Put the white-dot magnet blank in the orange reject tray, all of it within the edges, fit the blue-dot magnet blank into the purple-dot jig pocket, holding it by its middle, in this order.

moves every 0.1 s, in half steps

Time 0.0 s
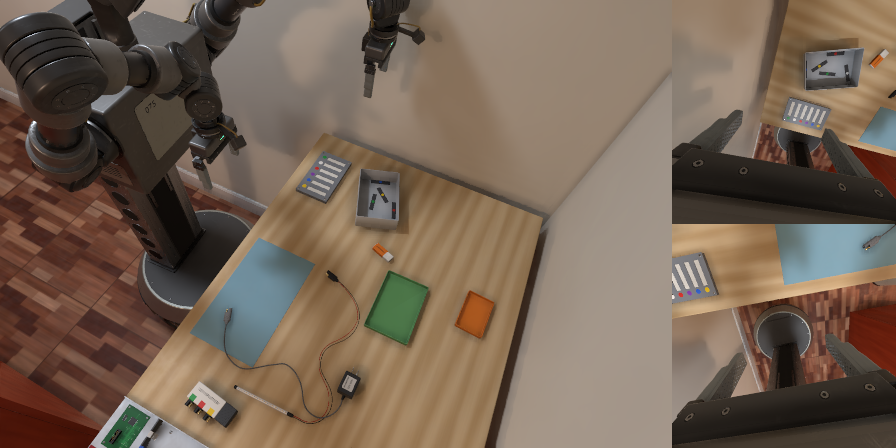C556 R442696416500600500461500408110e413592369 L536676478500600500461500408110e472604475

hold
Le496494505
Le491484516
Le489478522
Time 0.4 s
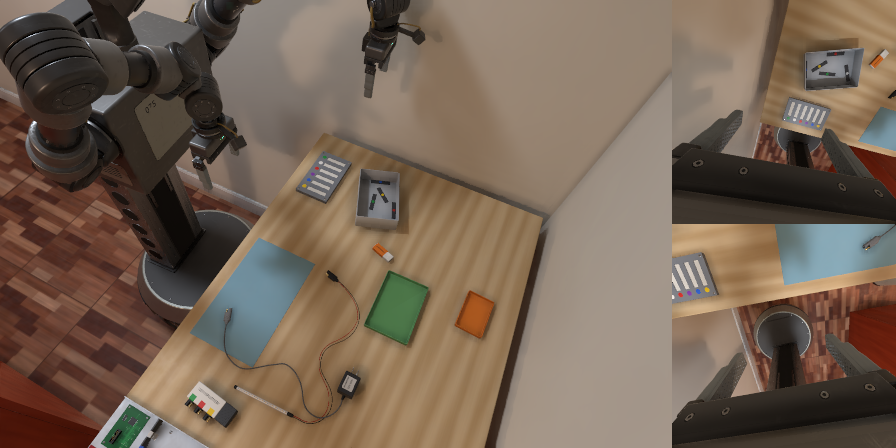C556 R442696416500600500461500408110e413592369 L536676478500600500461500408110e471603476

Le488478525
hold
hold
Le496494505
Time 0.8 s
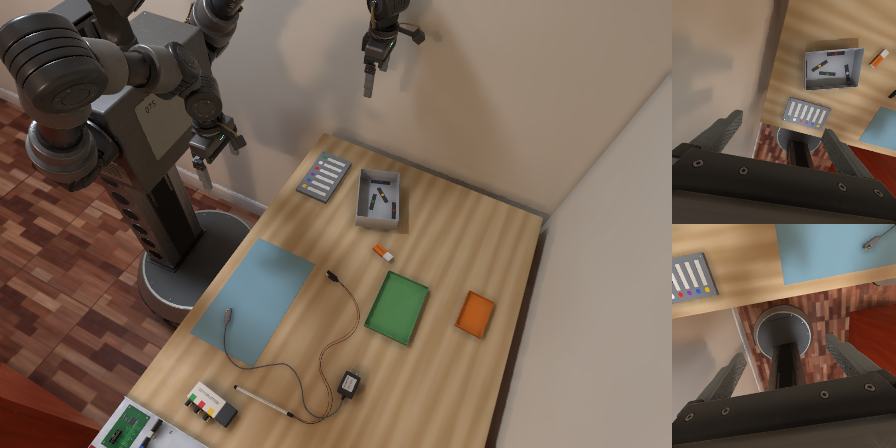C556 R442696416500600500461500408110e413592369 L536676478500600500461500408110e470600480

hold
hold
hold
hold
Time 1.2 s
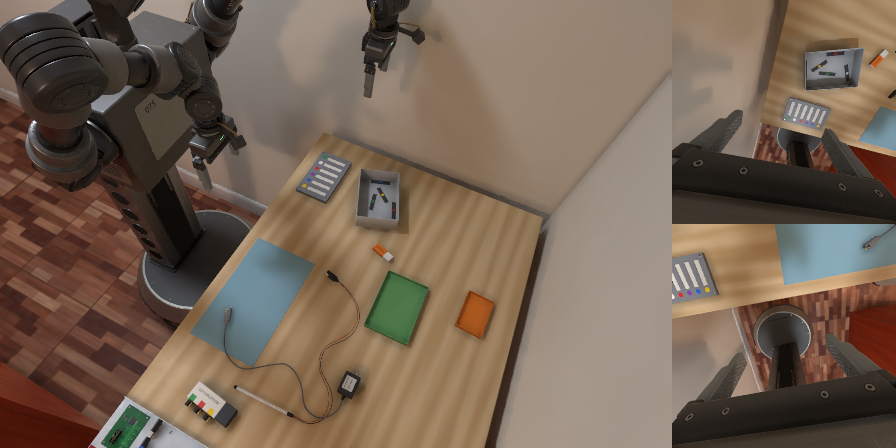C556 R442696416500600500461500408110e413592369 L536676478500600500461500408110e469599480

B500500496
B500500488
B500500479
B500500470
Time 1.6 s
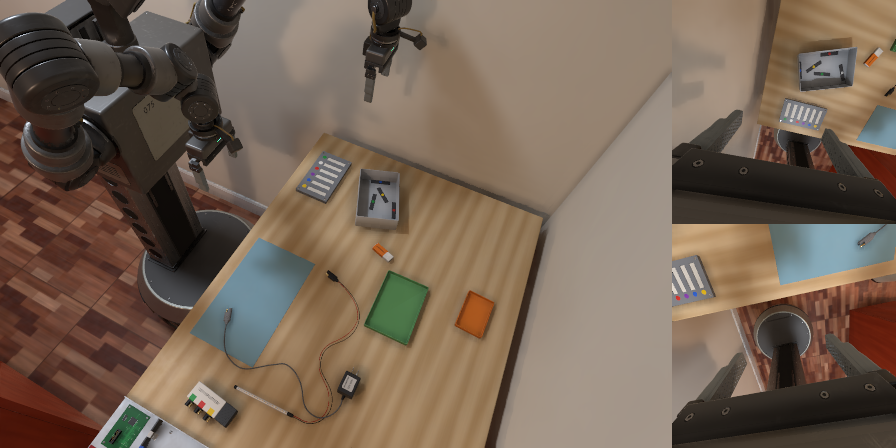C556 R440696414500600500457500410110e410592368 L537676472500600500457500410110e470599478

L498498497 B500500462
R499500498 B500500454
L501500497 B500500447
L501500497 B500500440
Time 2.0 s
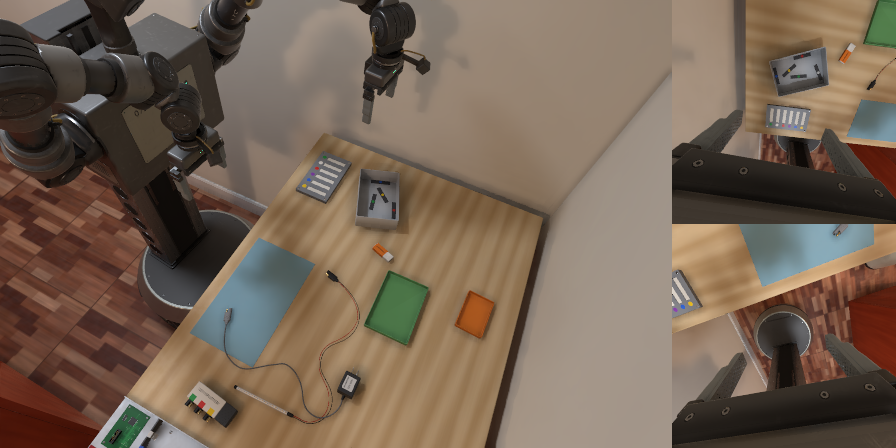C556 R434696407500600500447500415110e397592365 L537676453500600500447500415110e471599466

L499500498 B500500433
B500500429
R496500498 B500500425
B500500420
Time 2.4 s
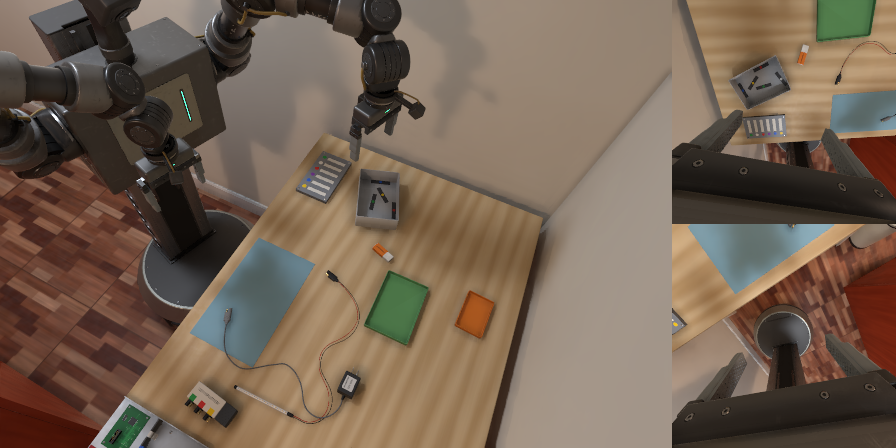C556 R419697396500600500429500430110e377592363 L530676416500600500428500430110e469599447

L499500498 B500500417
B500500416
B500500414
B500500415
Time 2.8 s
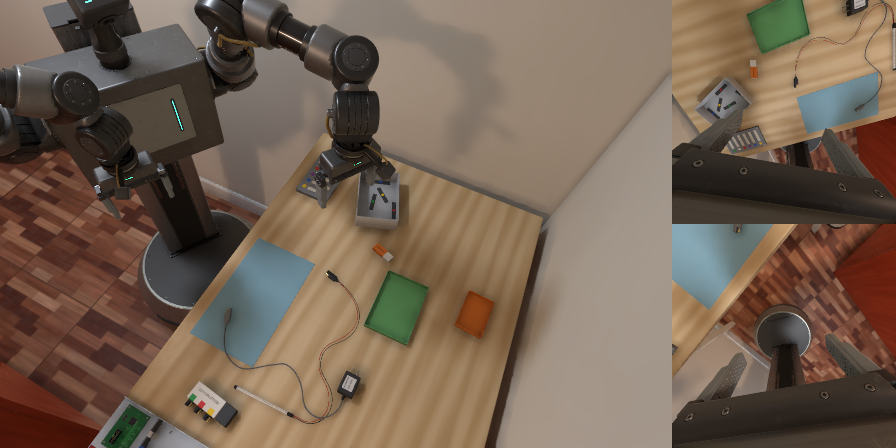C556 R401697388500600500414500450110e352592367 L513676380500600500414500450110e462599425

B500500414
B500500417
B500500420
B500500423
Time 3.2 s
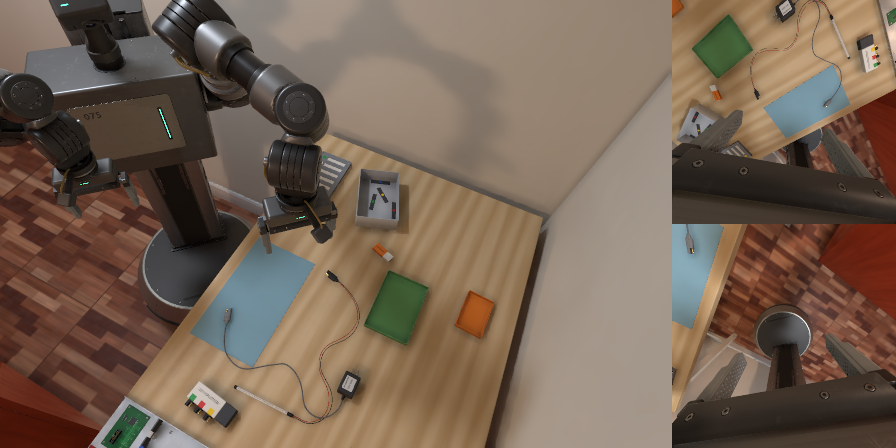C556 R382697385500600500404500472110e329592376 L489676351500600500404500472110e451599406

B500500427
L501498502 B500500433
B500500439
B500500445
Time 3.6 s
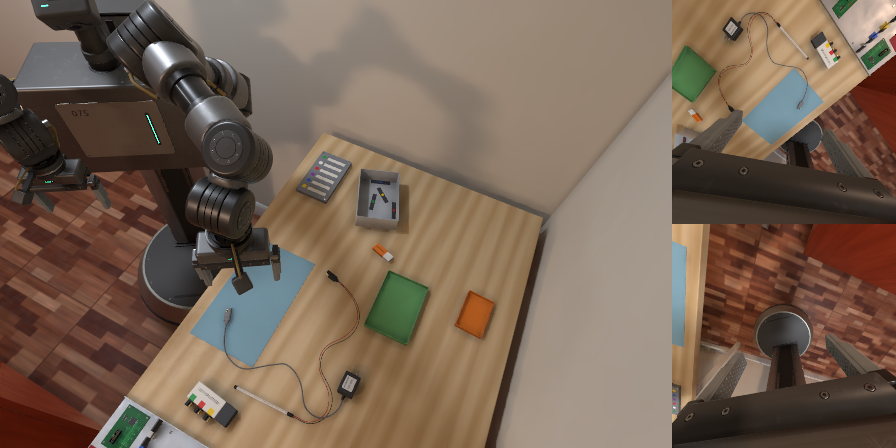C556 R366697386500600500400500491110e312592388 L465676332500600500400500491110e438599393

R503498501 B500500452
L501500502 B500500461
B500500468
L504500502 B500500476
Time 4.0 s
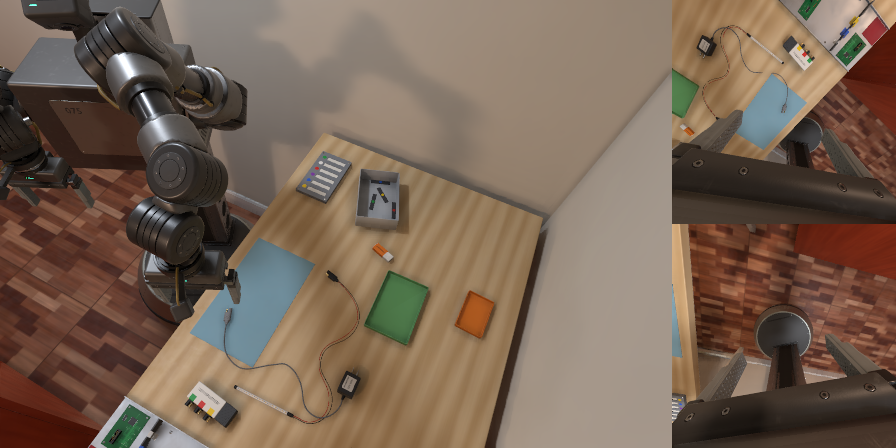C556 R359696388500600500400500501110e304592397 L452676324500600500400500501110e428599387

B500500485
R503500501 L504500502
B506500504
B517500512
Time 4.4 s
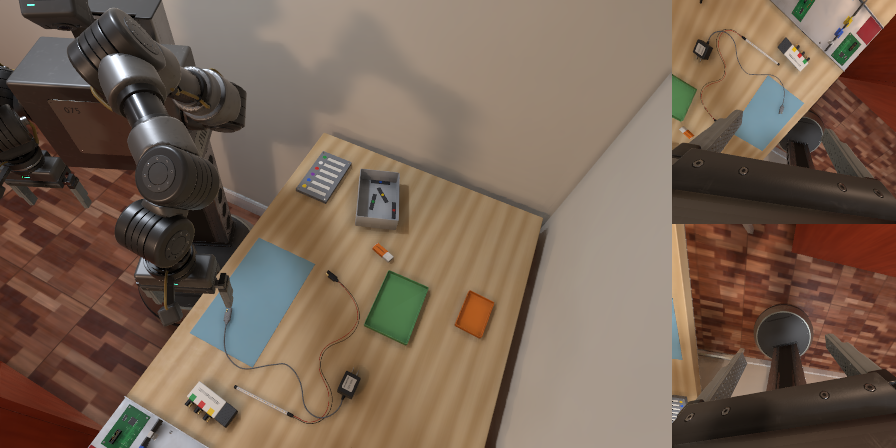C556 R357696387500600500400500503110e302592398 L449675322500600500400500503110e426599385

B530500521
B541501528
L502506492 B552502535
B559502539
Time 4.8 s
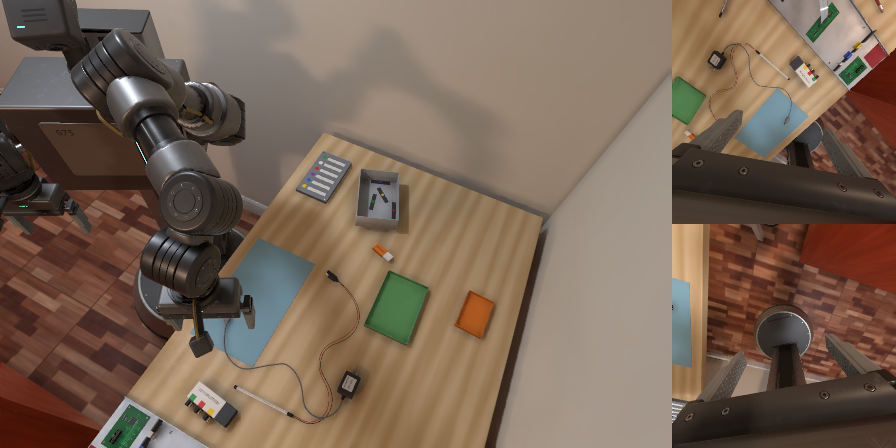C556 R364696366500600500400500494110e308592376 L461675310500600500400500494110e432599373

B564502541
R503500501 B567503544
B568503546
L503502498 B564503542
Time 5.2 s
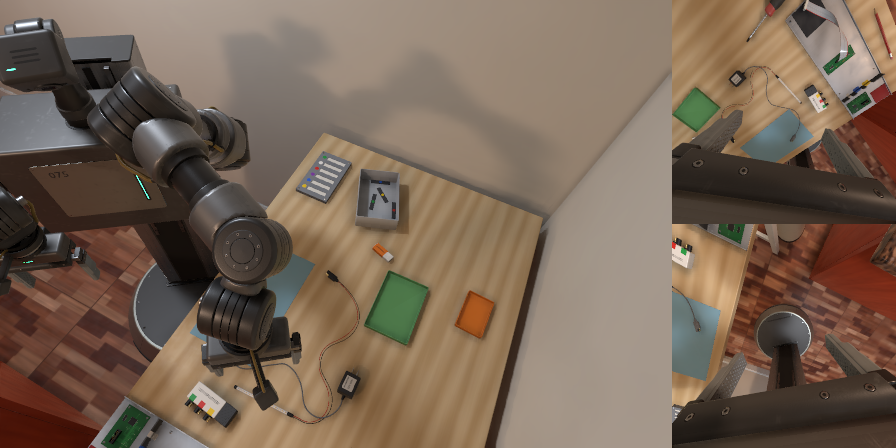C556 R378696337500600500402500482110e320592340 L482676293500600500402500482110e444599353

B559502538
B553502534
R498498504 B544501528
B533501522
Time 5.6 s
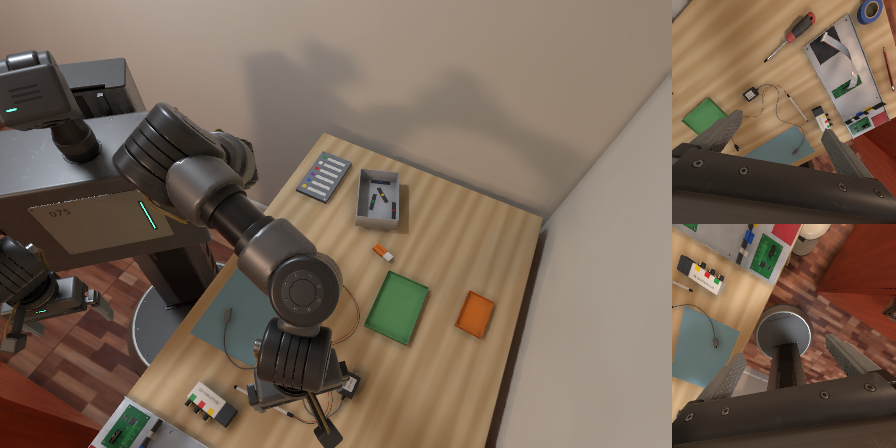C556 R390696317500600500404500472110e334592312 L498676283500600500404500473110e456599337

L497498502 B520501514
R496498505 B508500505
hold
hold
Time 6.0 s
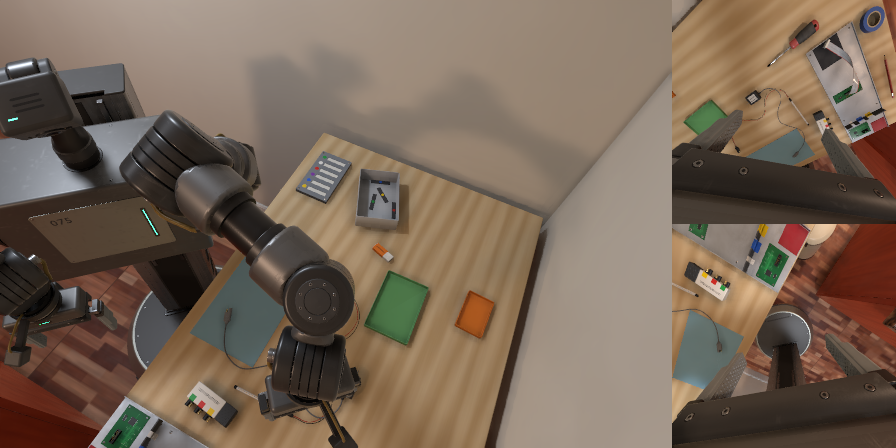C556 R392696314500600500404500471110e337592306 L500675282500600500404500471110e459599334

hold
hold
hold
L500500500
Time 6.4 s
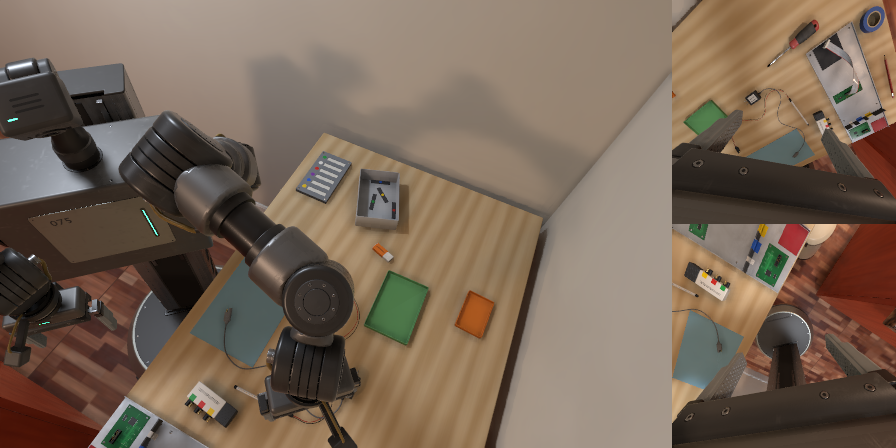C556 R392696314500600500404500471110e337592306 L500676281500600500404500471110e459599334

hold
hold
hold
hold
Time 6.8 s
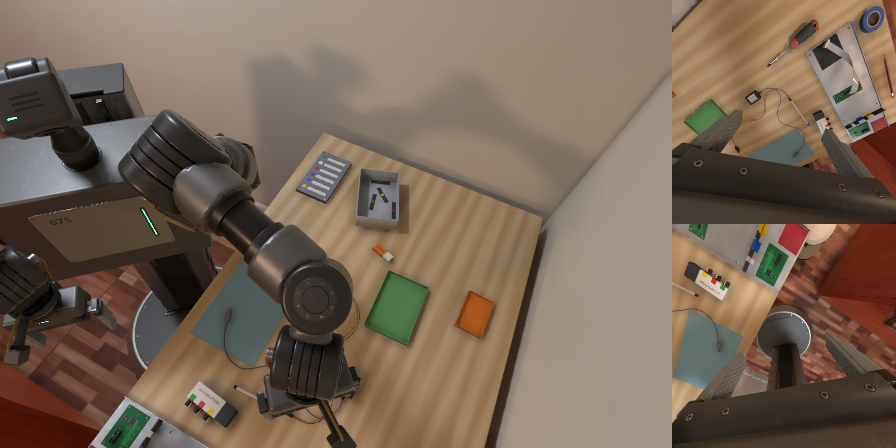C556 R392696314500600500404500471110e337592306 L500676281500600500404500471110e459599334

L506504505500492500500
L511510516500484500500e494504495
L522518529500468500500e489510488
L532528539500454500500e488516482
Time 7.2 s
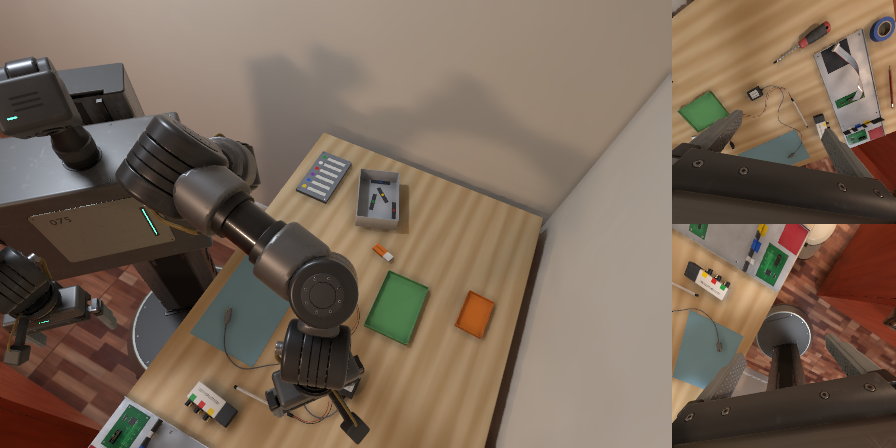C556 R392696314500600500404500471110e337592306 L503678285500600500410500457110e458600333

L540536548500440500500
L545540554500434500500
L547538558502432499500
L548540559502432499500
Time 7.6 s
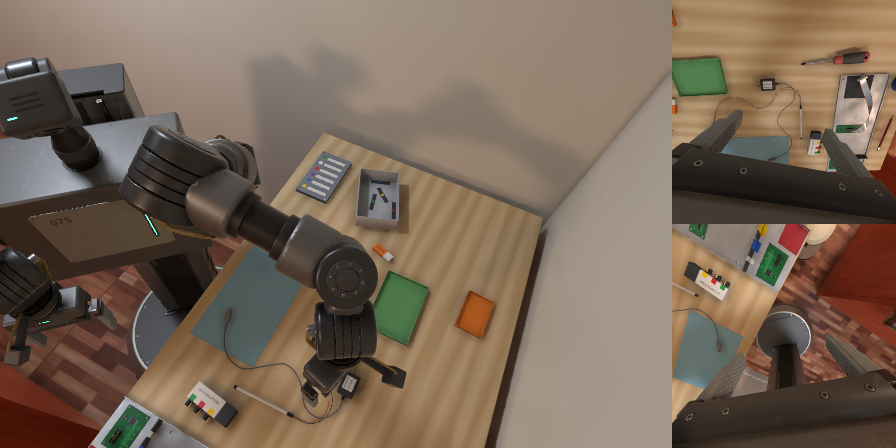C556 R392696314500600500404500471110e337592306 L512686296500600501438500421110e458602331

L547540558502432499500
L547540558500432500500e528500502
L544540557500432500500e532498505
L546540560502432499500e537500504
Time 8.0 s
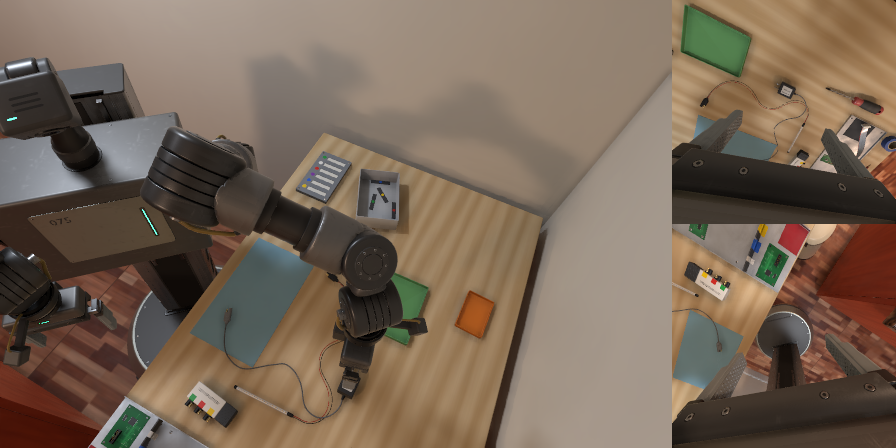C556 R392696314500600500404500471110e337592306 L521694308499600500482500402110e464602331

L545540559502432499500e538504503
L542538558502432499497e541504503
L539538560502432499500e542504505
L537536562500434500497
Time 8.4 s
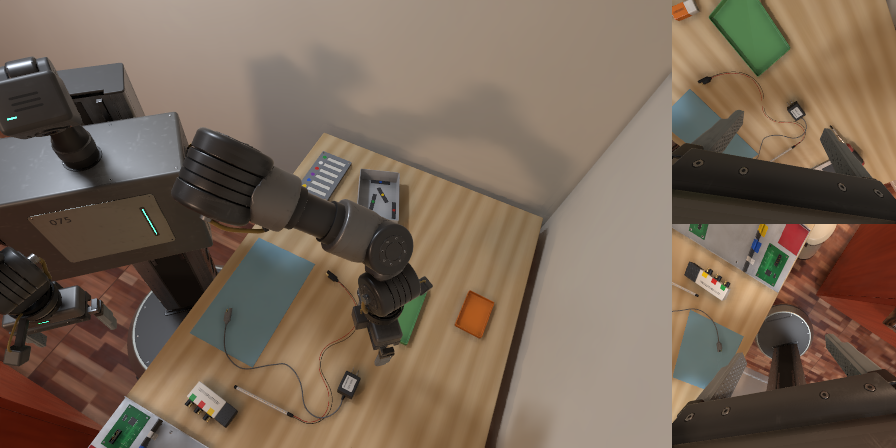C556 R392696314500600500404500471110e337592306 L530702320499600501529501404105e472603332

L535536566500432500500
L534534567500432500496
L530532569502432499500
L528532568502432499495e545502520
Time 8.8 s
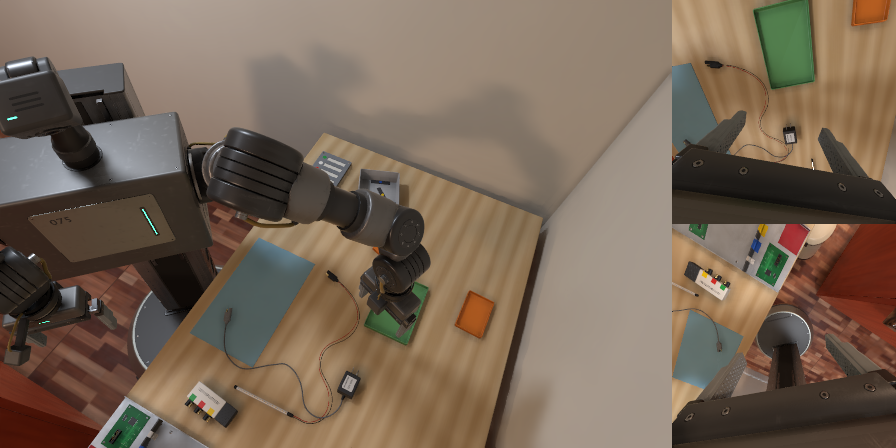C556 R392696314500600500404500471110e337592306 L537709333499600501570502428096e482604334

L526530570502432499500
L523530572500432500494
L519528574500434500500
L518528575500432500493
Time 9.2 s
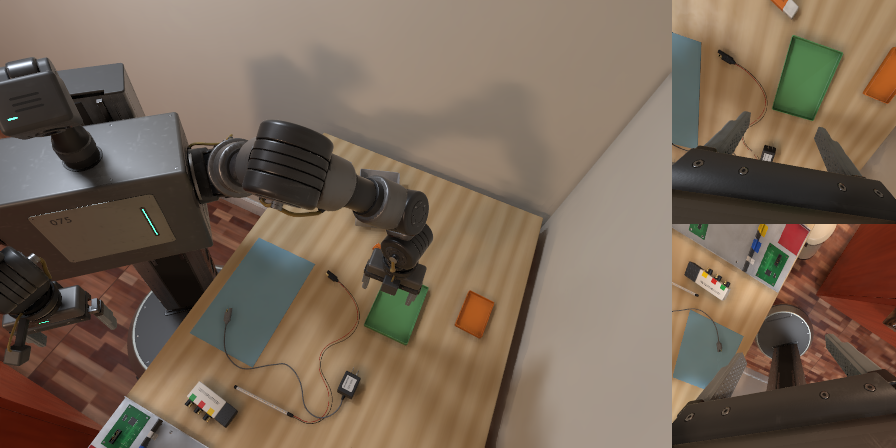C556 R392696314500600500404500471110e337592306 L541715348498600500595502468083e492604339

L516526576500432500500e550502534
L513524579500432500491e552500540
L511524580501434502500e550502541
L508524582501432502491e548504542
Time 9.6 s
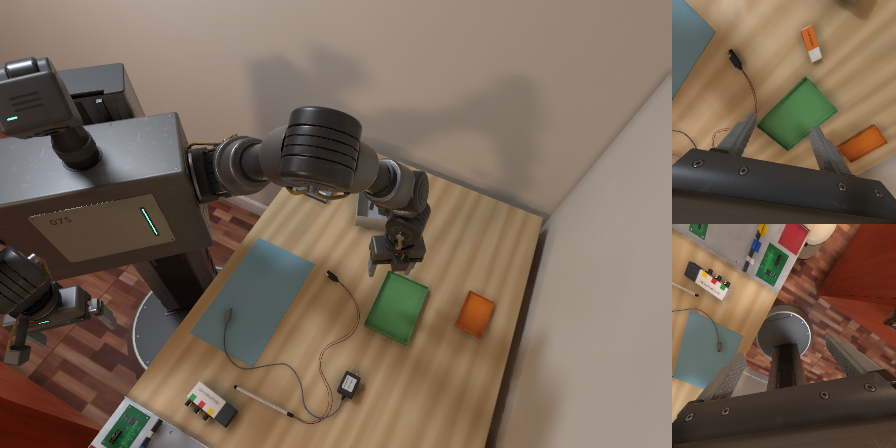C556 R392696314500600500404500471110e337592306 L544721363497600499599503516067e502605346

L506522583500432500500e548504545
L504520584500432500490e546504549
L501520587500432500500e547506550
L500520588500432500490e545506554
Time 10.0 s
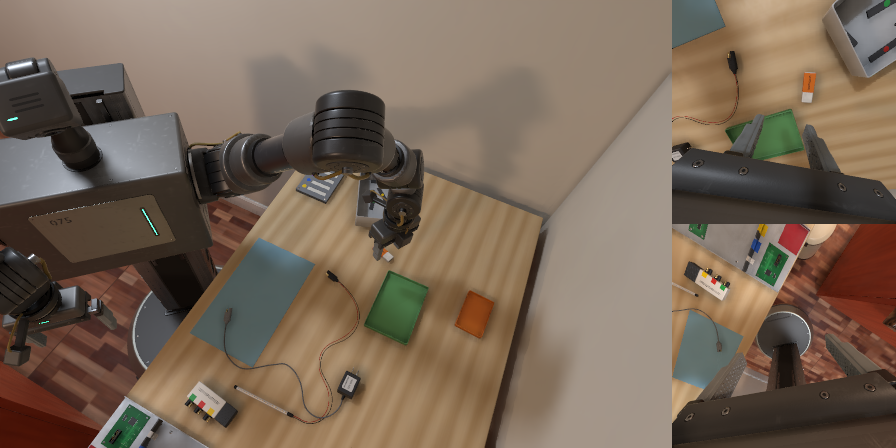C556 R392696314500600500404500471110e337592306 L544725380498600498580503559048e512606357

L500518588500432500500e542506558
L498518589500432500491e542508561
L498518586500434500500e539510563
L498518589501432502490e538512566
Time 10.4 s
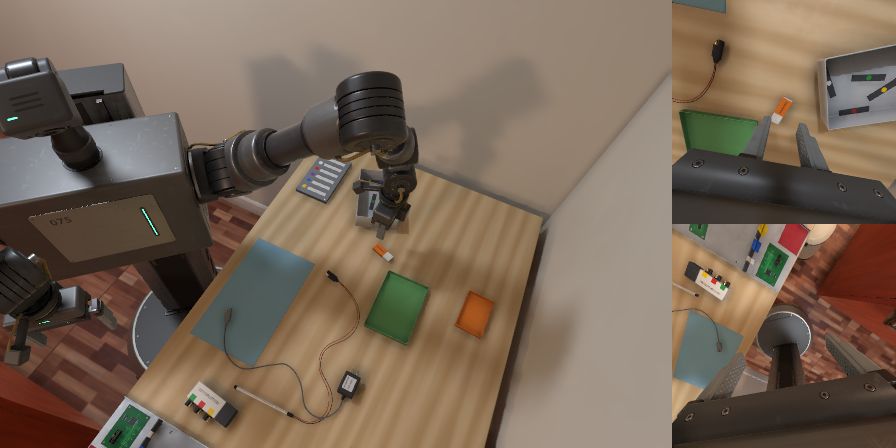C556 R392696314500600500404500471110e337592306 L544728396499600497549504587036e520607369

L500518588501432502500e536516567
L500518588500432500489e534516567
L499518580502438499500e529518563
L500516570502446499500e528524544
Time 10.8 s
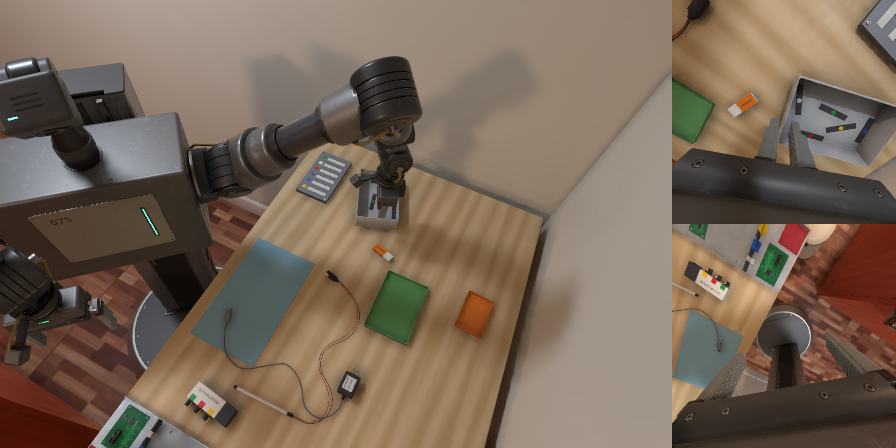C556 R392696314500600500404500471110e337592306 L544732415500600496500504600015e527611383

L501510550500460500500e524526520
L500506532500476500500e518522505
L499504516500488500500
hold
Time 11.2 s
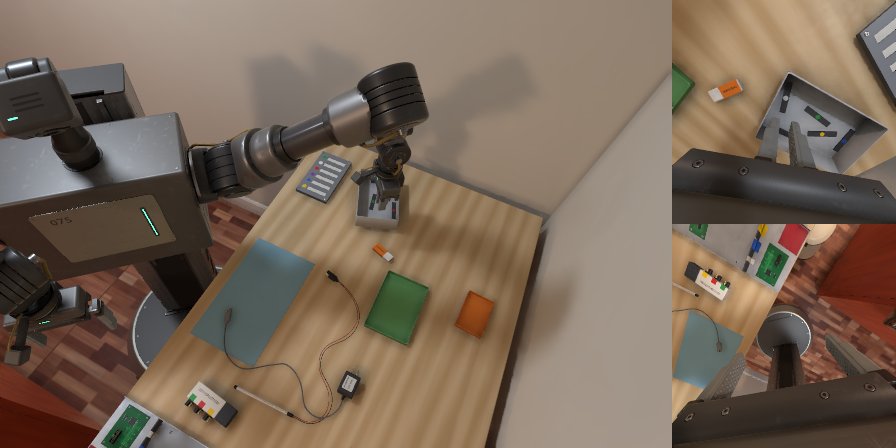C556 R392696314500600500404500471110e337592306 L544734421500600496484504599015e531615386

hold
L500498500
hold
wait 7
L503510501503500501500
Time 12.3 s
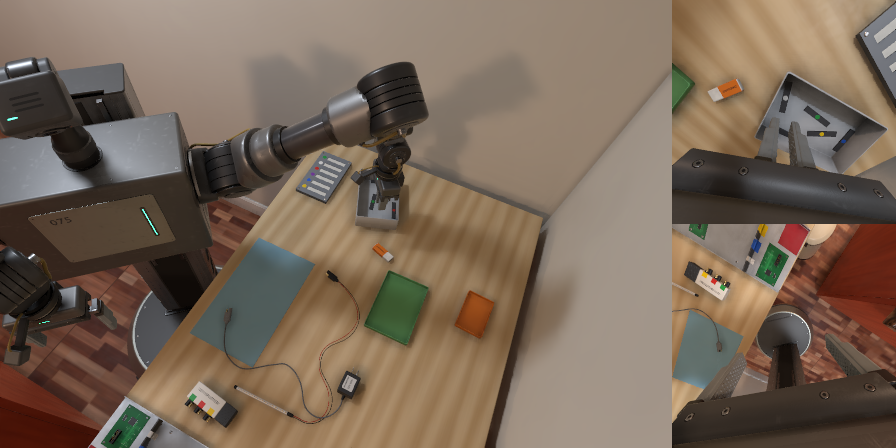C556 R392696314500600500404500471110e337592306 L544733421500600496484504599015e531615386

L506520498504500499500
L509528499506500501500
L509532499506498501500
L504540499
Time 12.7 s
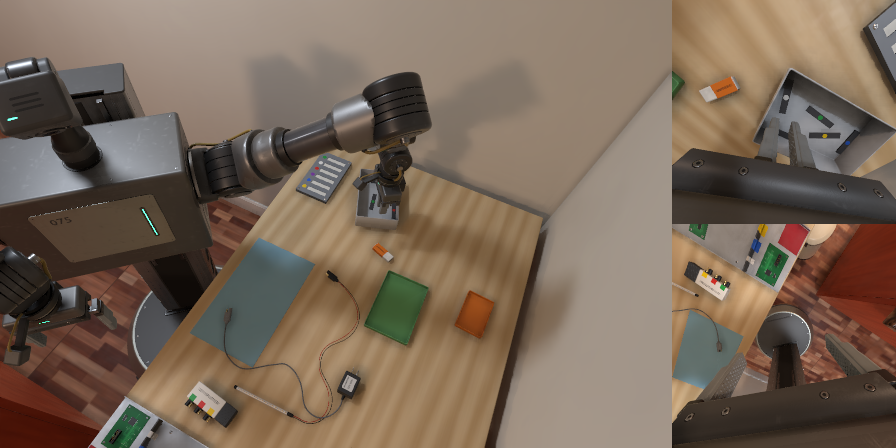C556 R392696314500600500404500471110e337592306 L546738421500600499484501599015e534619385

L500548500
L500546500
L500538500
L499528496
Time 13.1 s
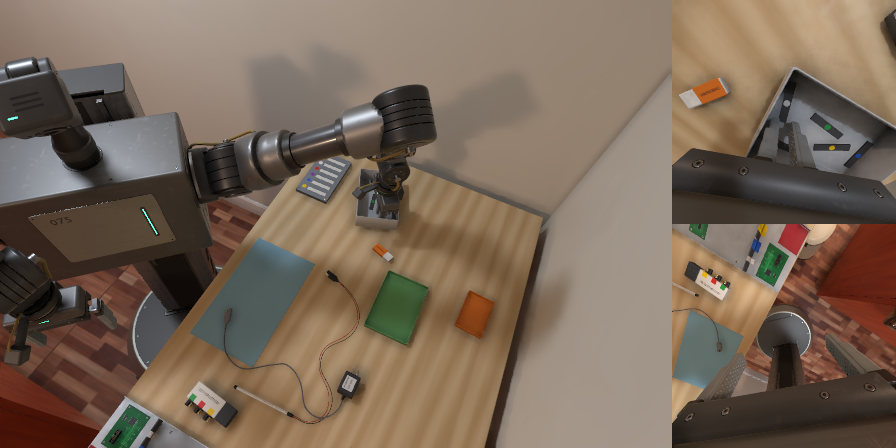C556 R392696314500600500404500471110e337592306 L546747421500600500483500599015e538626387

L498518494
L499510496
hold
L500500500
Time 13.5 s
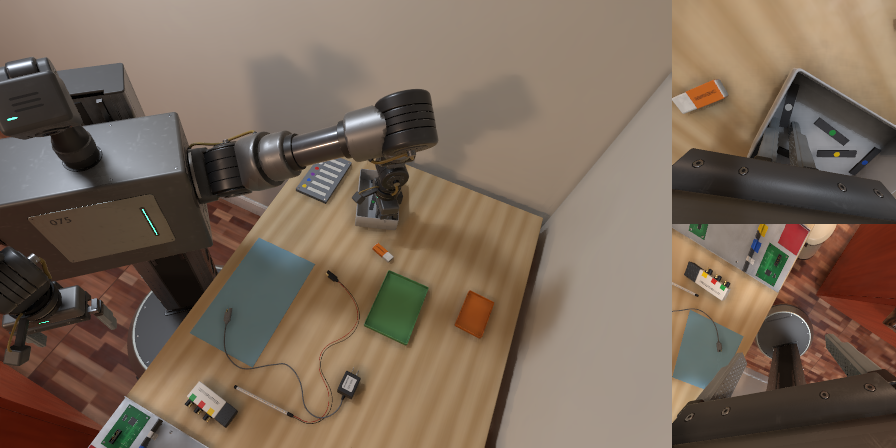C556 R392696314500600500404500471110e337592306 L546750420500600500483500599015e539628387

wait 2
L499502498
L497506499
L498508501
L498508501
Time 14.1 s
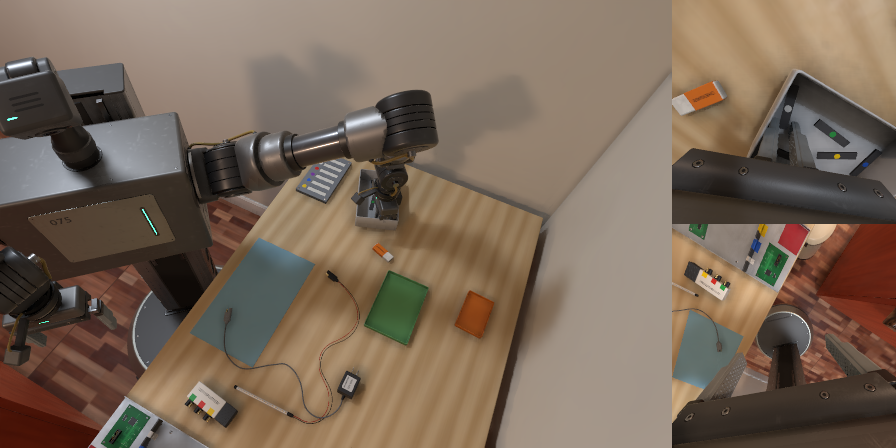C556 R392696314500600500404500471110e337592306 L546751420500600500483500599015e539628387

L500504500
hold
hold
L500502500
L500500500500500500485
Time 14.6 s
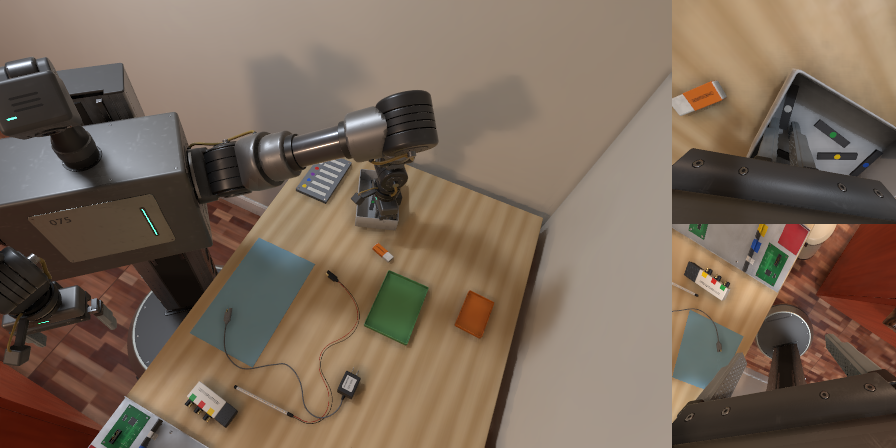C556 R392696314500600500404500471110e337592306 L546751420500600500483500599015e540628387

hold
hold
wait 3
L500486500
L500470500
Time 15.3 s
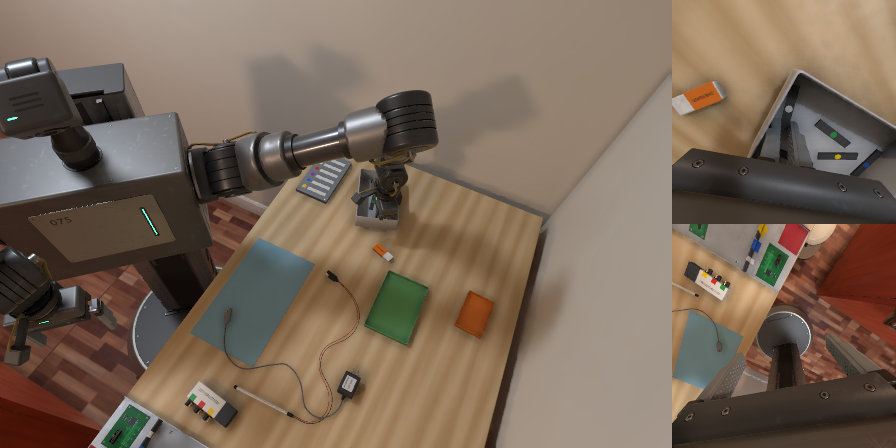C556 R392696314500600500404500471110e337592306 L546751420500600500483500599011e539628387

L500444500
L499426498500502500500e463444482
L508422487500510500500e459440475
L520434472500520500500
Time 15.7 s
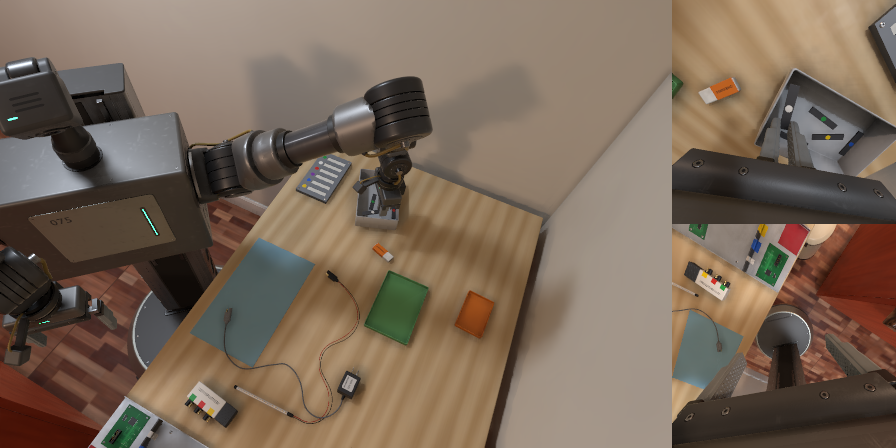C556 R392696314500600500404500471110e337592306 L546737419500600500486500599012e533618383

L538460452500534500500
L551484433500548500500
L561498422500558500500
L565500414500564500500
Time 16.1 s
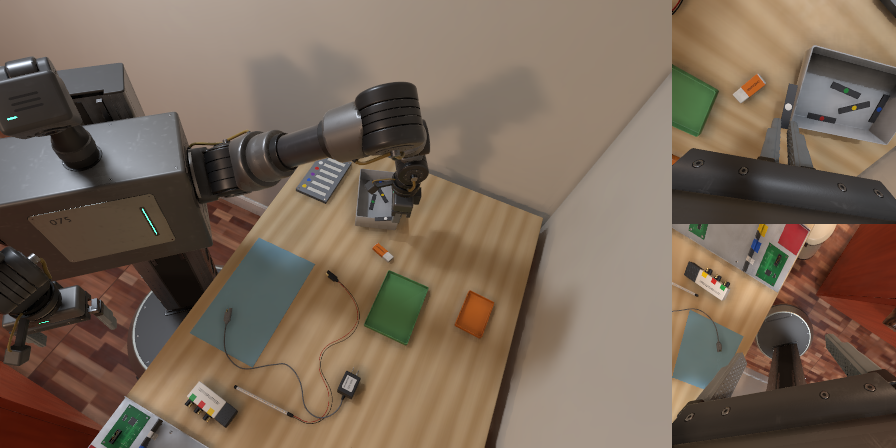C556 R392696314500600500404500471110e337592306 L555732407500600500516500599010e529615373

L567500410500566500500
L565500411500566500500e497518461
L567500410497566499500
L566500413497564499500
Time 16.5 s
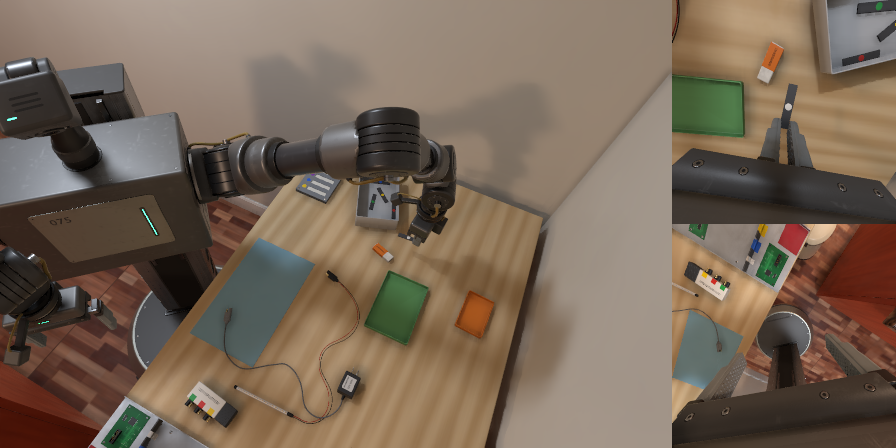C556 R392696314500600500404500471110e337592306 L569732389500600500559500581010e528619364

L566500413500564500500
L567500410500566500500
L567500410499566498500
L567500410499566498500
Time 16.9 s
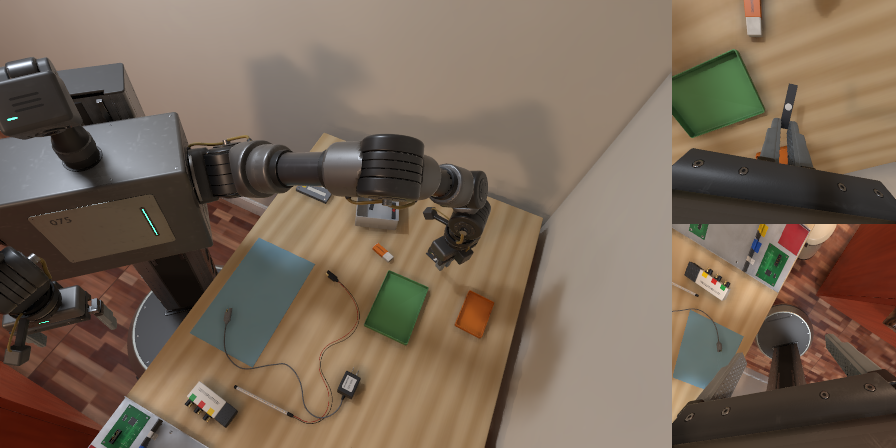C556 R392696314500600500404500471110e337592306 L582732371500600500588500547010e530626357

L566500413499564498500
L565502414500564500500
L563510418498562501500
L556522425497554499500
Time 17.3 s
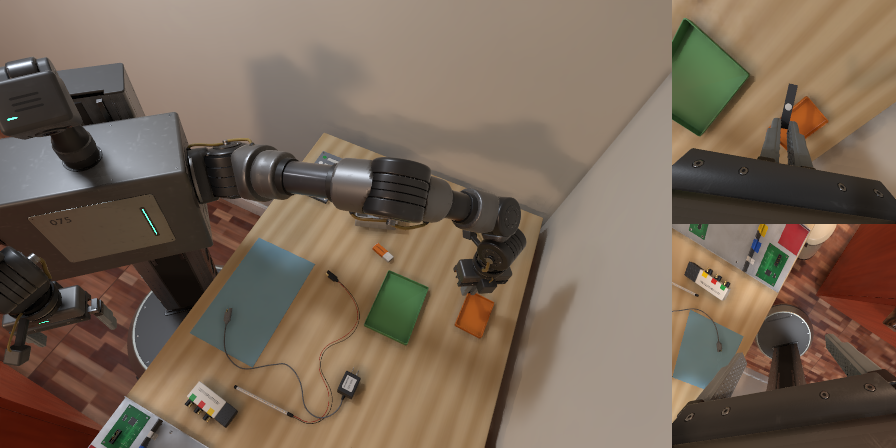C556 R392696314500600500404500471110e337592306 L595733354499600501600501504010e535637356

L541542447497538499500
L523556470499522498500
L509554489
L503540498
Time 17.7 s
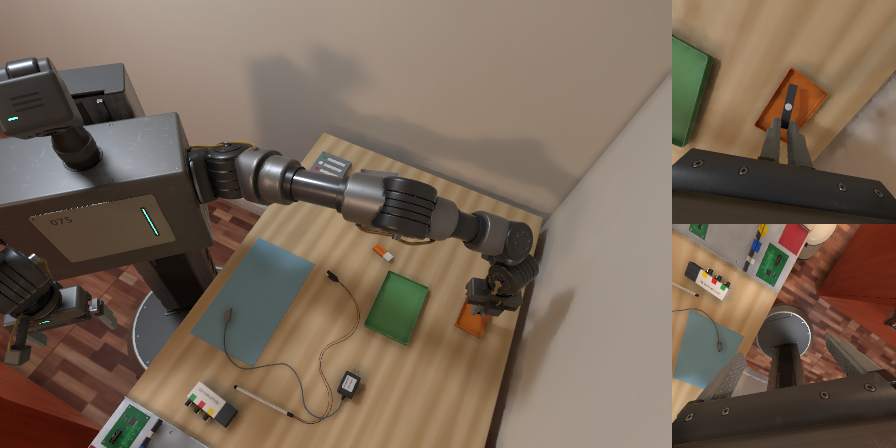C556 R392696314500600500404500471110e337592306 L601743346500600500599500484010e539650357

L498520501
hold
hold
hold
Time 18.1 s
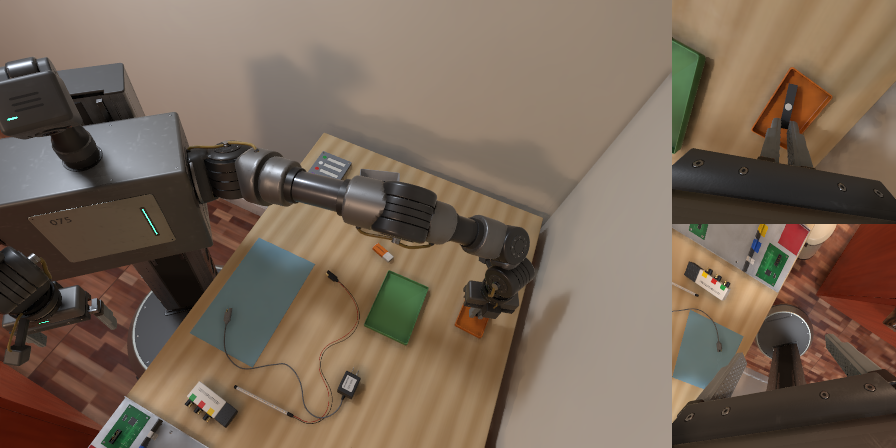C556 R392696314500600500404500471110e337592306 L601745346500600500599500484010e540652356

L504506495
L507512493
L507522493
L505524494
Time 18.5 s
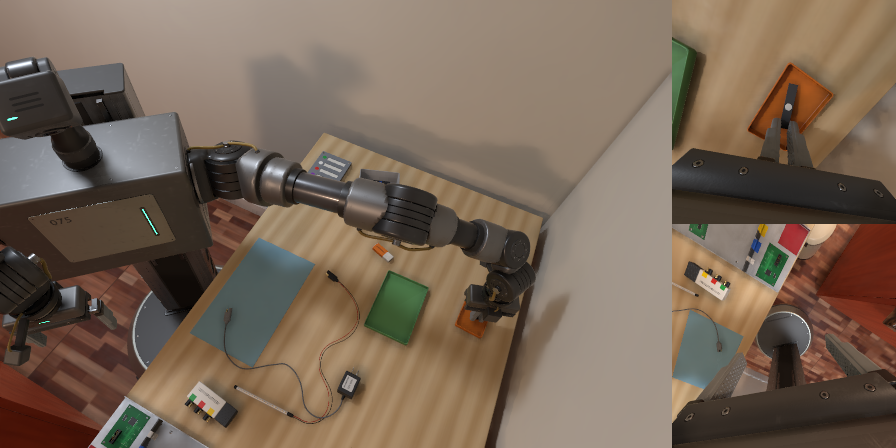C556 R392696314500600500404500471110e337592306 L602748345500600500599500485011e541655357

L502522496
L502516499
L500512500
L500510500
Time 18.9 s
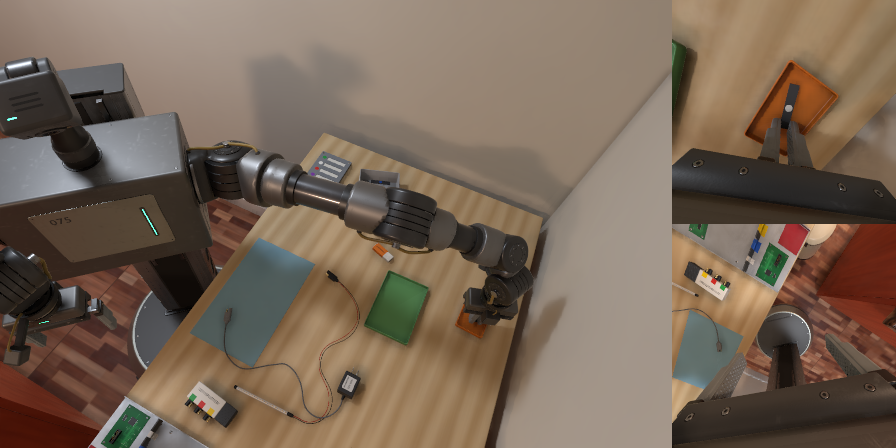C556 R392696314500600500404500471110e337592306 L602751345500600500599500485011e541658357

hold
hold
hold
L502502499
hold
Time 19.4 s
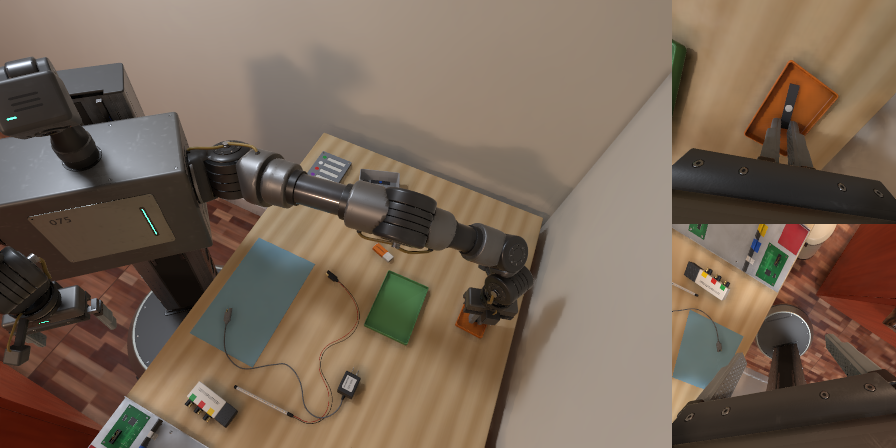C556 R392696314500600500404500471110e337592306 L603751345500600500599500485011e541658357

hold
hold
L500500500
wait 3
L500500500500500500510
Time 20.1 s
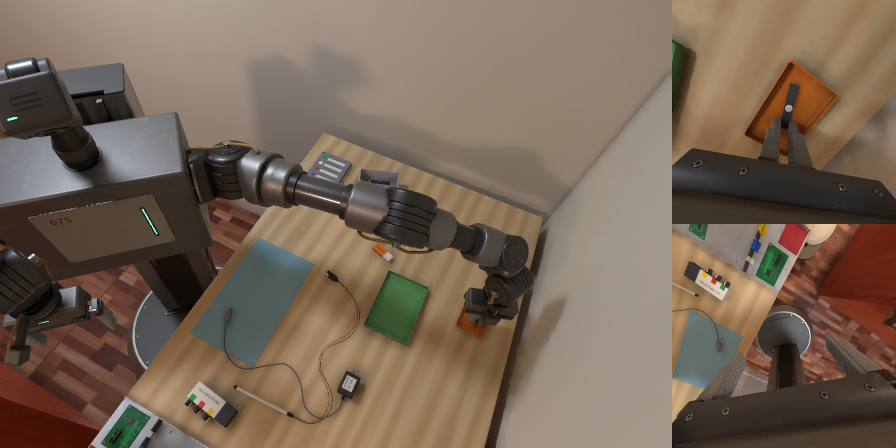C556 R392696314500600500404500471110e337592306 L603751345500600500599500485011e541658357

hold
hold
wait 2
L498492501
L498482501
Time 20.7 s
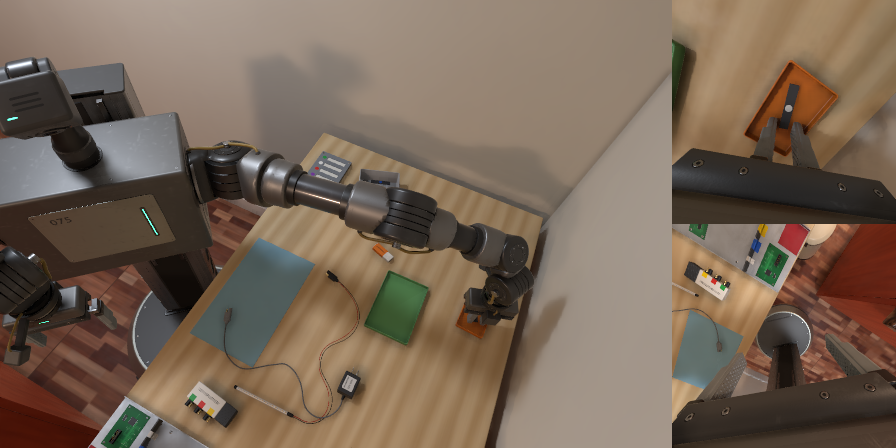C556 R392696314500600500404500471110e337592306 L603750345500600500599500485021e541657357

L497458499
L498434501500502500503
L491422516
L481426540500500500507
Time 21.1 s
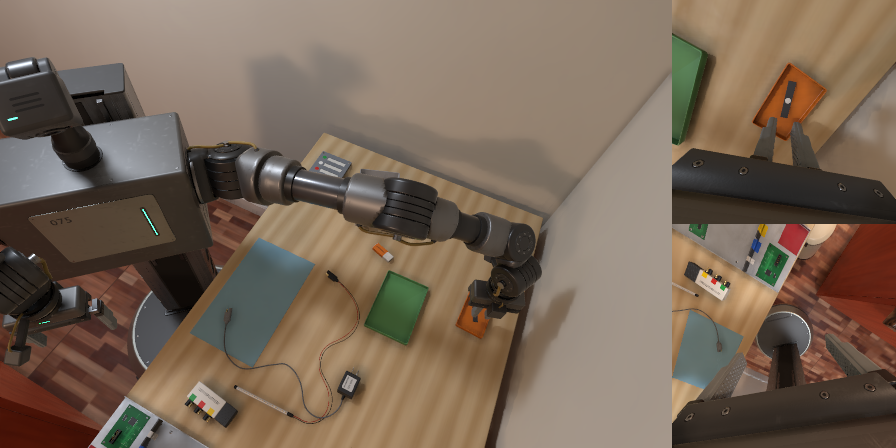C556 R392696314500600500404500471110e337592306 L602739346500600500599500484024e539649357

L466448564
L458474584500498500504
L452496596501498502500
L451504599501498502504e487472499
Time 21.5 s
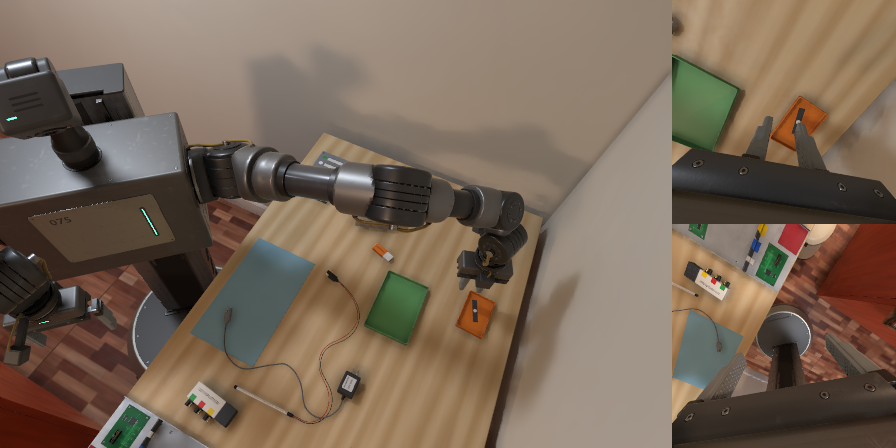C556 R392696314500600500404500471110e337592306 L594733361501600500599499485032e535638355

L451504602
L450502600500498500504
L449502603
L448504601501498502505
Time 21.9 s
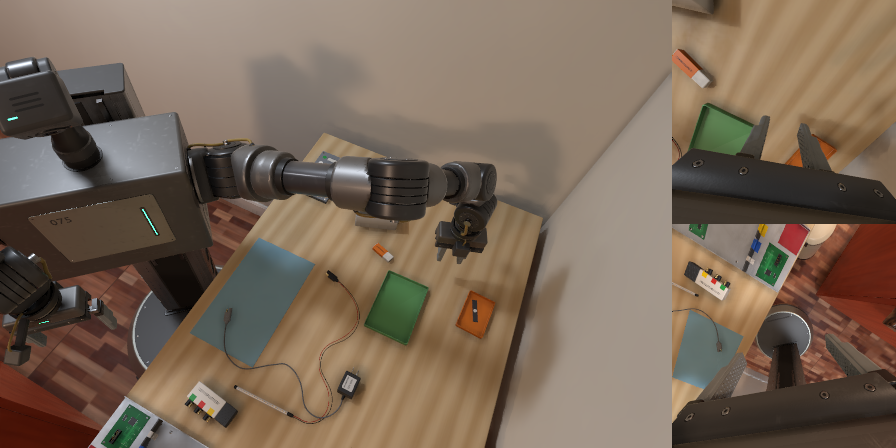C556 R392696314500600500404500471110e337592306 L584733381501600499599499486040e534634357

L451504602
L451504599501498502504
L451504602e516498538
L448502601500498500504
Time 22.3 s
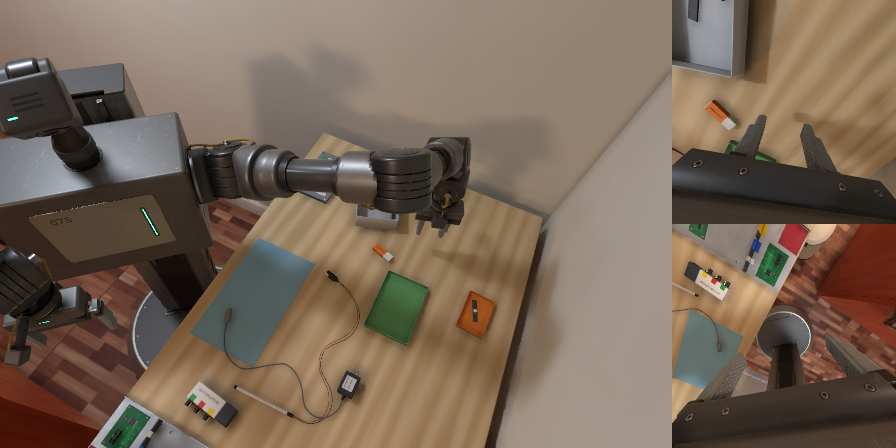C556 R392696314500600500404500471110e337592306 L575734401500600500599500487049e536635362

L446502602
L450504600501498502504
L451504602
L451504602501498502509
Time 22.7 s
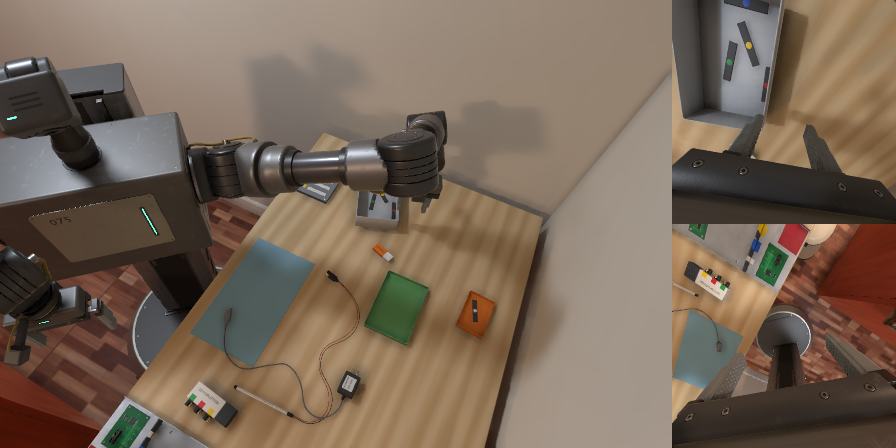C556 R392696314500600500404500471110e337592306 L565735422500600500599500488057e541636373

L449504603
L448502601
L450502597500498500500
L452504593e512518577
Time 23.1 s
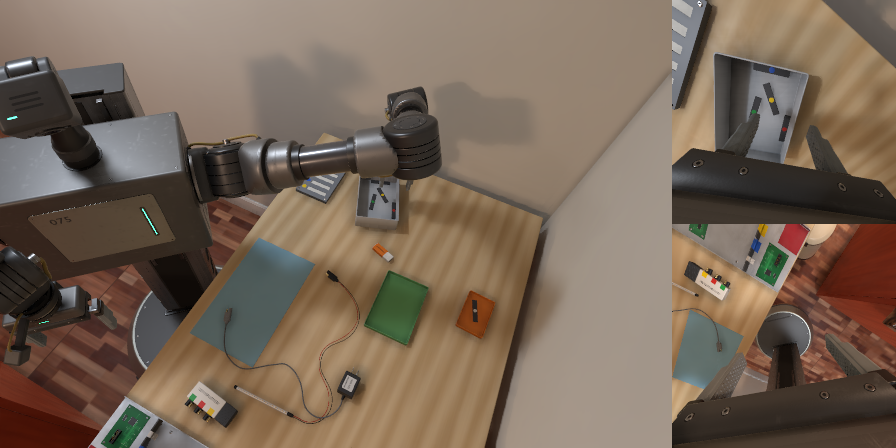C556 R392696314500600500404500471110e337592306 L554735442500600500599500489066e545640387

L463504577
L474502554
L484500530
hold
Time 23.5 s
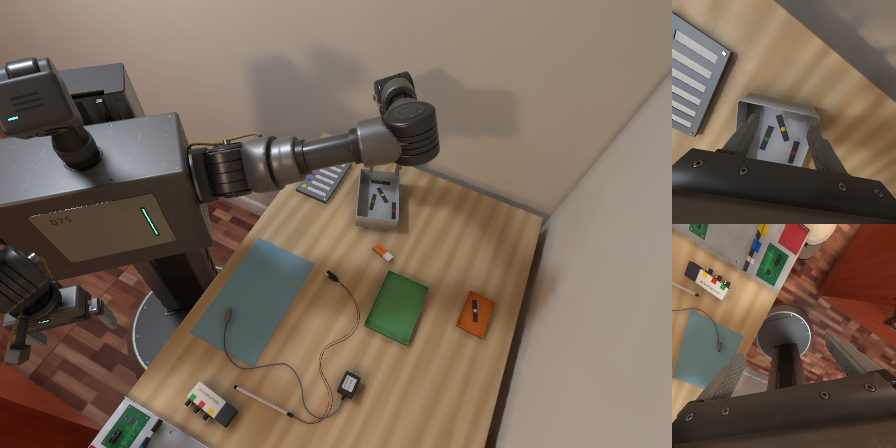C556 R392696314500600500404500471110e337592306 L549736454500600500599500489066e546643397

L498500501
L500498500
hold
hold
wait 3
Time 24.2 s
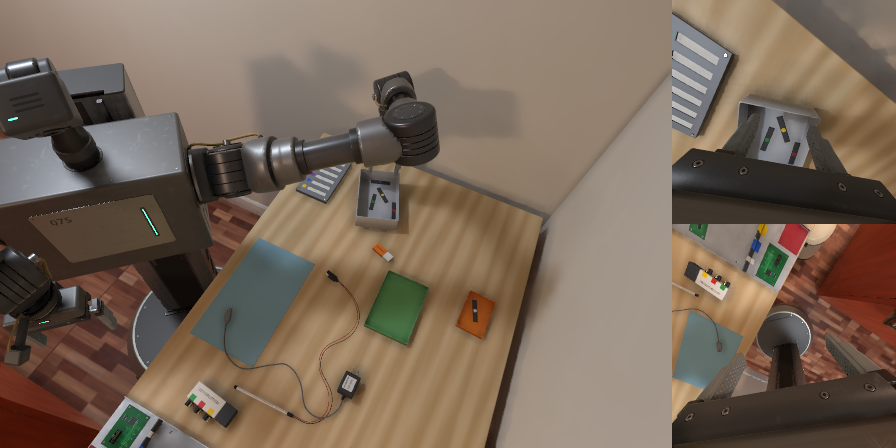C556 R392696314500600500404500471110e337592306 L548736454500600500599500490066e546643398

hold
L500512500
L500528500
L500548500
L500556500
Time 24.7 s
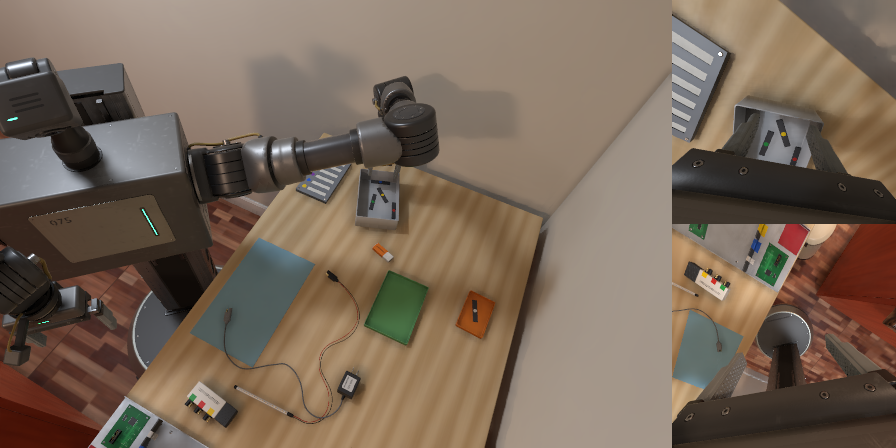C556 R392696314500600500404500471110e337592306 L548741454500600500599500490066e547645399

L500552500
L501538502
L501526502
L499520503
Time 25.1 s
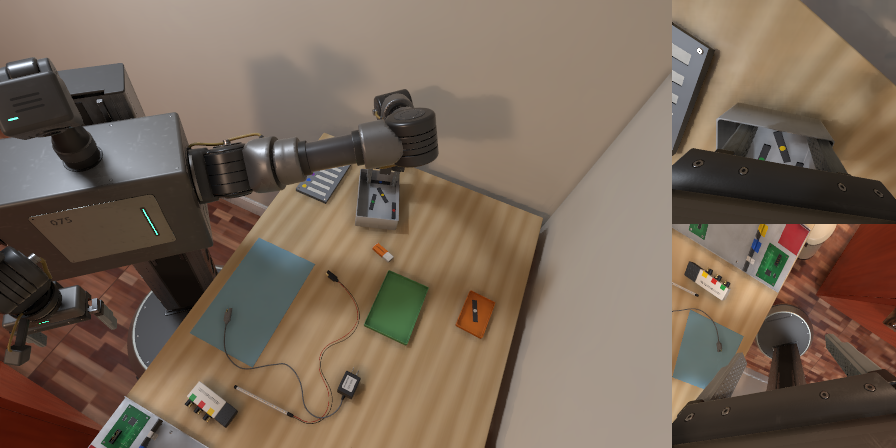C556 R392696314500600500404500471110e337592306 L549749454500600500599500490066e547649401

L501514502
L501510502
hold
hold
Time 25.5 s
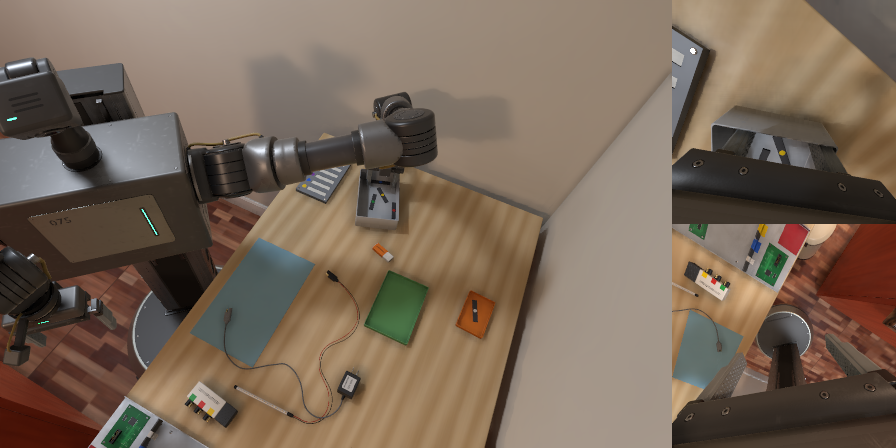C556 R392696314500600500404500471110e337592306 L549751454500600500599500490065e548650402

hold
L500502500
L500500500500500500482
hold
hold
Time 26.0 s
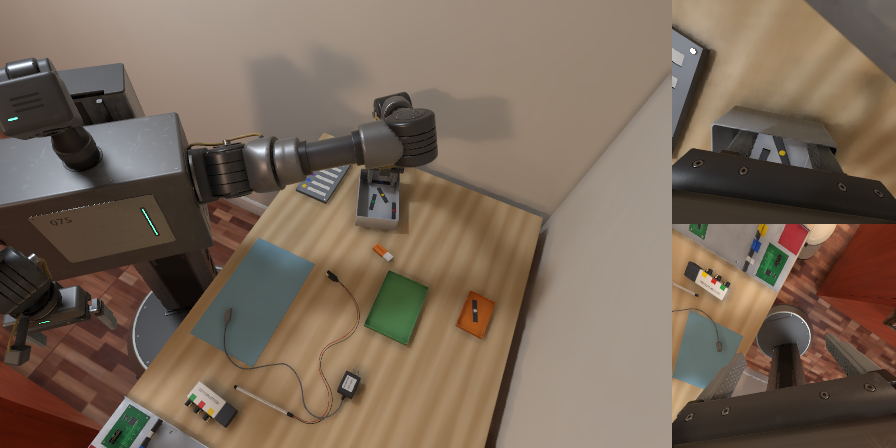C556 R392696314500600500404500471110e337592306 L549751455500600500599500490059e548650402

hold
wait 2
L498490497
L498482489500502500500
L496482473500506500500
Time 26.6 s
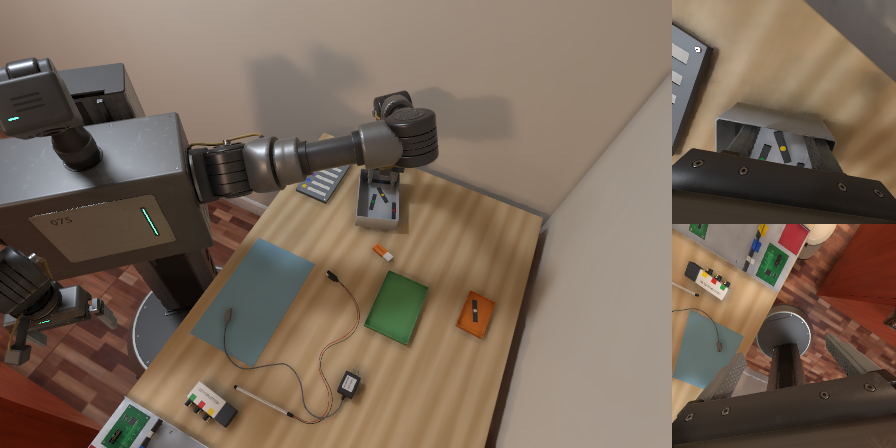C556 R392696314500600500404500471110e337592306 L549749453500600500599500489059e547649401

L492492457500510500500
L492498442500514500500
L489498435500514500500
L488498430500516500500
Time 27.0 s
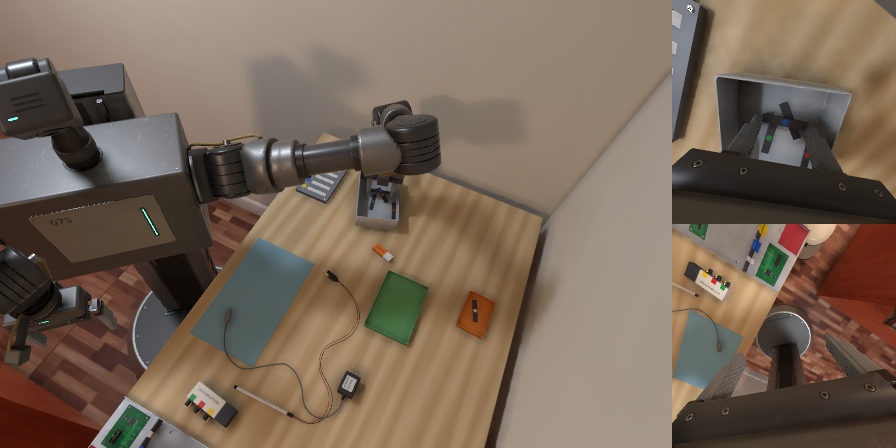C556 R392696314500600500404500471110e337592306 L547748441500600500598500480059e546645392

L488500430500516500500
L490500429500516500500
L490500432501516502500
L490500436501514502500
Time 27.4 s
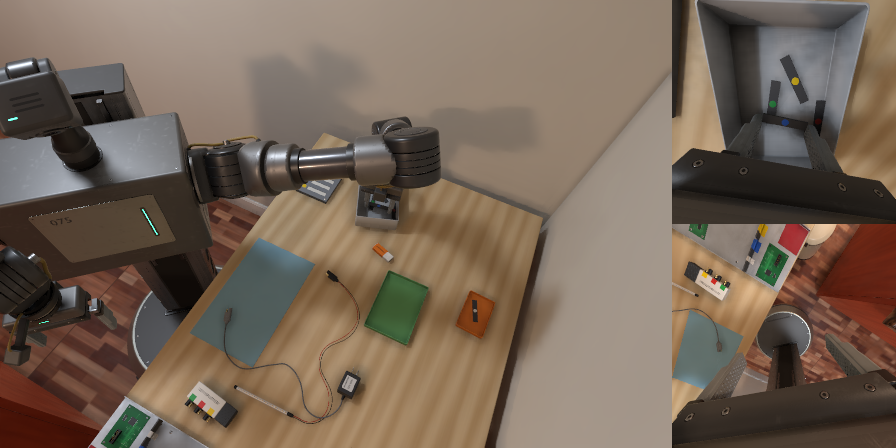C556 R392696314500600500404500471110e337592306 L545749428500600501595500469059e544641380

L491502445498512501500
L495506465498508501500
L497514485
L499516496
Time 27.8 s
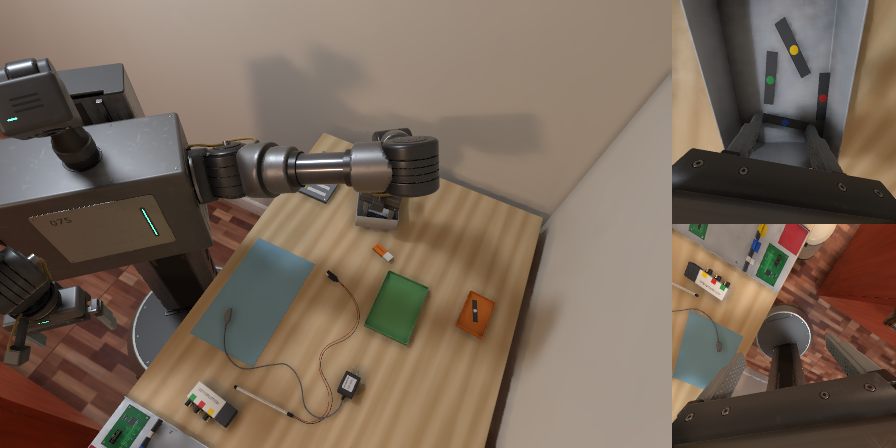C556 R392696314500600500404500471110e337592306 L544750421499600500593501464059e543641374

L500512500
hold
hold
L500500500
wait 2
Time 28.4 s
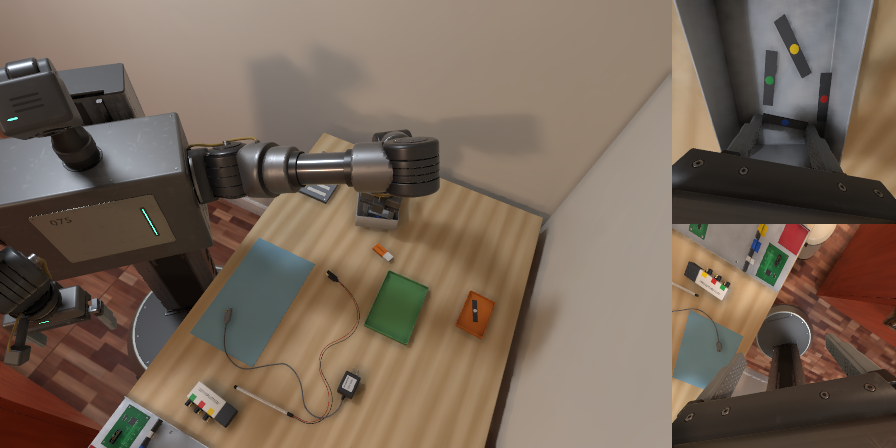C556 R392696314500600500404500471110e337592306 L544751421500600500593500464059e543641375

hold
L500500500500500500510
L500500500500500500508
hold
hold
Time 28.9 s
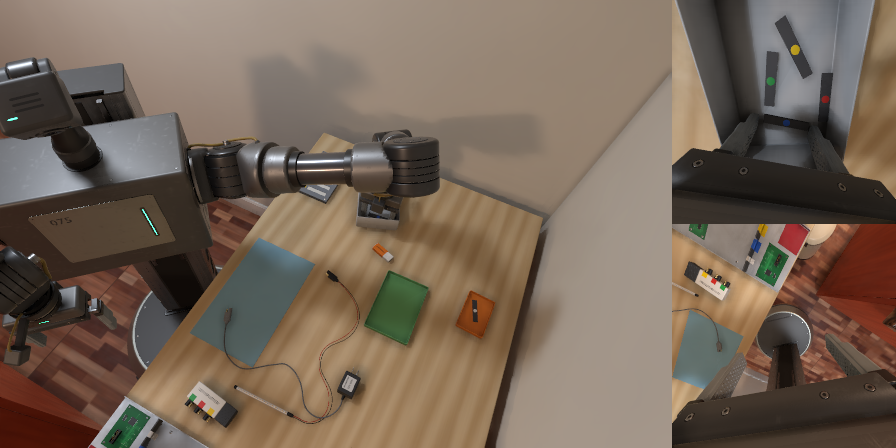C556 R392696314500600500404500471110e337592306 L544751421500600500593500464068e543641375

hold
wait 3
L500488500
L500474500500500500488
L500450500
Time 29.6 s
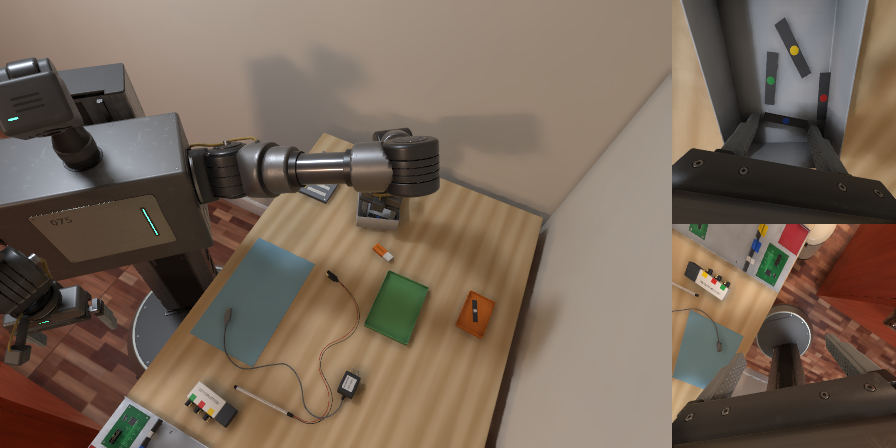C556 R392696314500600500404500471110e337592306 L544749421500600500593500464067e542640374

L498434501500498500482
L500442500500488500500
L498462501500472500493
L500480500500454500500
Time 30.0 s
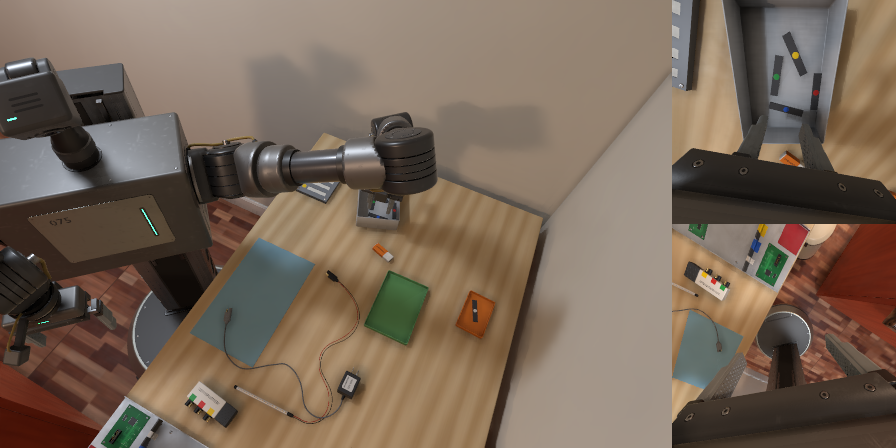C556 R392696314500600500404500471110e337592306 L544738421500600500596500473044e539634371

L501490502500442500495
L501494502500436500500
L499496503500434500496
L499496503500434500500
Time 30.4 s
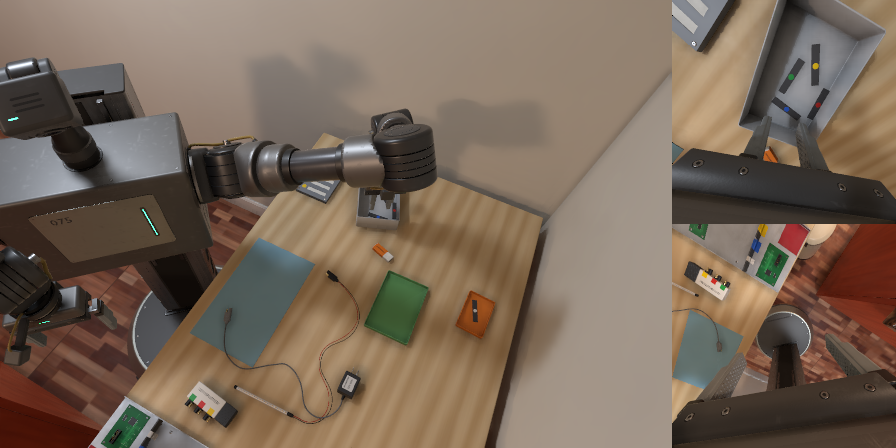C556 R392696314500600500404500471110e337592306 L544736422500600500599500515035e538632371

L501498504500434500496e498490508
L502500503500434500500
L501500502500432500490
L501498502502434499500
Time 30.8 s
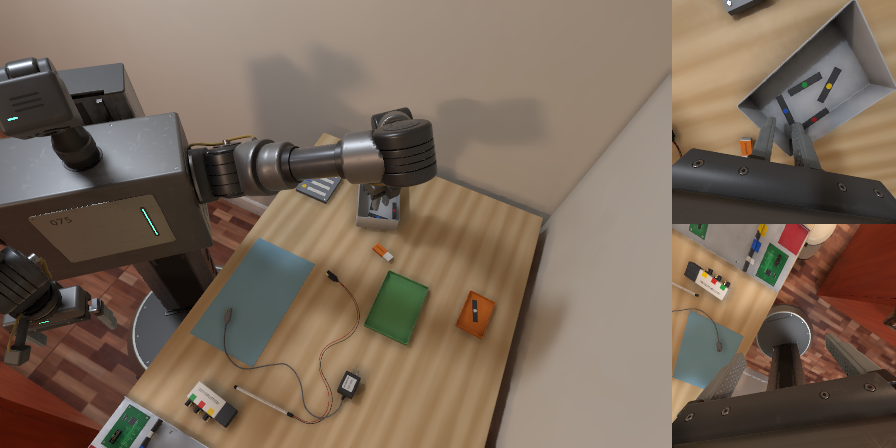C556 R392696314500600500404500471110e337592306 L544736422499600500582501558021e538631373

L501498502502434499500
L499498503499436498500
L499498503499438498500
L499498503500452500500
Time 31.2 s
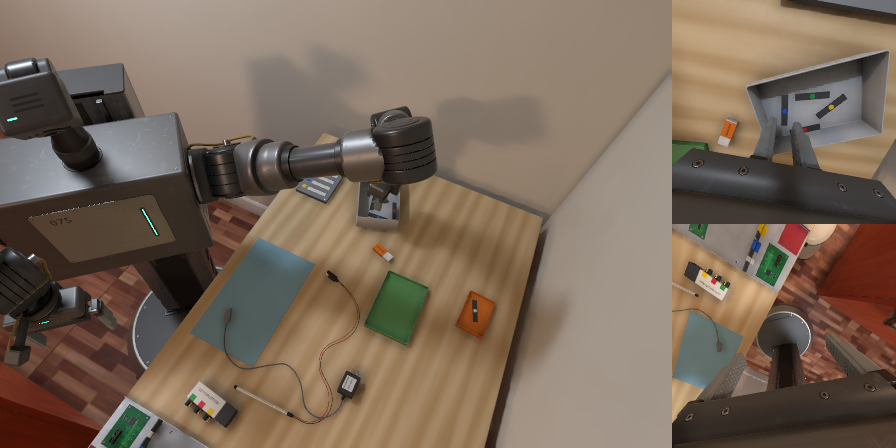C556 R392696314500600500404500471110e337592306 L544736423500600500549500587021e538630373

L500500500500470500500
L501500497500486500500
hold
hold
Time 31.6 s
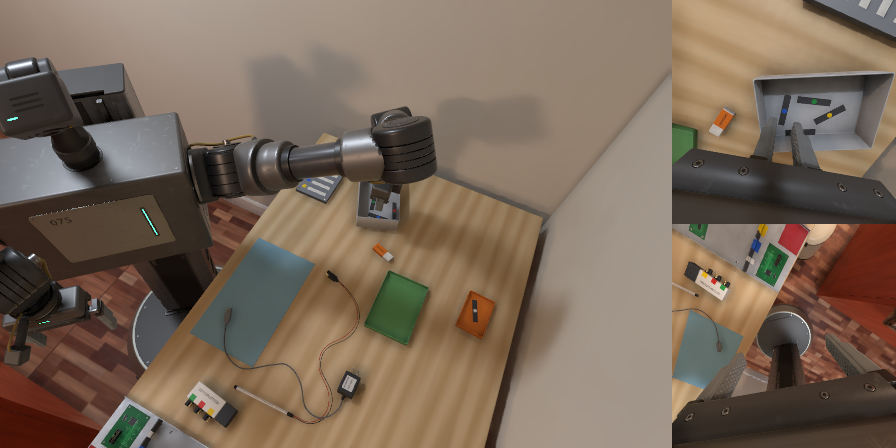C556 R392696314500600500404500471110e337592306 L545736423500600500536500593021e538630373

hold
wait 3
L500512500
L501526502
L501546502500498500500
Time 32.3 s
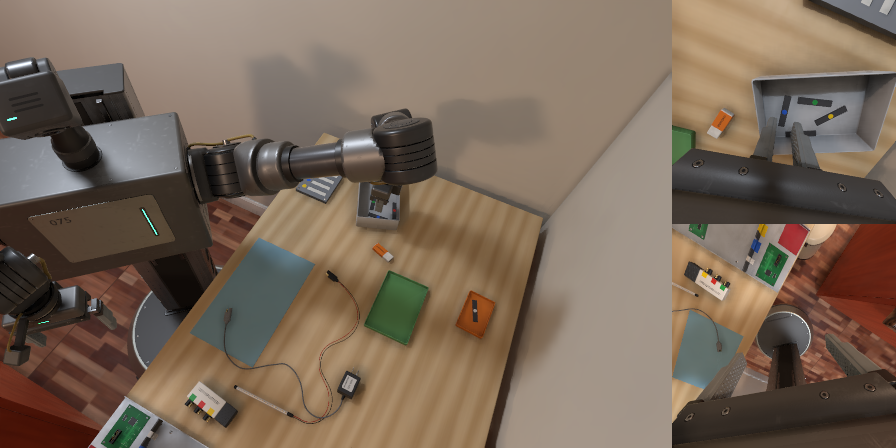C556 R392696314500600500404500471110e337592306 L545738423500600500536500593021e539631374

L502558499
L502552499
L502538499
L500526500
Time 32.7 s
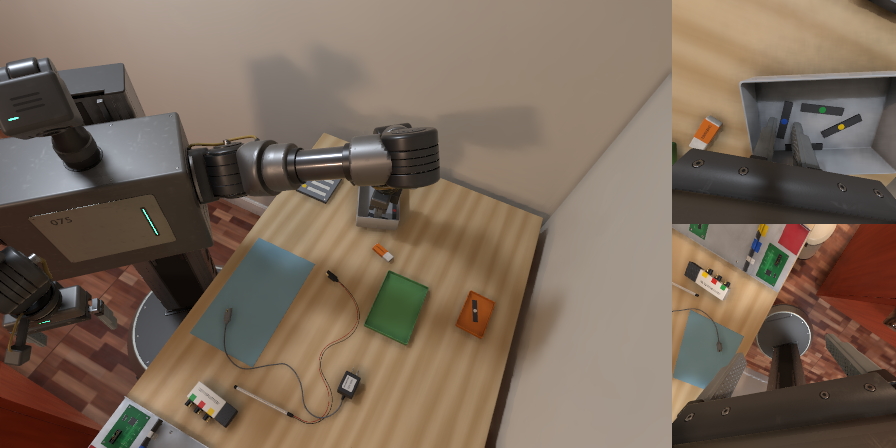C556 R392696314500600500404500471110e337592306 L545748423500600500535500594021e542638377

L498520501
L500514500
L500510500
hold
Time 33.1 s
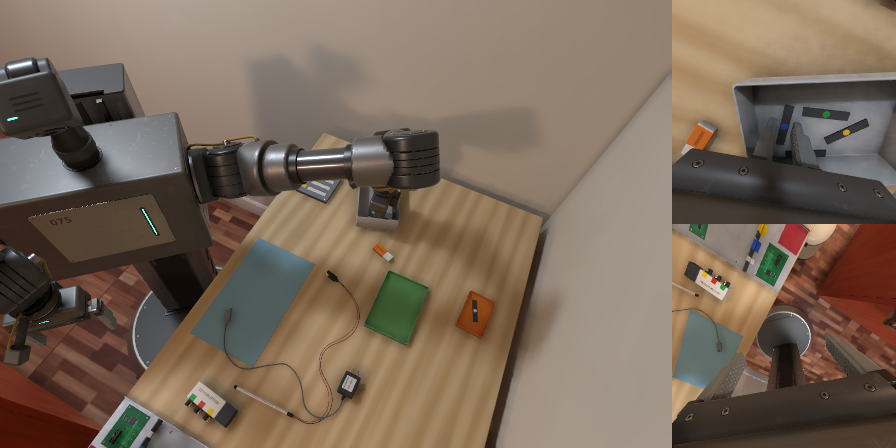C556 R392696314500600500404500471110e337592306 L545751423500600500535500594021e543640377

hold
hold
L500502500
L500498500e498492504
hold
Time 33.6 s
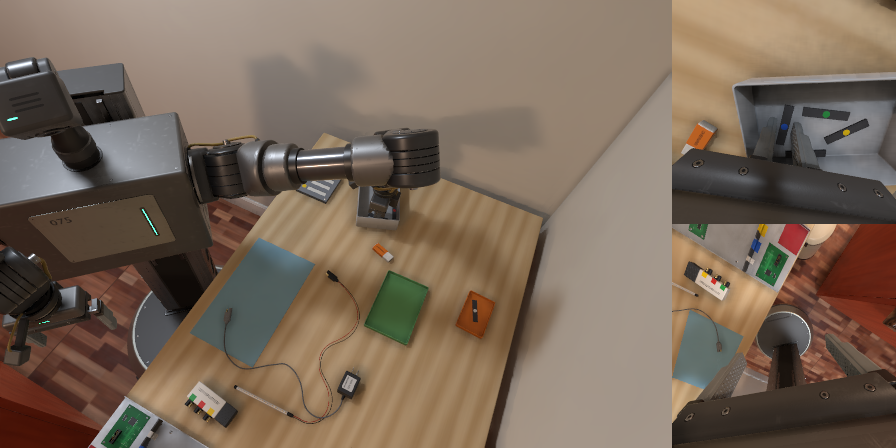C556 R392696314500600500404500471110e337592306 L545751423500600500535500594021e543639378

hold
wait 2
L500498500500500500479
hold
hold
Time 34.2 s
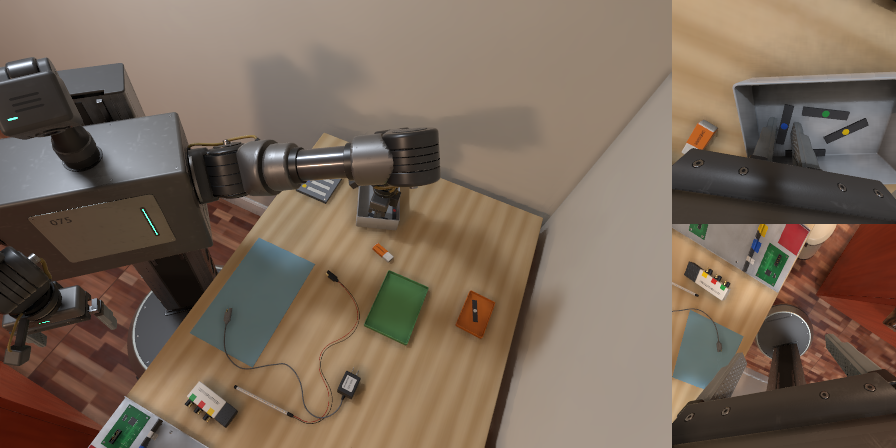C556 R392696314500600500404500471110e337592306 L545751423500600500535500594015e543639378

hold
hold
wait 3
L500484500
L500466500
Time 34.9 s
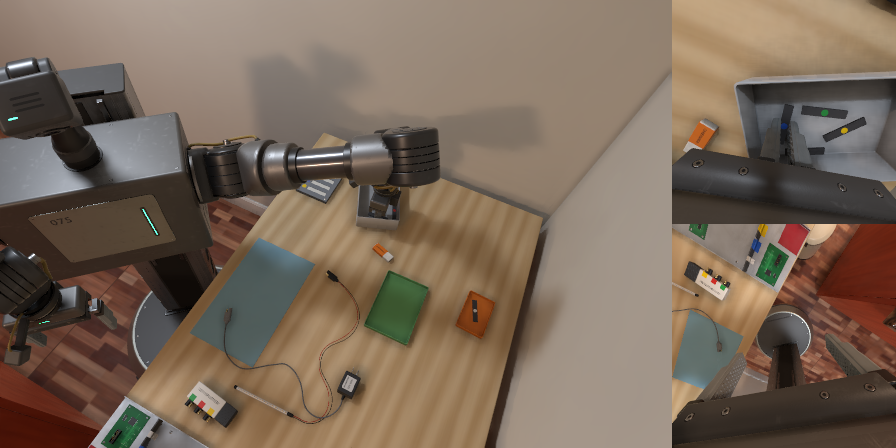C556 R392696314500600500404500471110e337592306 L545749423500600500535500594011e542638378

L500438500
L494422502
L482422512
L466438528500502500500
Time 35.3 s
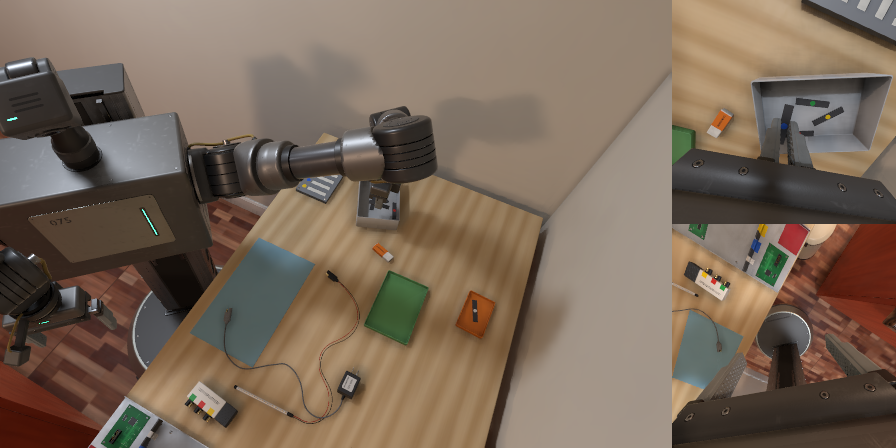C556 R392696314500600500404500471110e337592306 L543735424500600500535500594011e538630374

L444466548500504500500
L425488564498506501500
L414500573499506503500
L410502577501506502500
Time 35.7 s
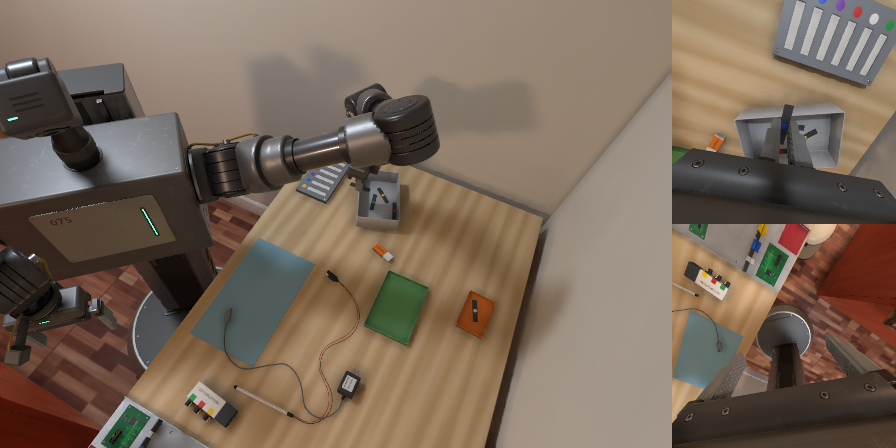C556 R392696314500600500404500471110e337592306 L530732435500600500538500592011e539629384

L410502577501506502500e515520596
L410502574500508500500
L417510569
L427522563501506502500
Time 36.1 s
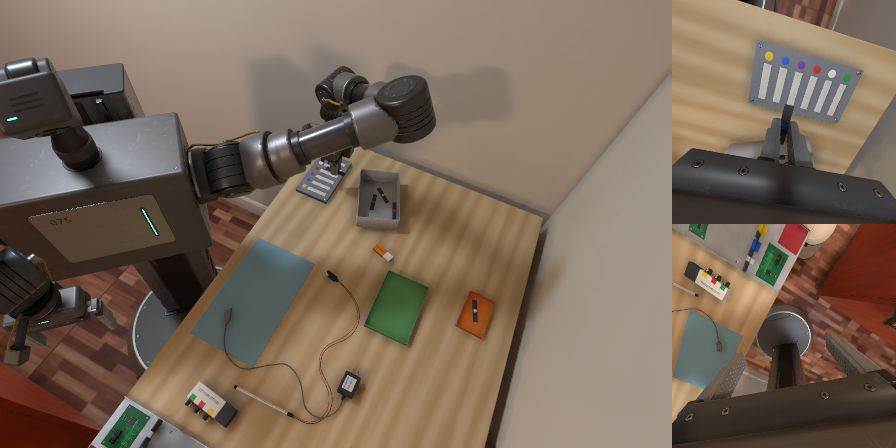C556 R392696314500600500404500471110e337592306 L511733451501600500543500590011e542635405

L449542542
L470556523
L487554509
L497542502
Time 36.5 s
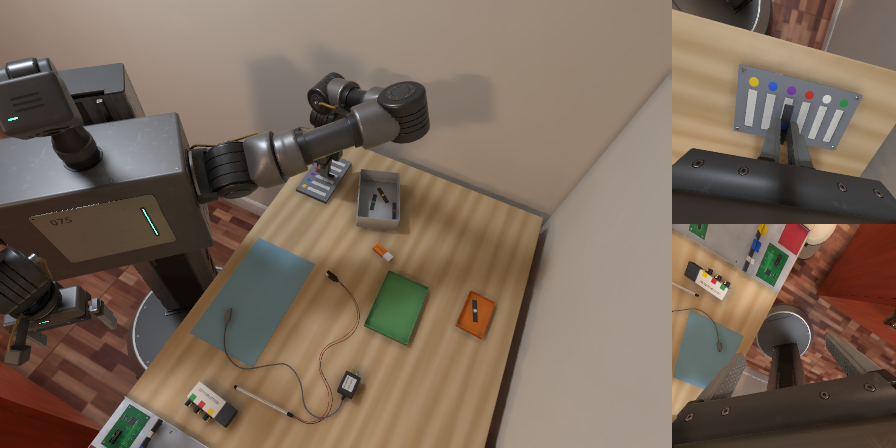C556 R392696314500600500404500471110e337592306 L505743456499600500544500590011e544647417

L500522500
L500508500
hold
L500500500
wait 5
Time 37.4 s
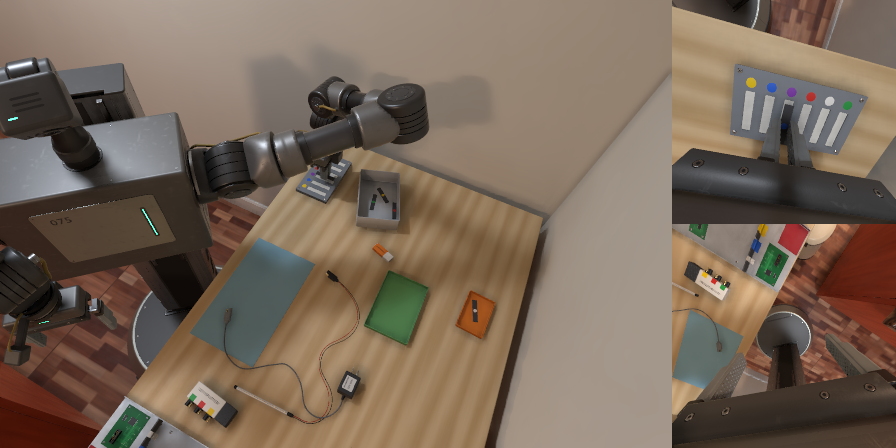C556 R392696314500600500404500471110e337592306 L506745456500600500544500590011e545649418

L500508500
L500516500e504520502
L500518500e503524505
L500510500e504520499
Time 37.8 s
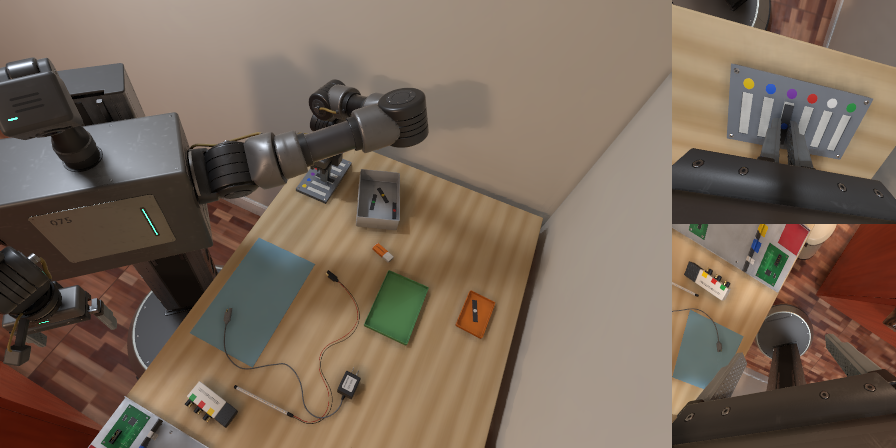C556 R392696314500600500404500471110e337592306 L506748456500600500544500590011e545652418

L500504500e501510502
hold
hold
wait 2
L500502500500502500500
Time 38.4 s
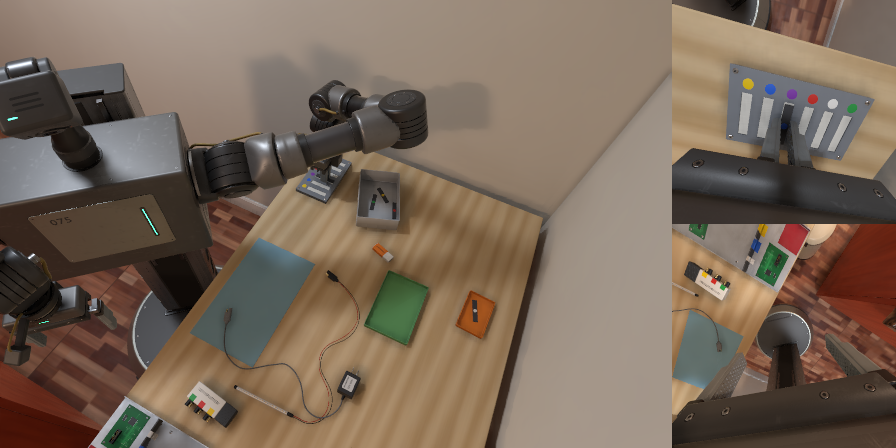C556 R392696314500600500404500471110e337592306 L506748456500600500544500590011e545653419

hold
L497502499
L498502501
L500504500
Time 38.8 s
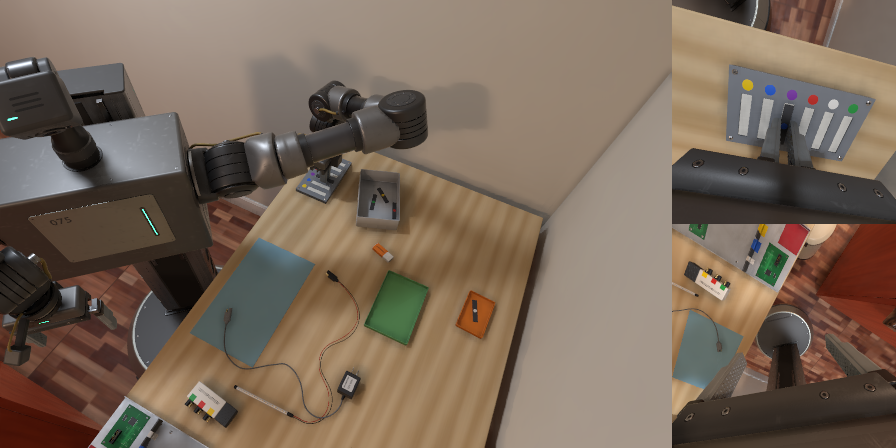C556 R392696314500600500404500471110e337592306 L505749456500600500545500589011e545653419

L500504500
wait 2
L499504498
L498504497
L499504496
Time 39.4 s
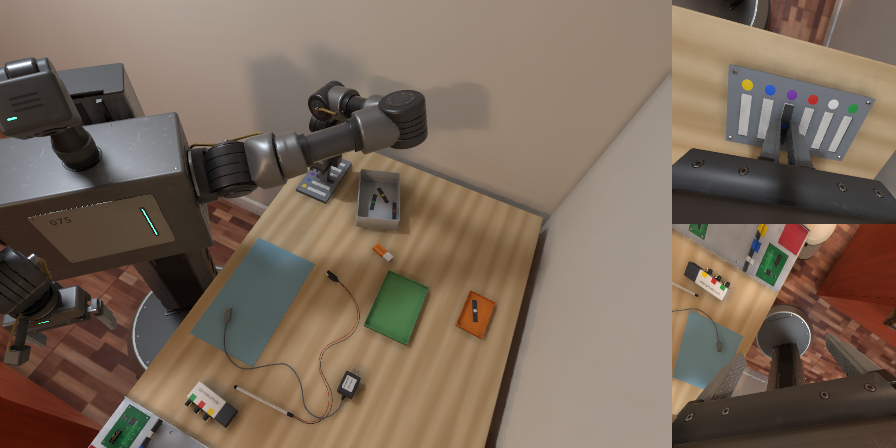C556 R392696314500600500404500471110e337592306 L505749456500600500545500589011e545653419

L502504496
L504504499
L506504501
L501504504
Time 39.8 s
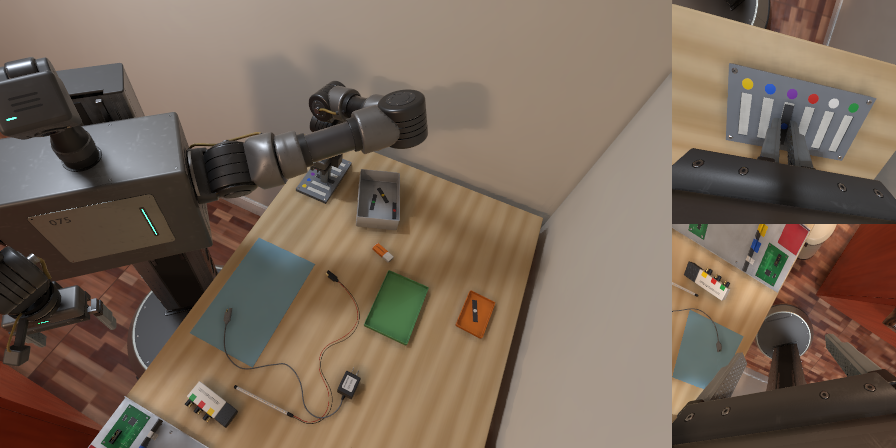C556 R392696314500600500404500471110e337592306 L506749456500600500545500589011e545653419

L498504504
L497504502
L497504499
hold
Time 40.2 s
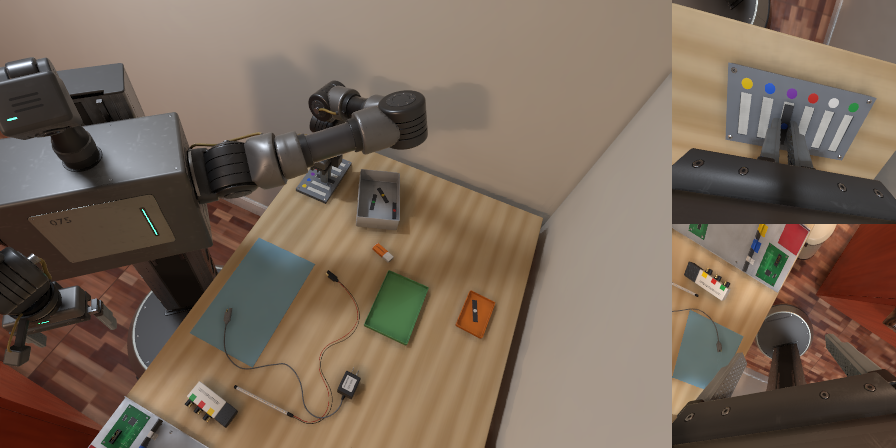C556 R392696314500600500404500471110e337592306 L506749456501600500545500589011e546654419

hold
hold
L496504501
hold
hold
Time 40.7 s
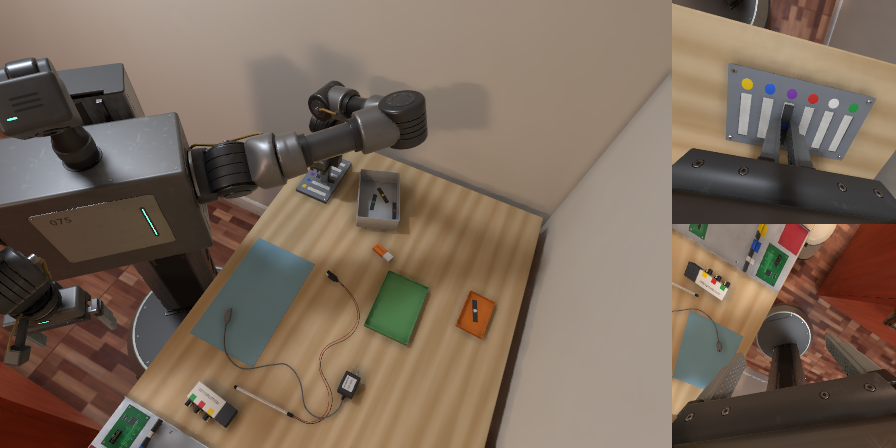C556 R392696314500600500404500471110e337592306 L506749456501600500545500589011e545654419

L496504501
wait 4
L496504498
L498504497
L501504497
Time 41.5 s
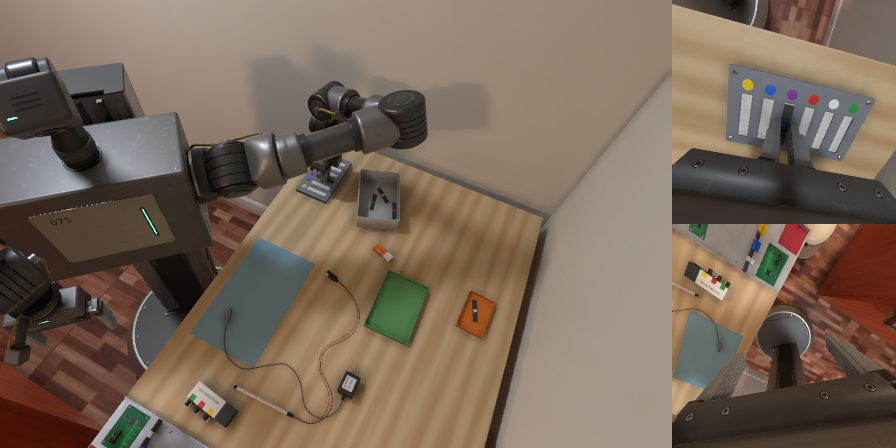C556 R392696314500600500404500471110e337592306 L505749456501600500545499590011e545654419

L502504499
L504504502
L502504503
L498504504
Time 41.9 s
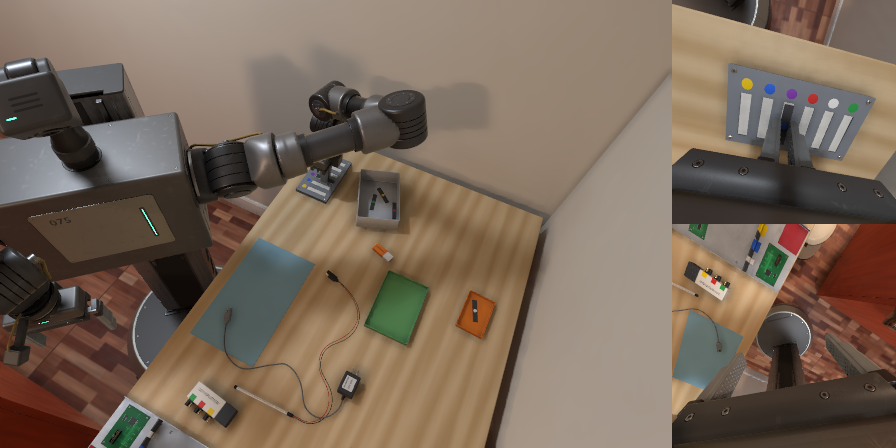C556 R392696314500600500404500471110e337592306 L506749456500600500545500589011e545653419

L497504502
L497504499
hold
hold
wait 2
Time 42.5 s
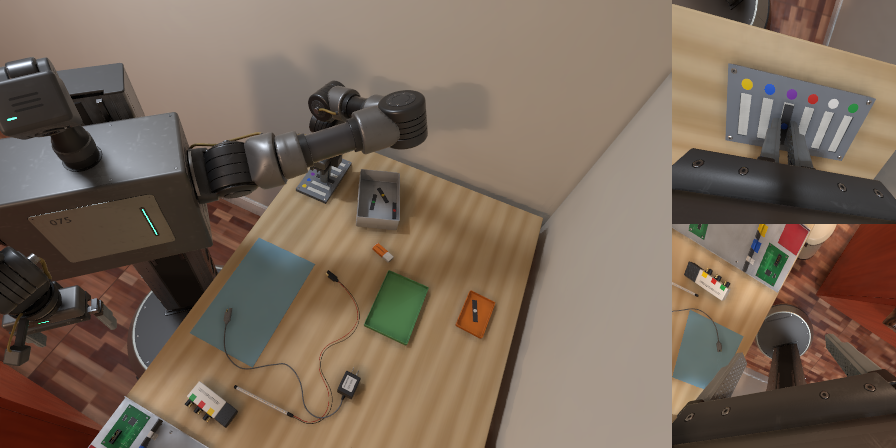C556 R392696314500600500404500471110e337592306 L506749456501600500545500589011e545654419

hold
L497504499
hold
hold
L496502501
hold
L494504502
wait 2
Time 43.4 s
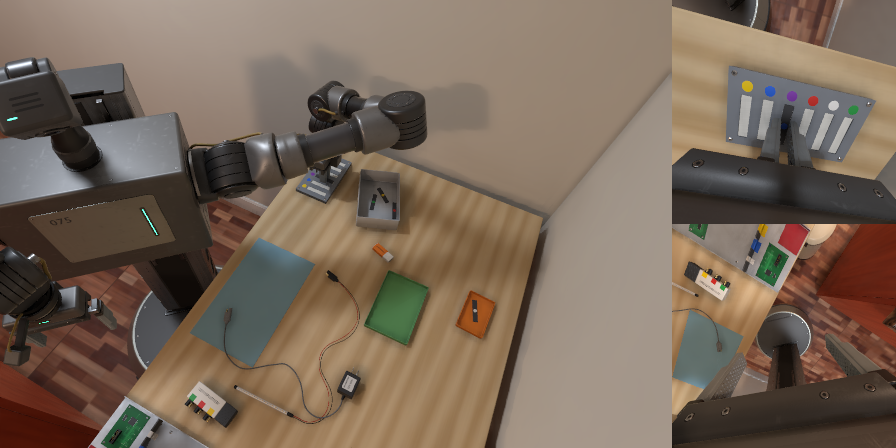C556 R392696314500600500404500471110e337592306 L505749456500600500545500589011e546654419

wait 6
L500500500500500500500
hold
hold
hold
L500500500500500500510
L500500500500500500508
hold
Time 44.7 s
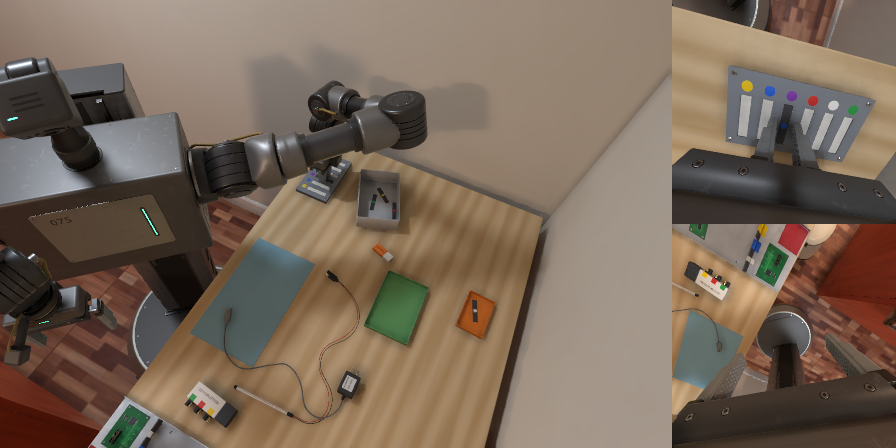C556 R392696314500600500404500471110e337592306 L505749456500600500545500589020e546654419

hold
L498498501
L498490501
L497476499500500500508
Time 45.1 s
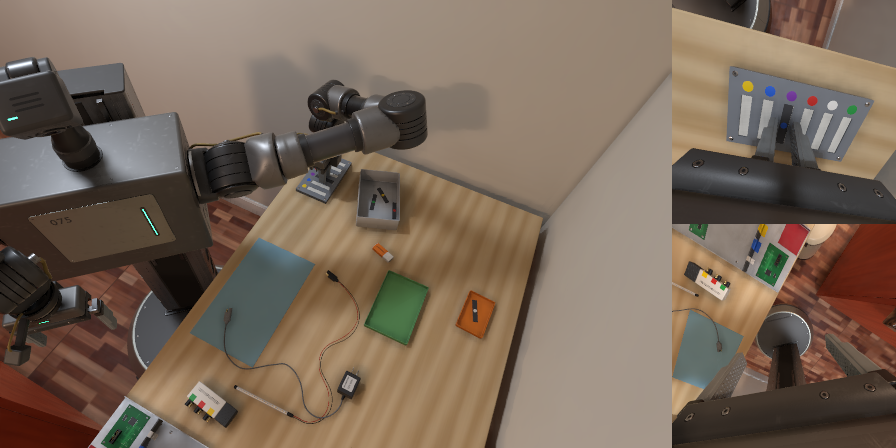C556 R392696314500600500404500471110e337592306 L505748456500600500545500589019e545654419

L500454500
L500434500500500500521
L500418500e490438475
L499418498e484432477
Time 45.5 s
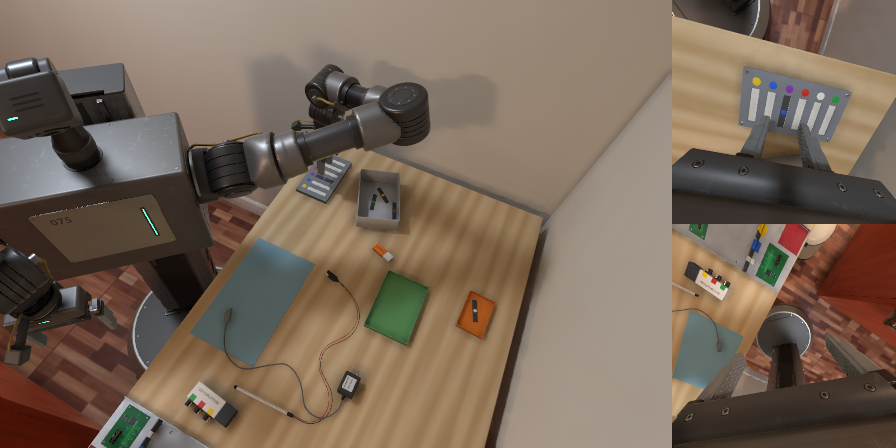C556 R392696314500600500404500471110e337592306 L505736456500600500545500589040e545647415

L499434498e485442481
L498458501e488458486
L500482500e491474494
hold
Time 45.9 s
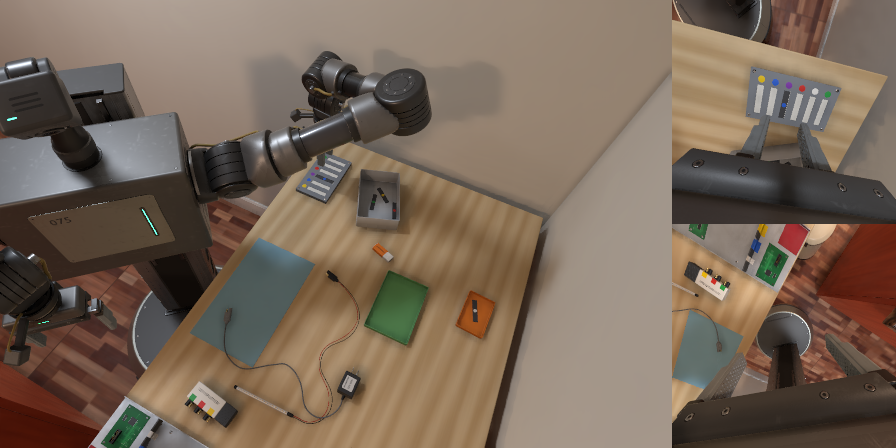C556 R392696314500600500404500471110e337592306 L505726456500600500545500589040e542637412

L500500500
hold
hold
hold
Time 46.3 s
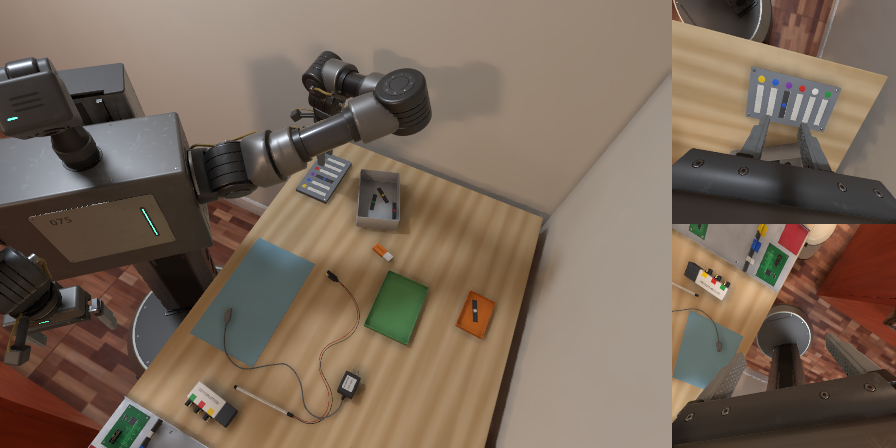C556 R392696314500600500404500471110e337592306 L505726456500600500545500589040e542637412

hold
hold
hold
hold
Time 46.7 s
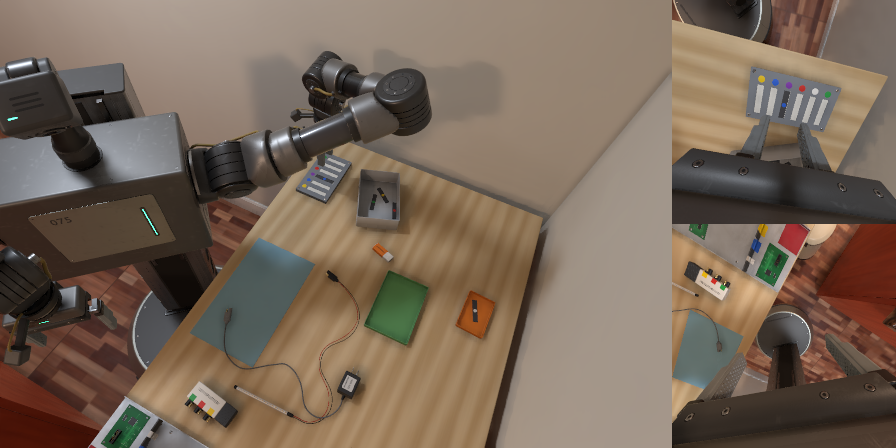C556 R392696314500600500404500471110e337592306 L505727456500600500545500589040e542637412

done
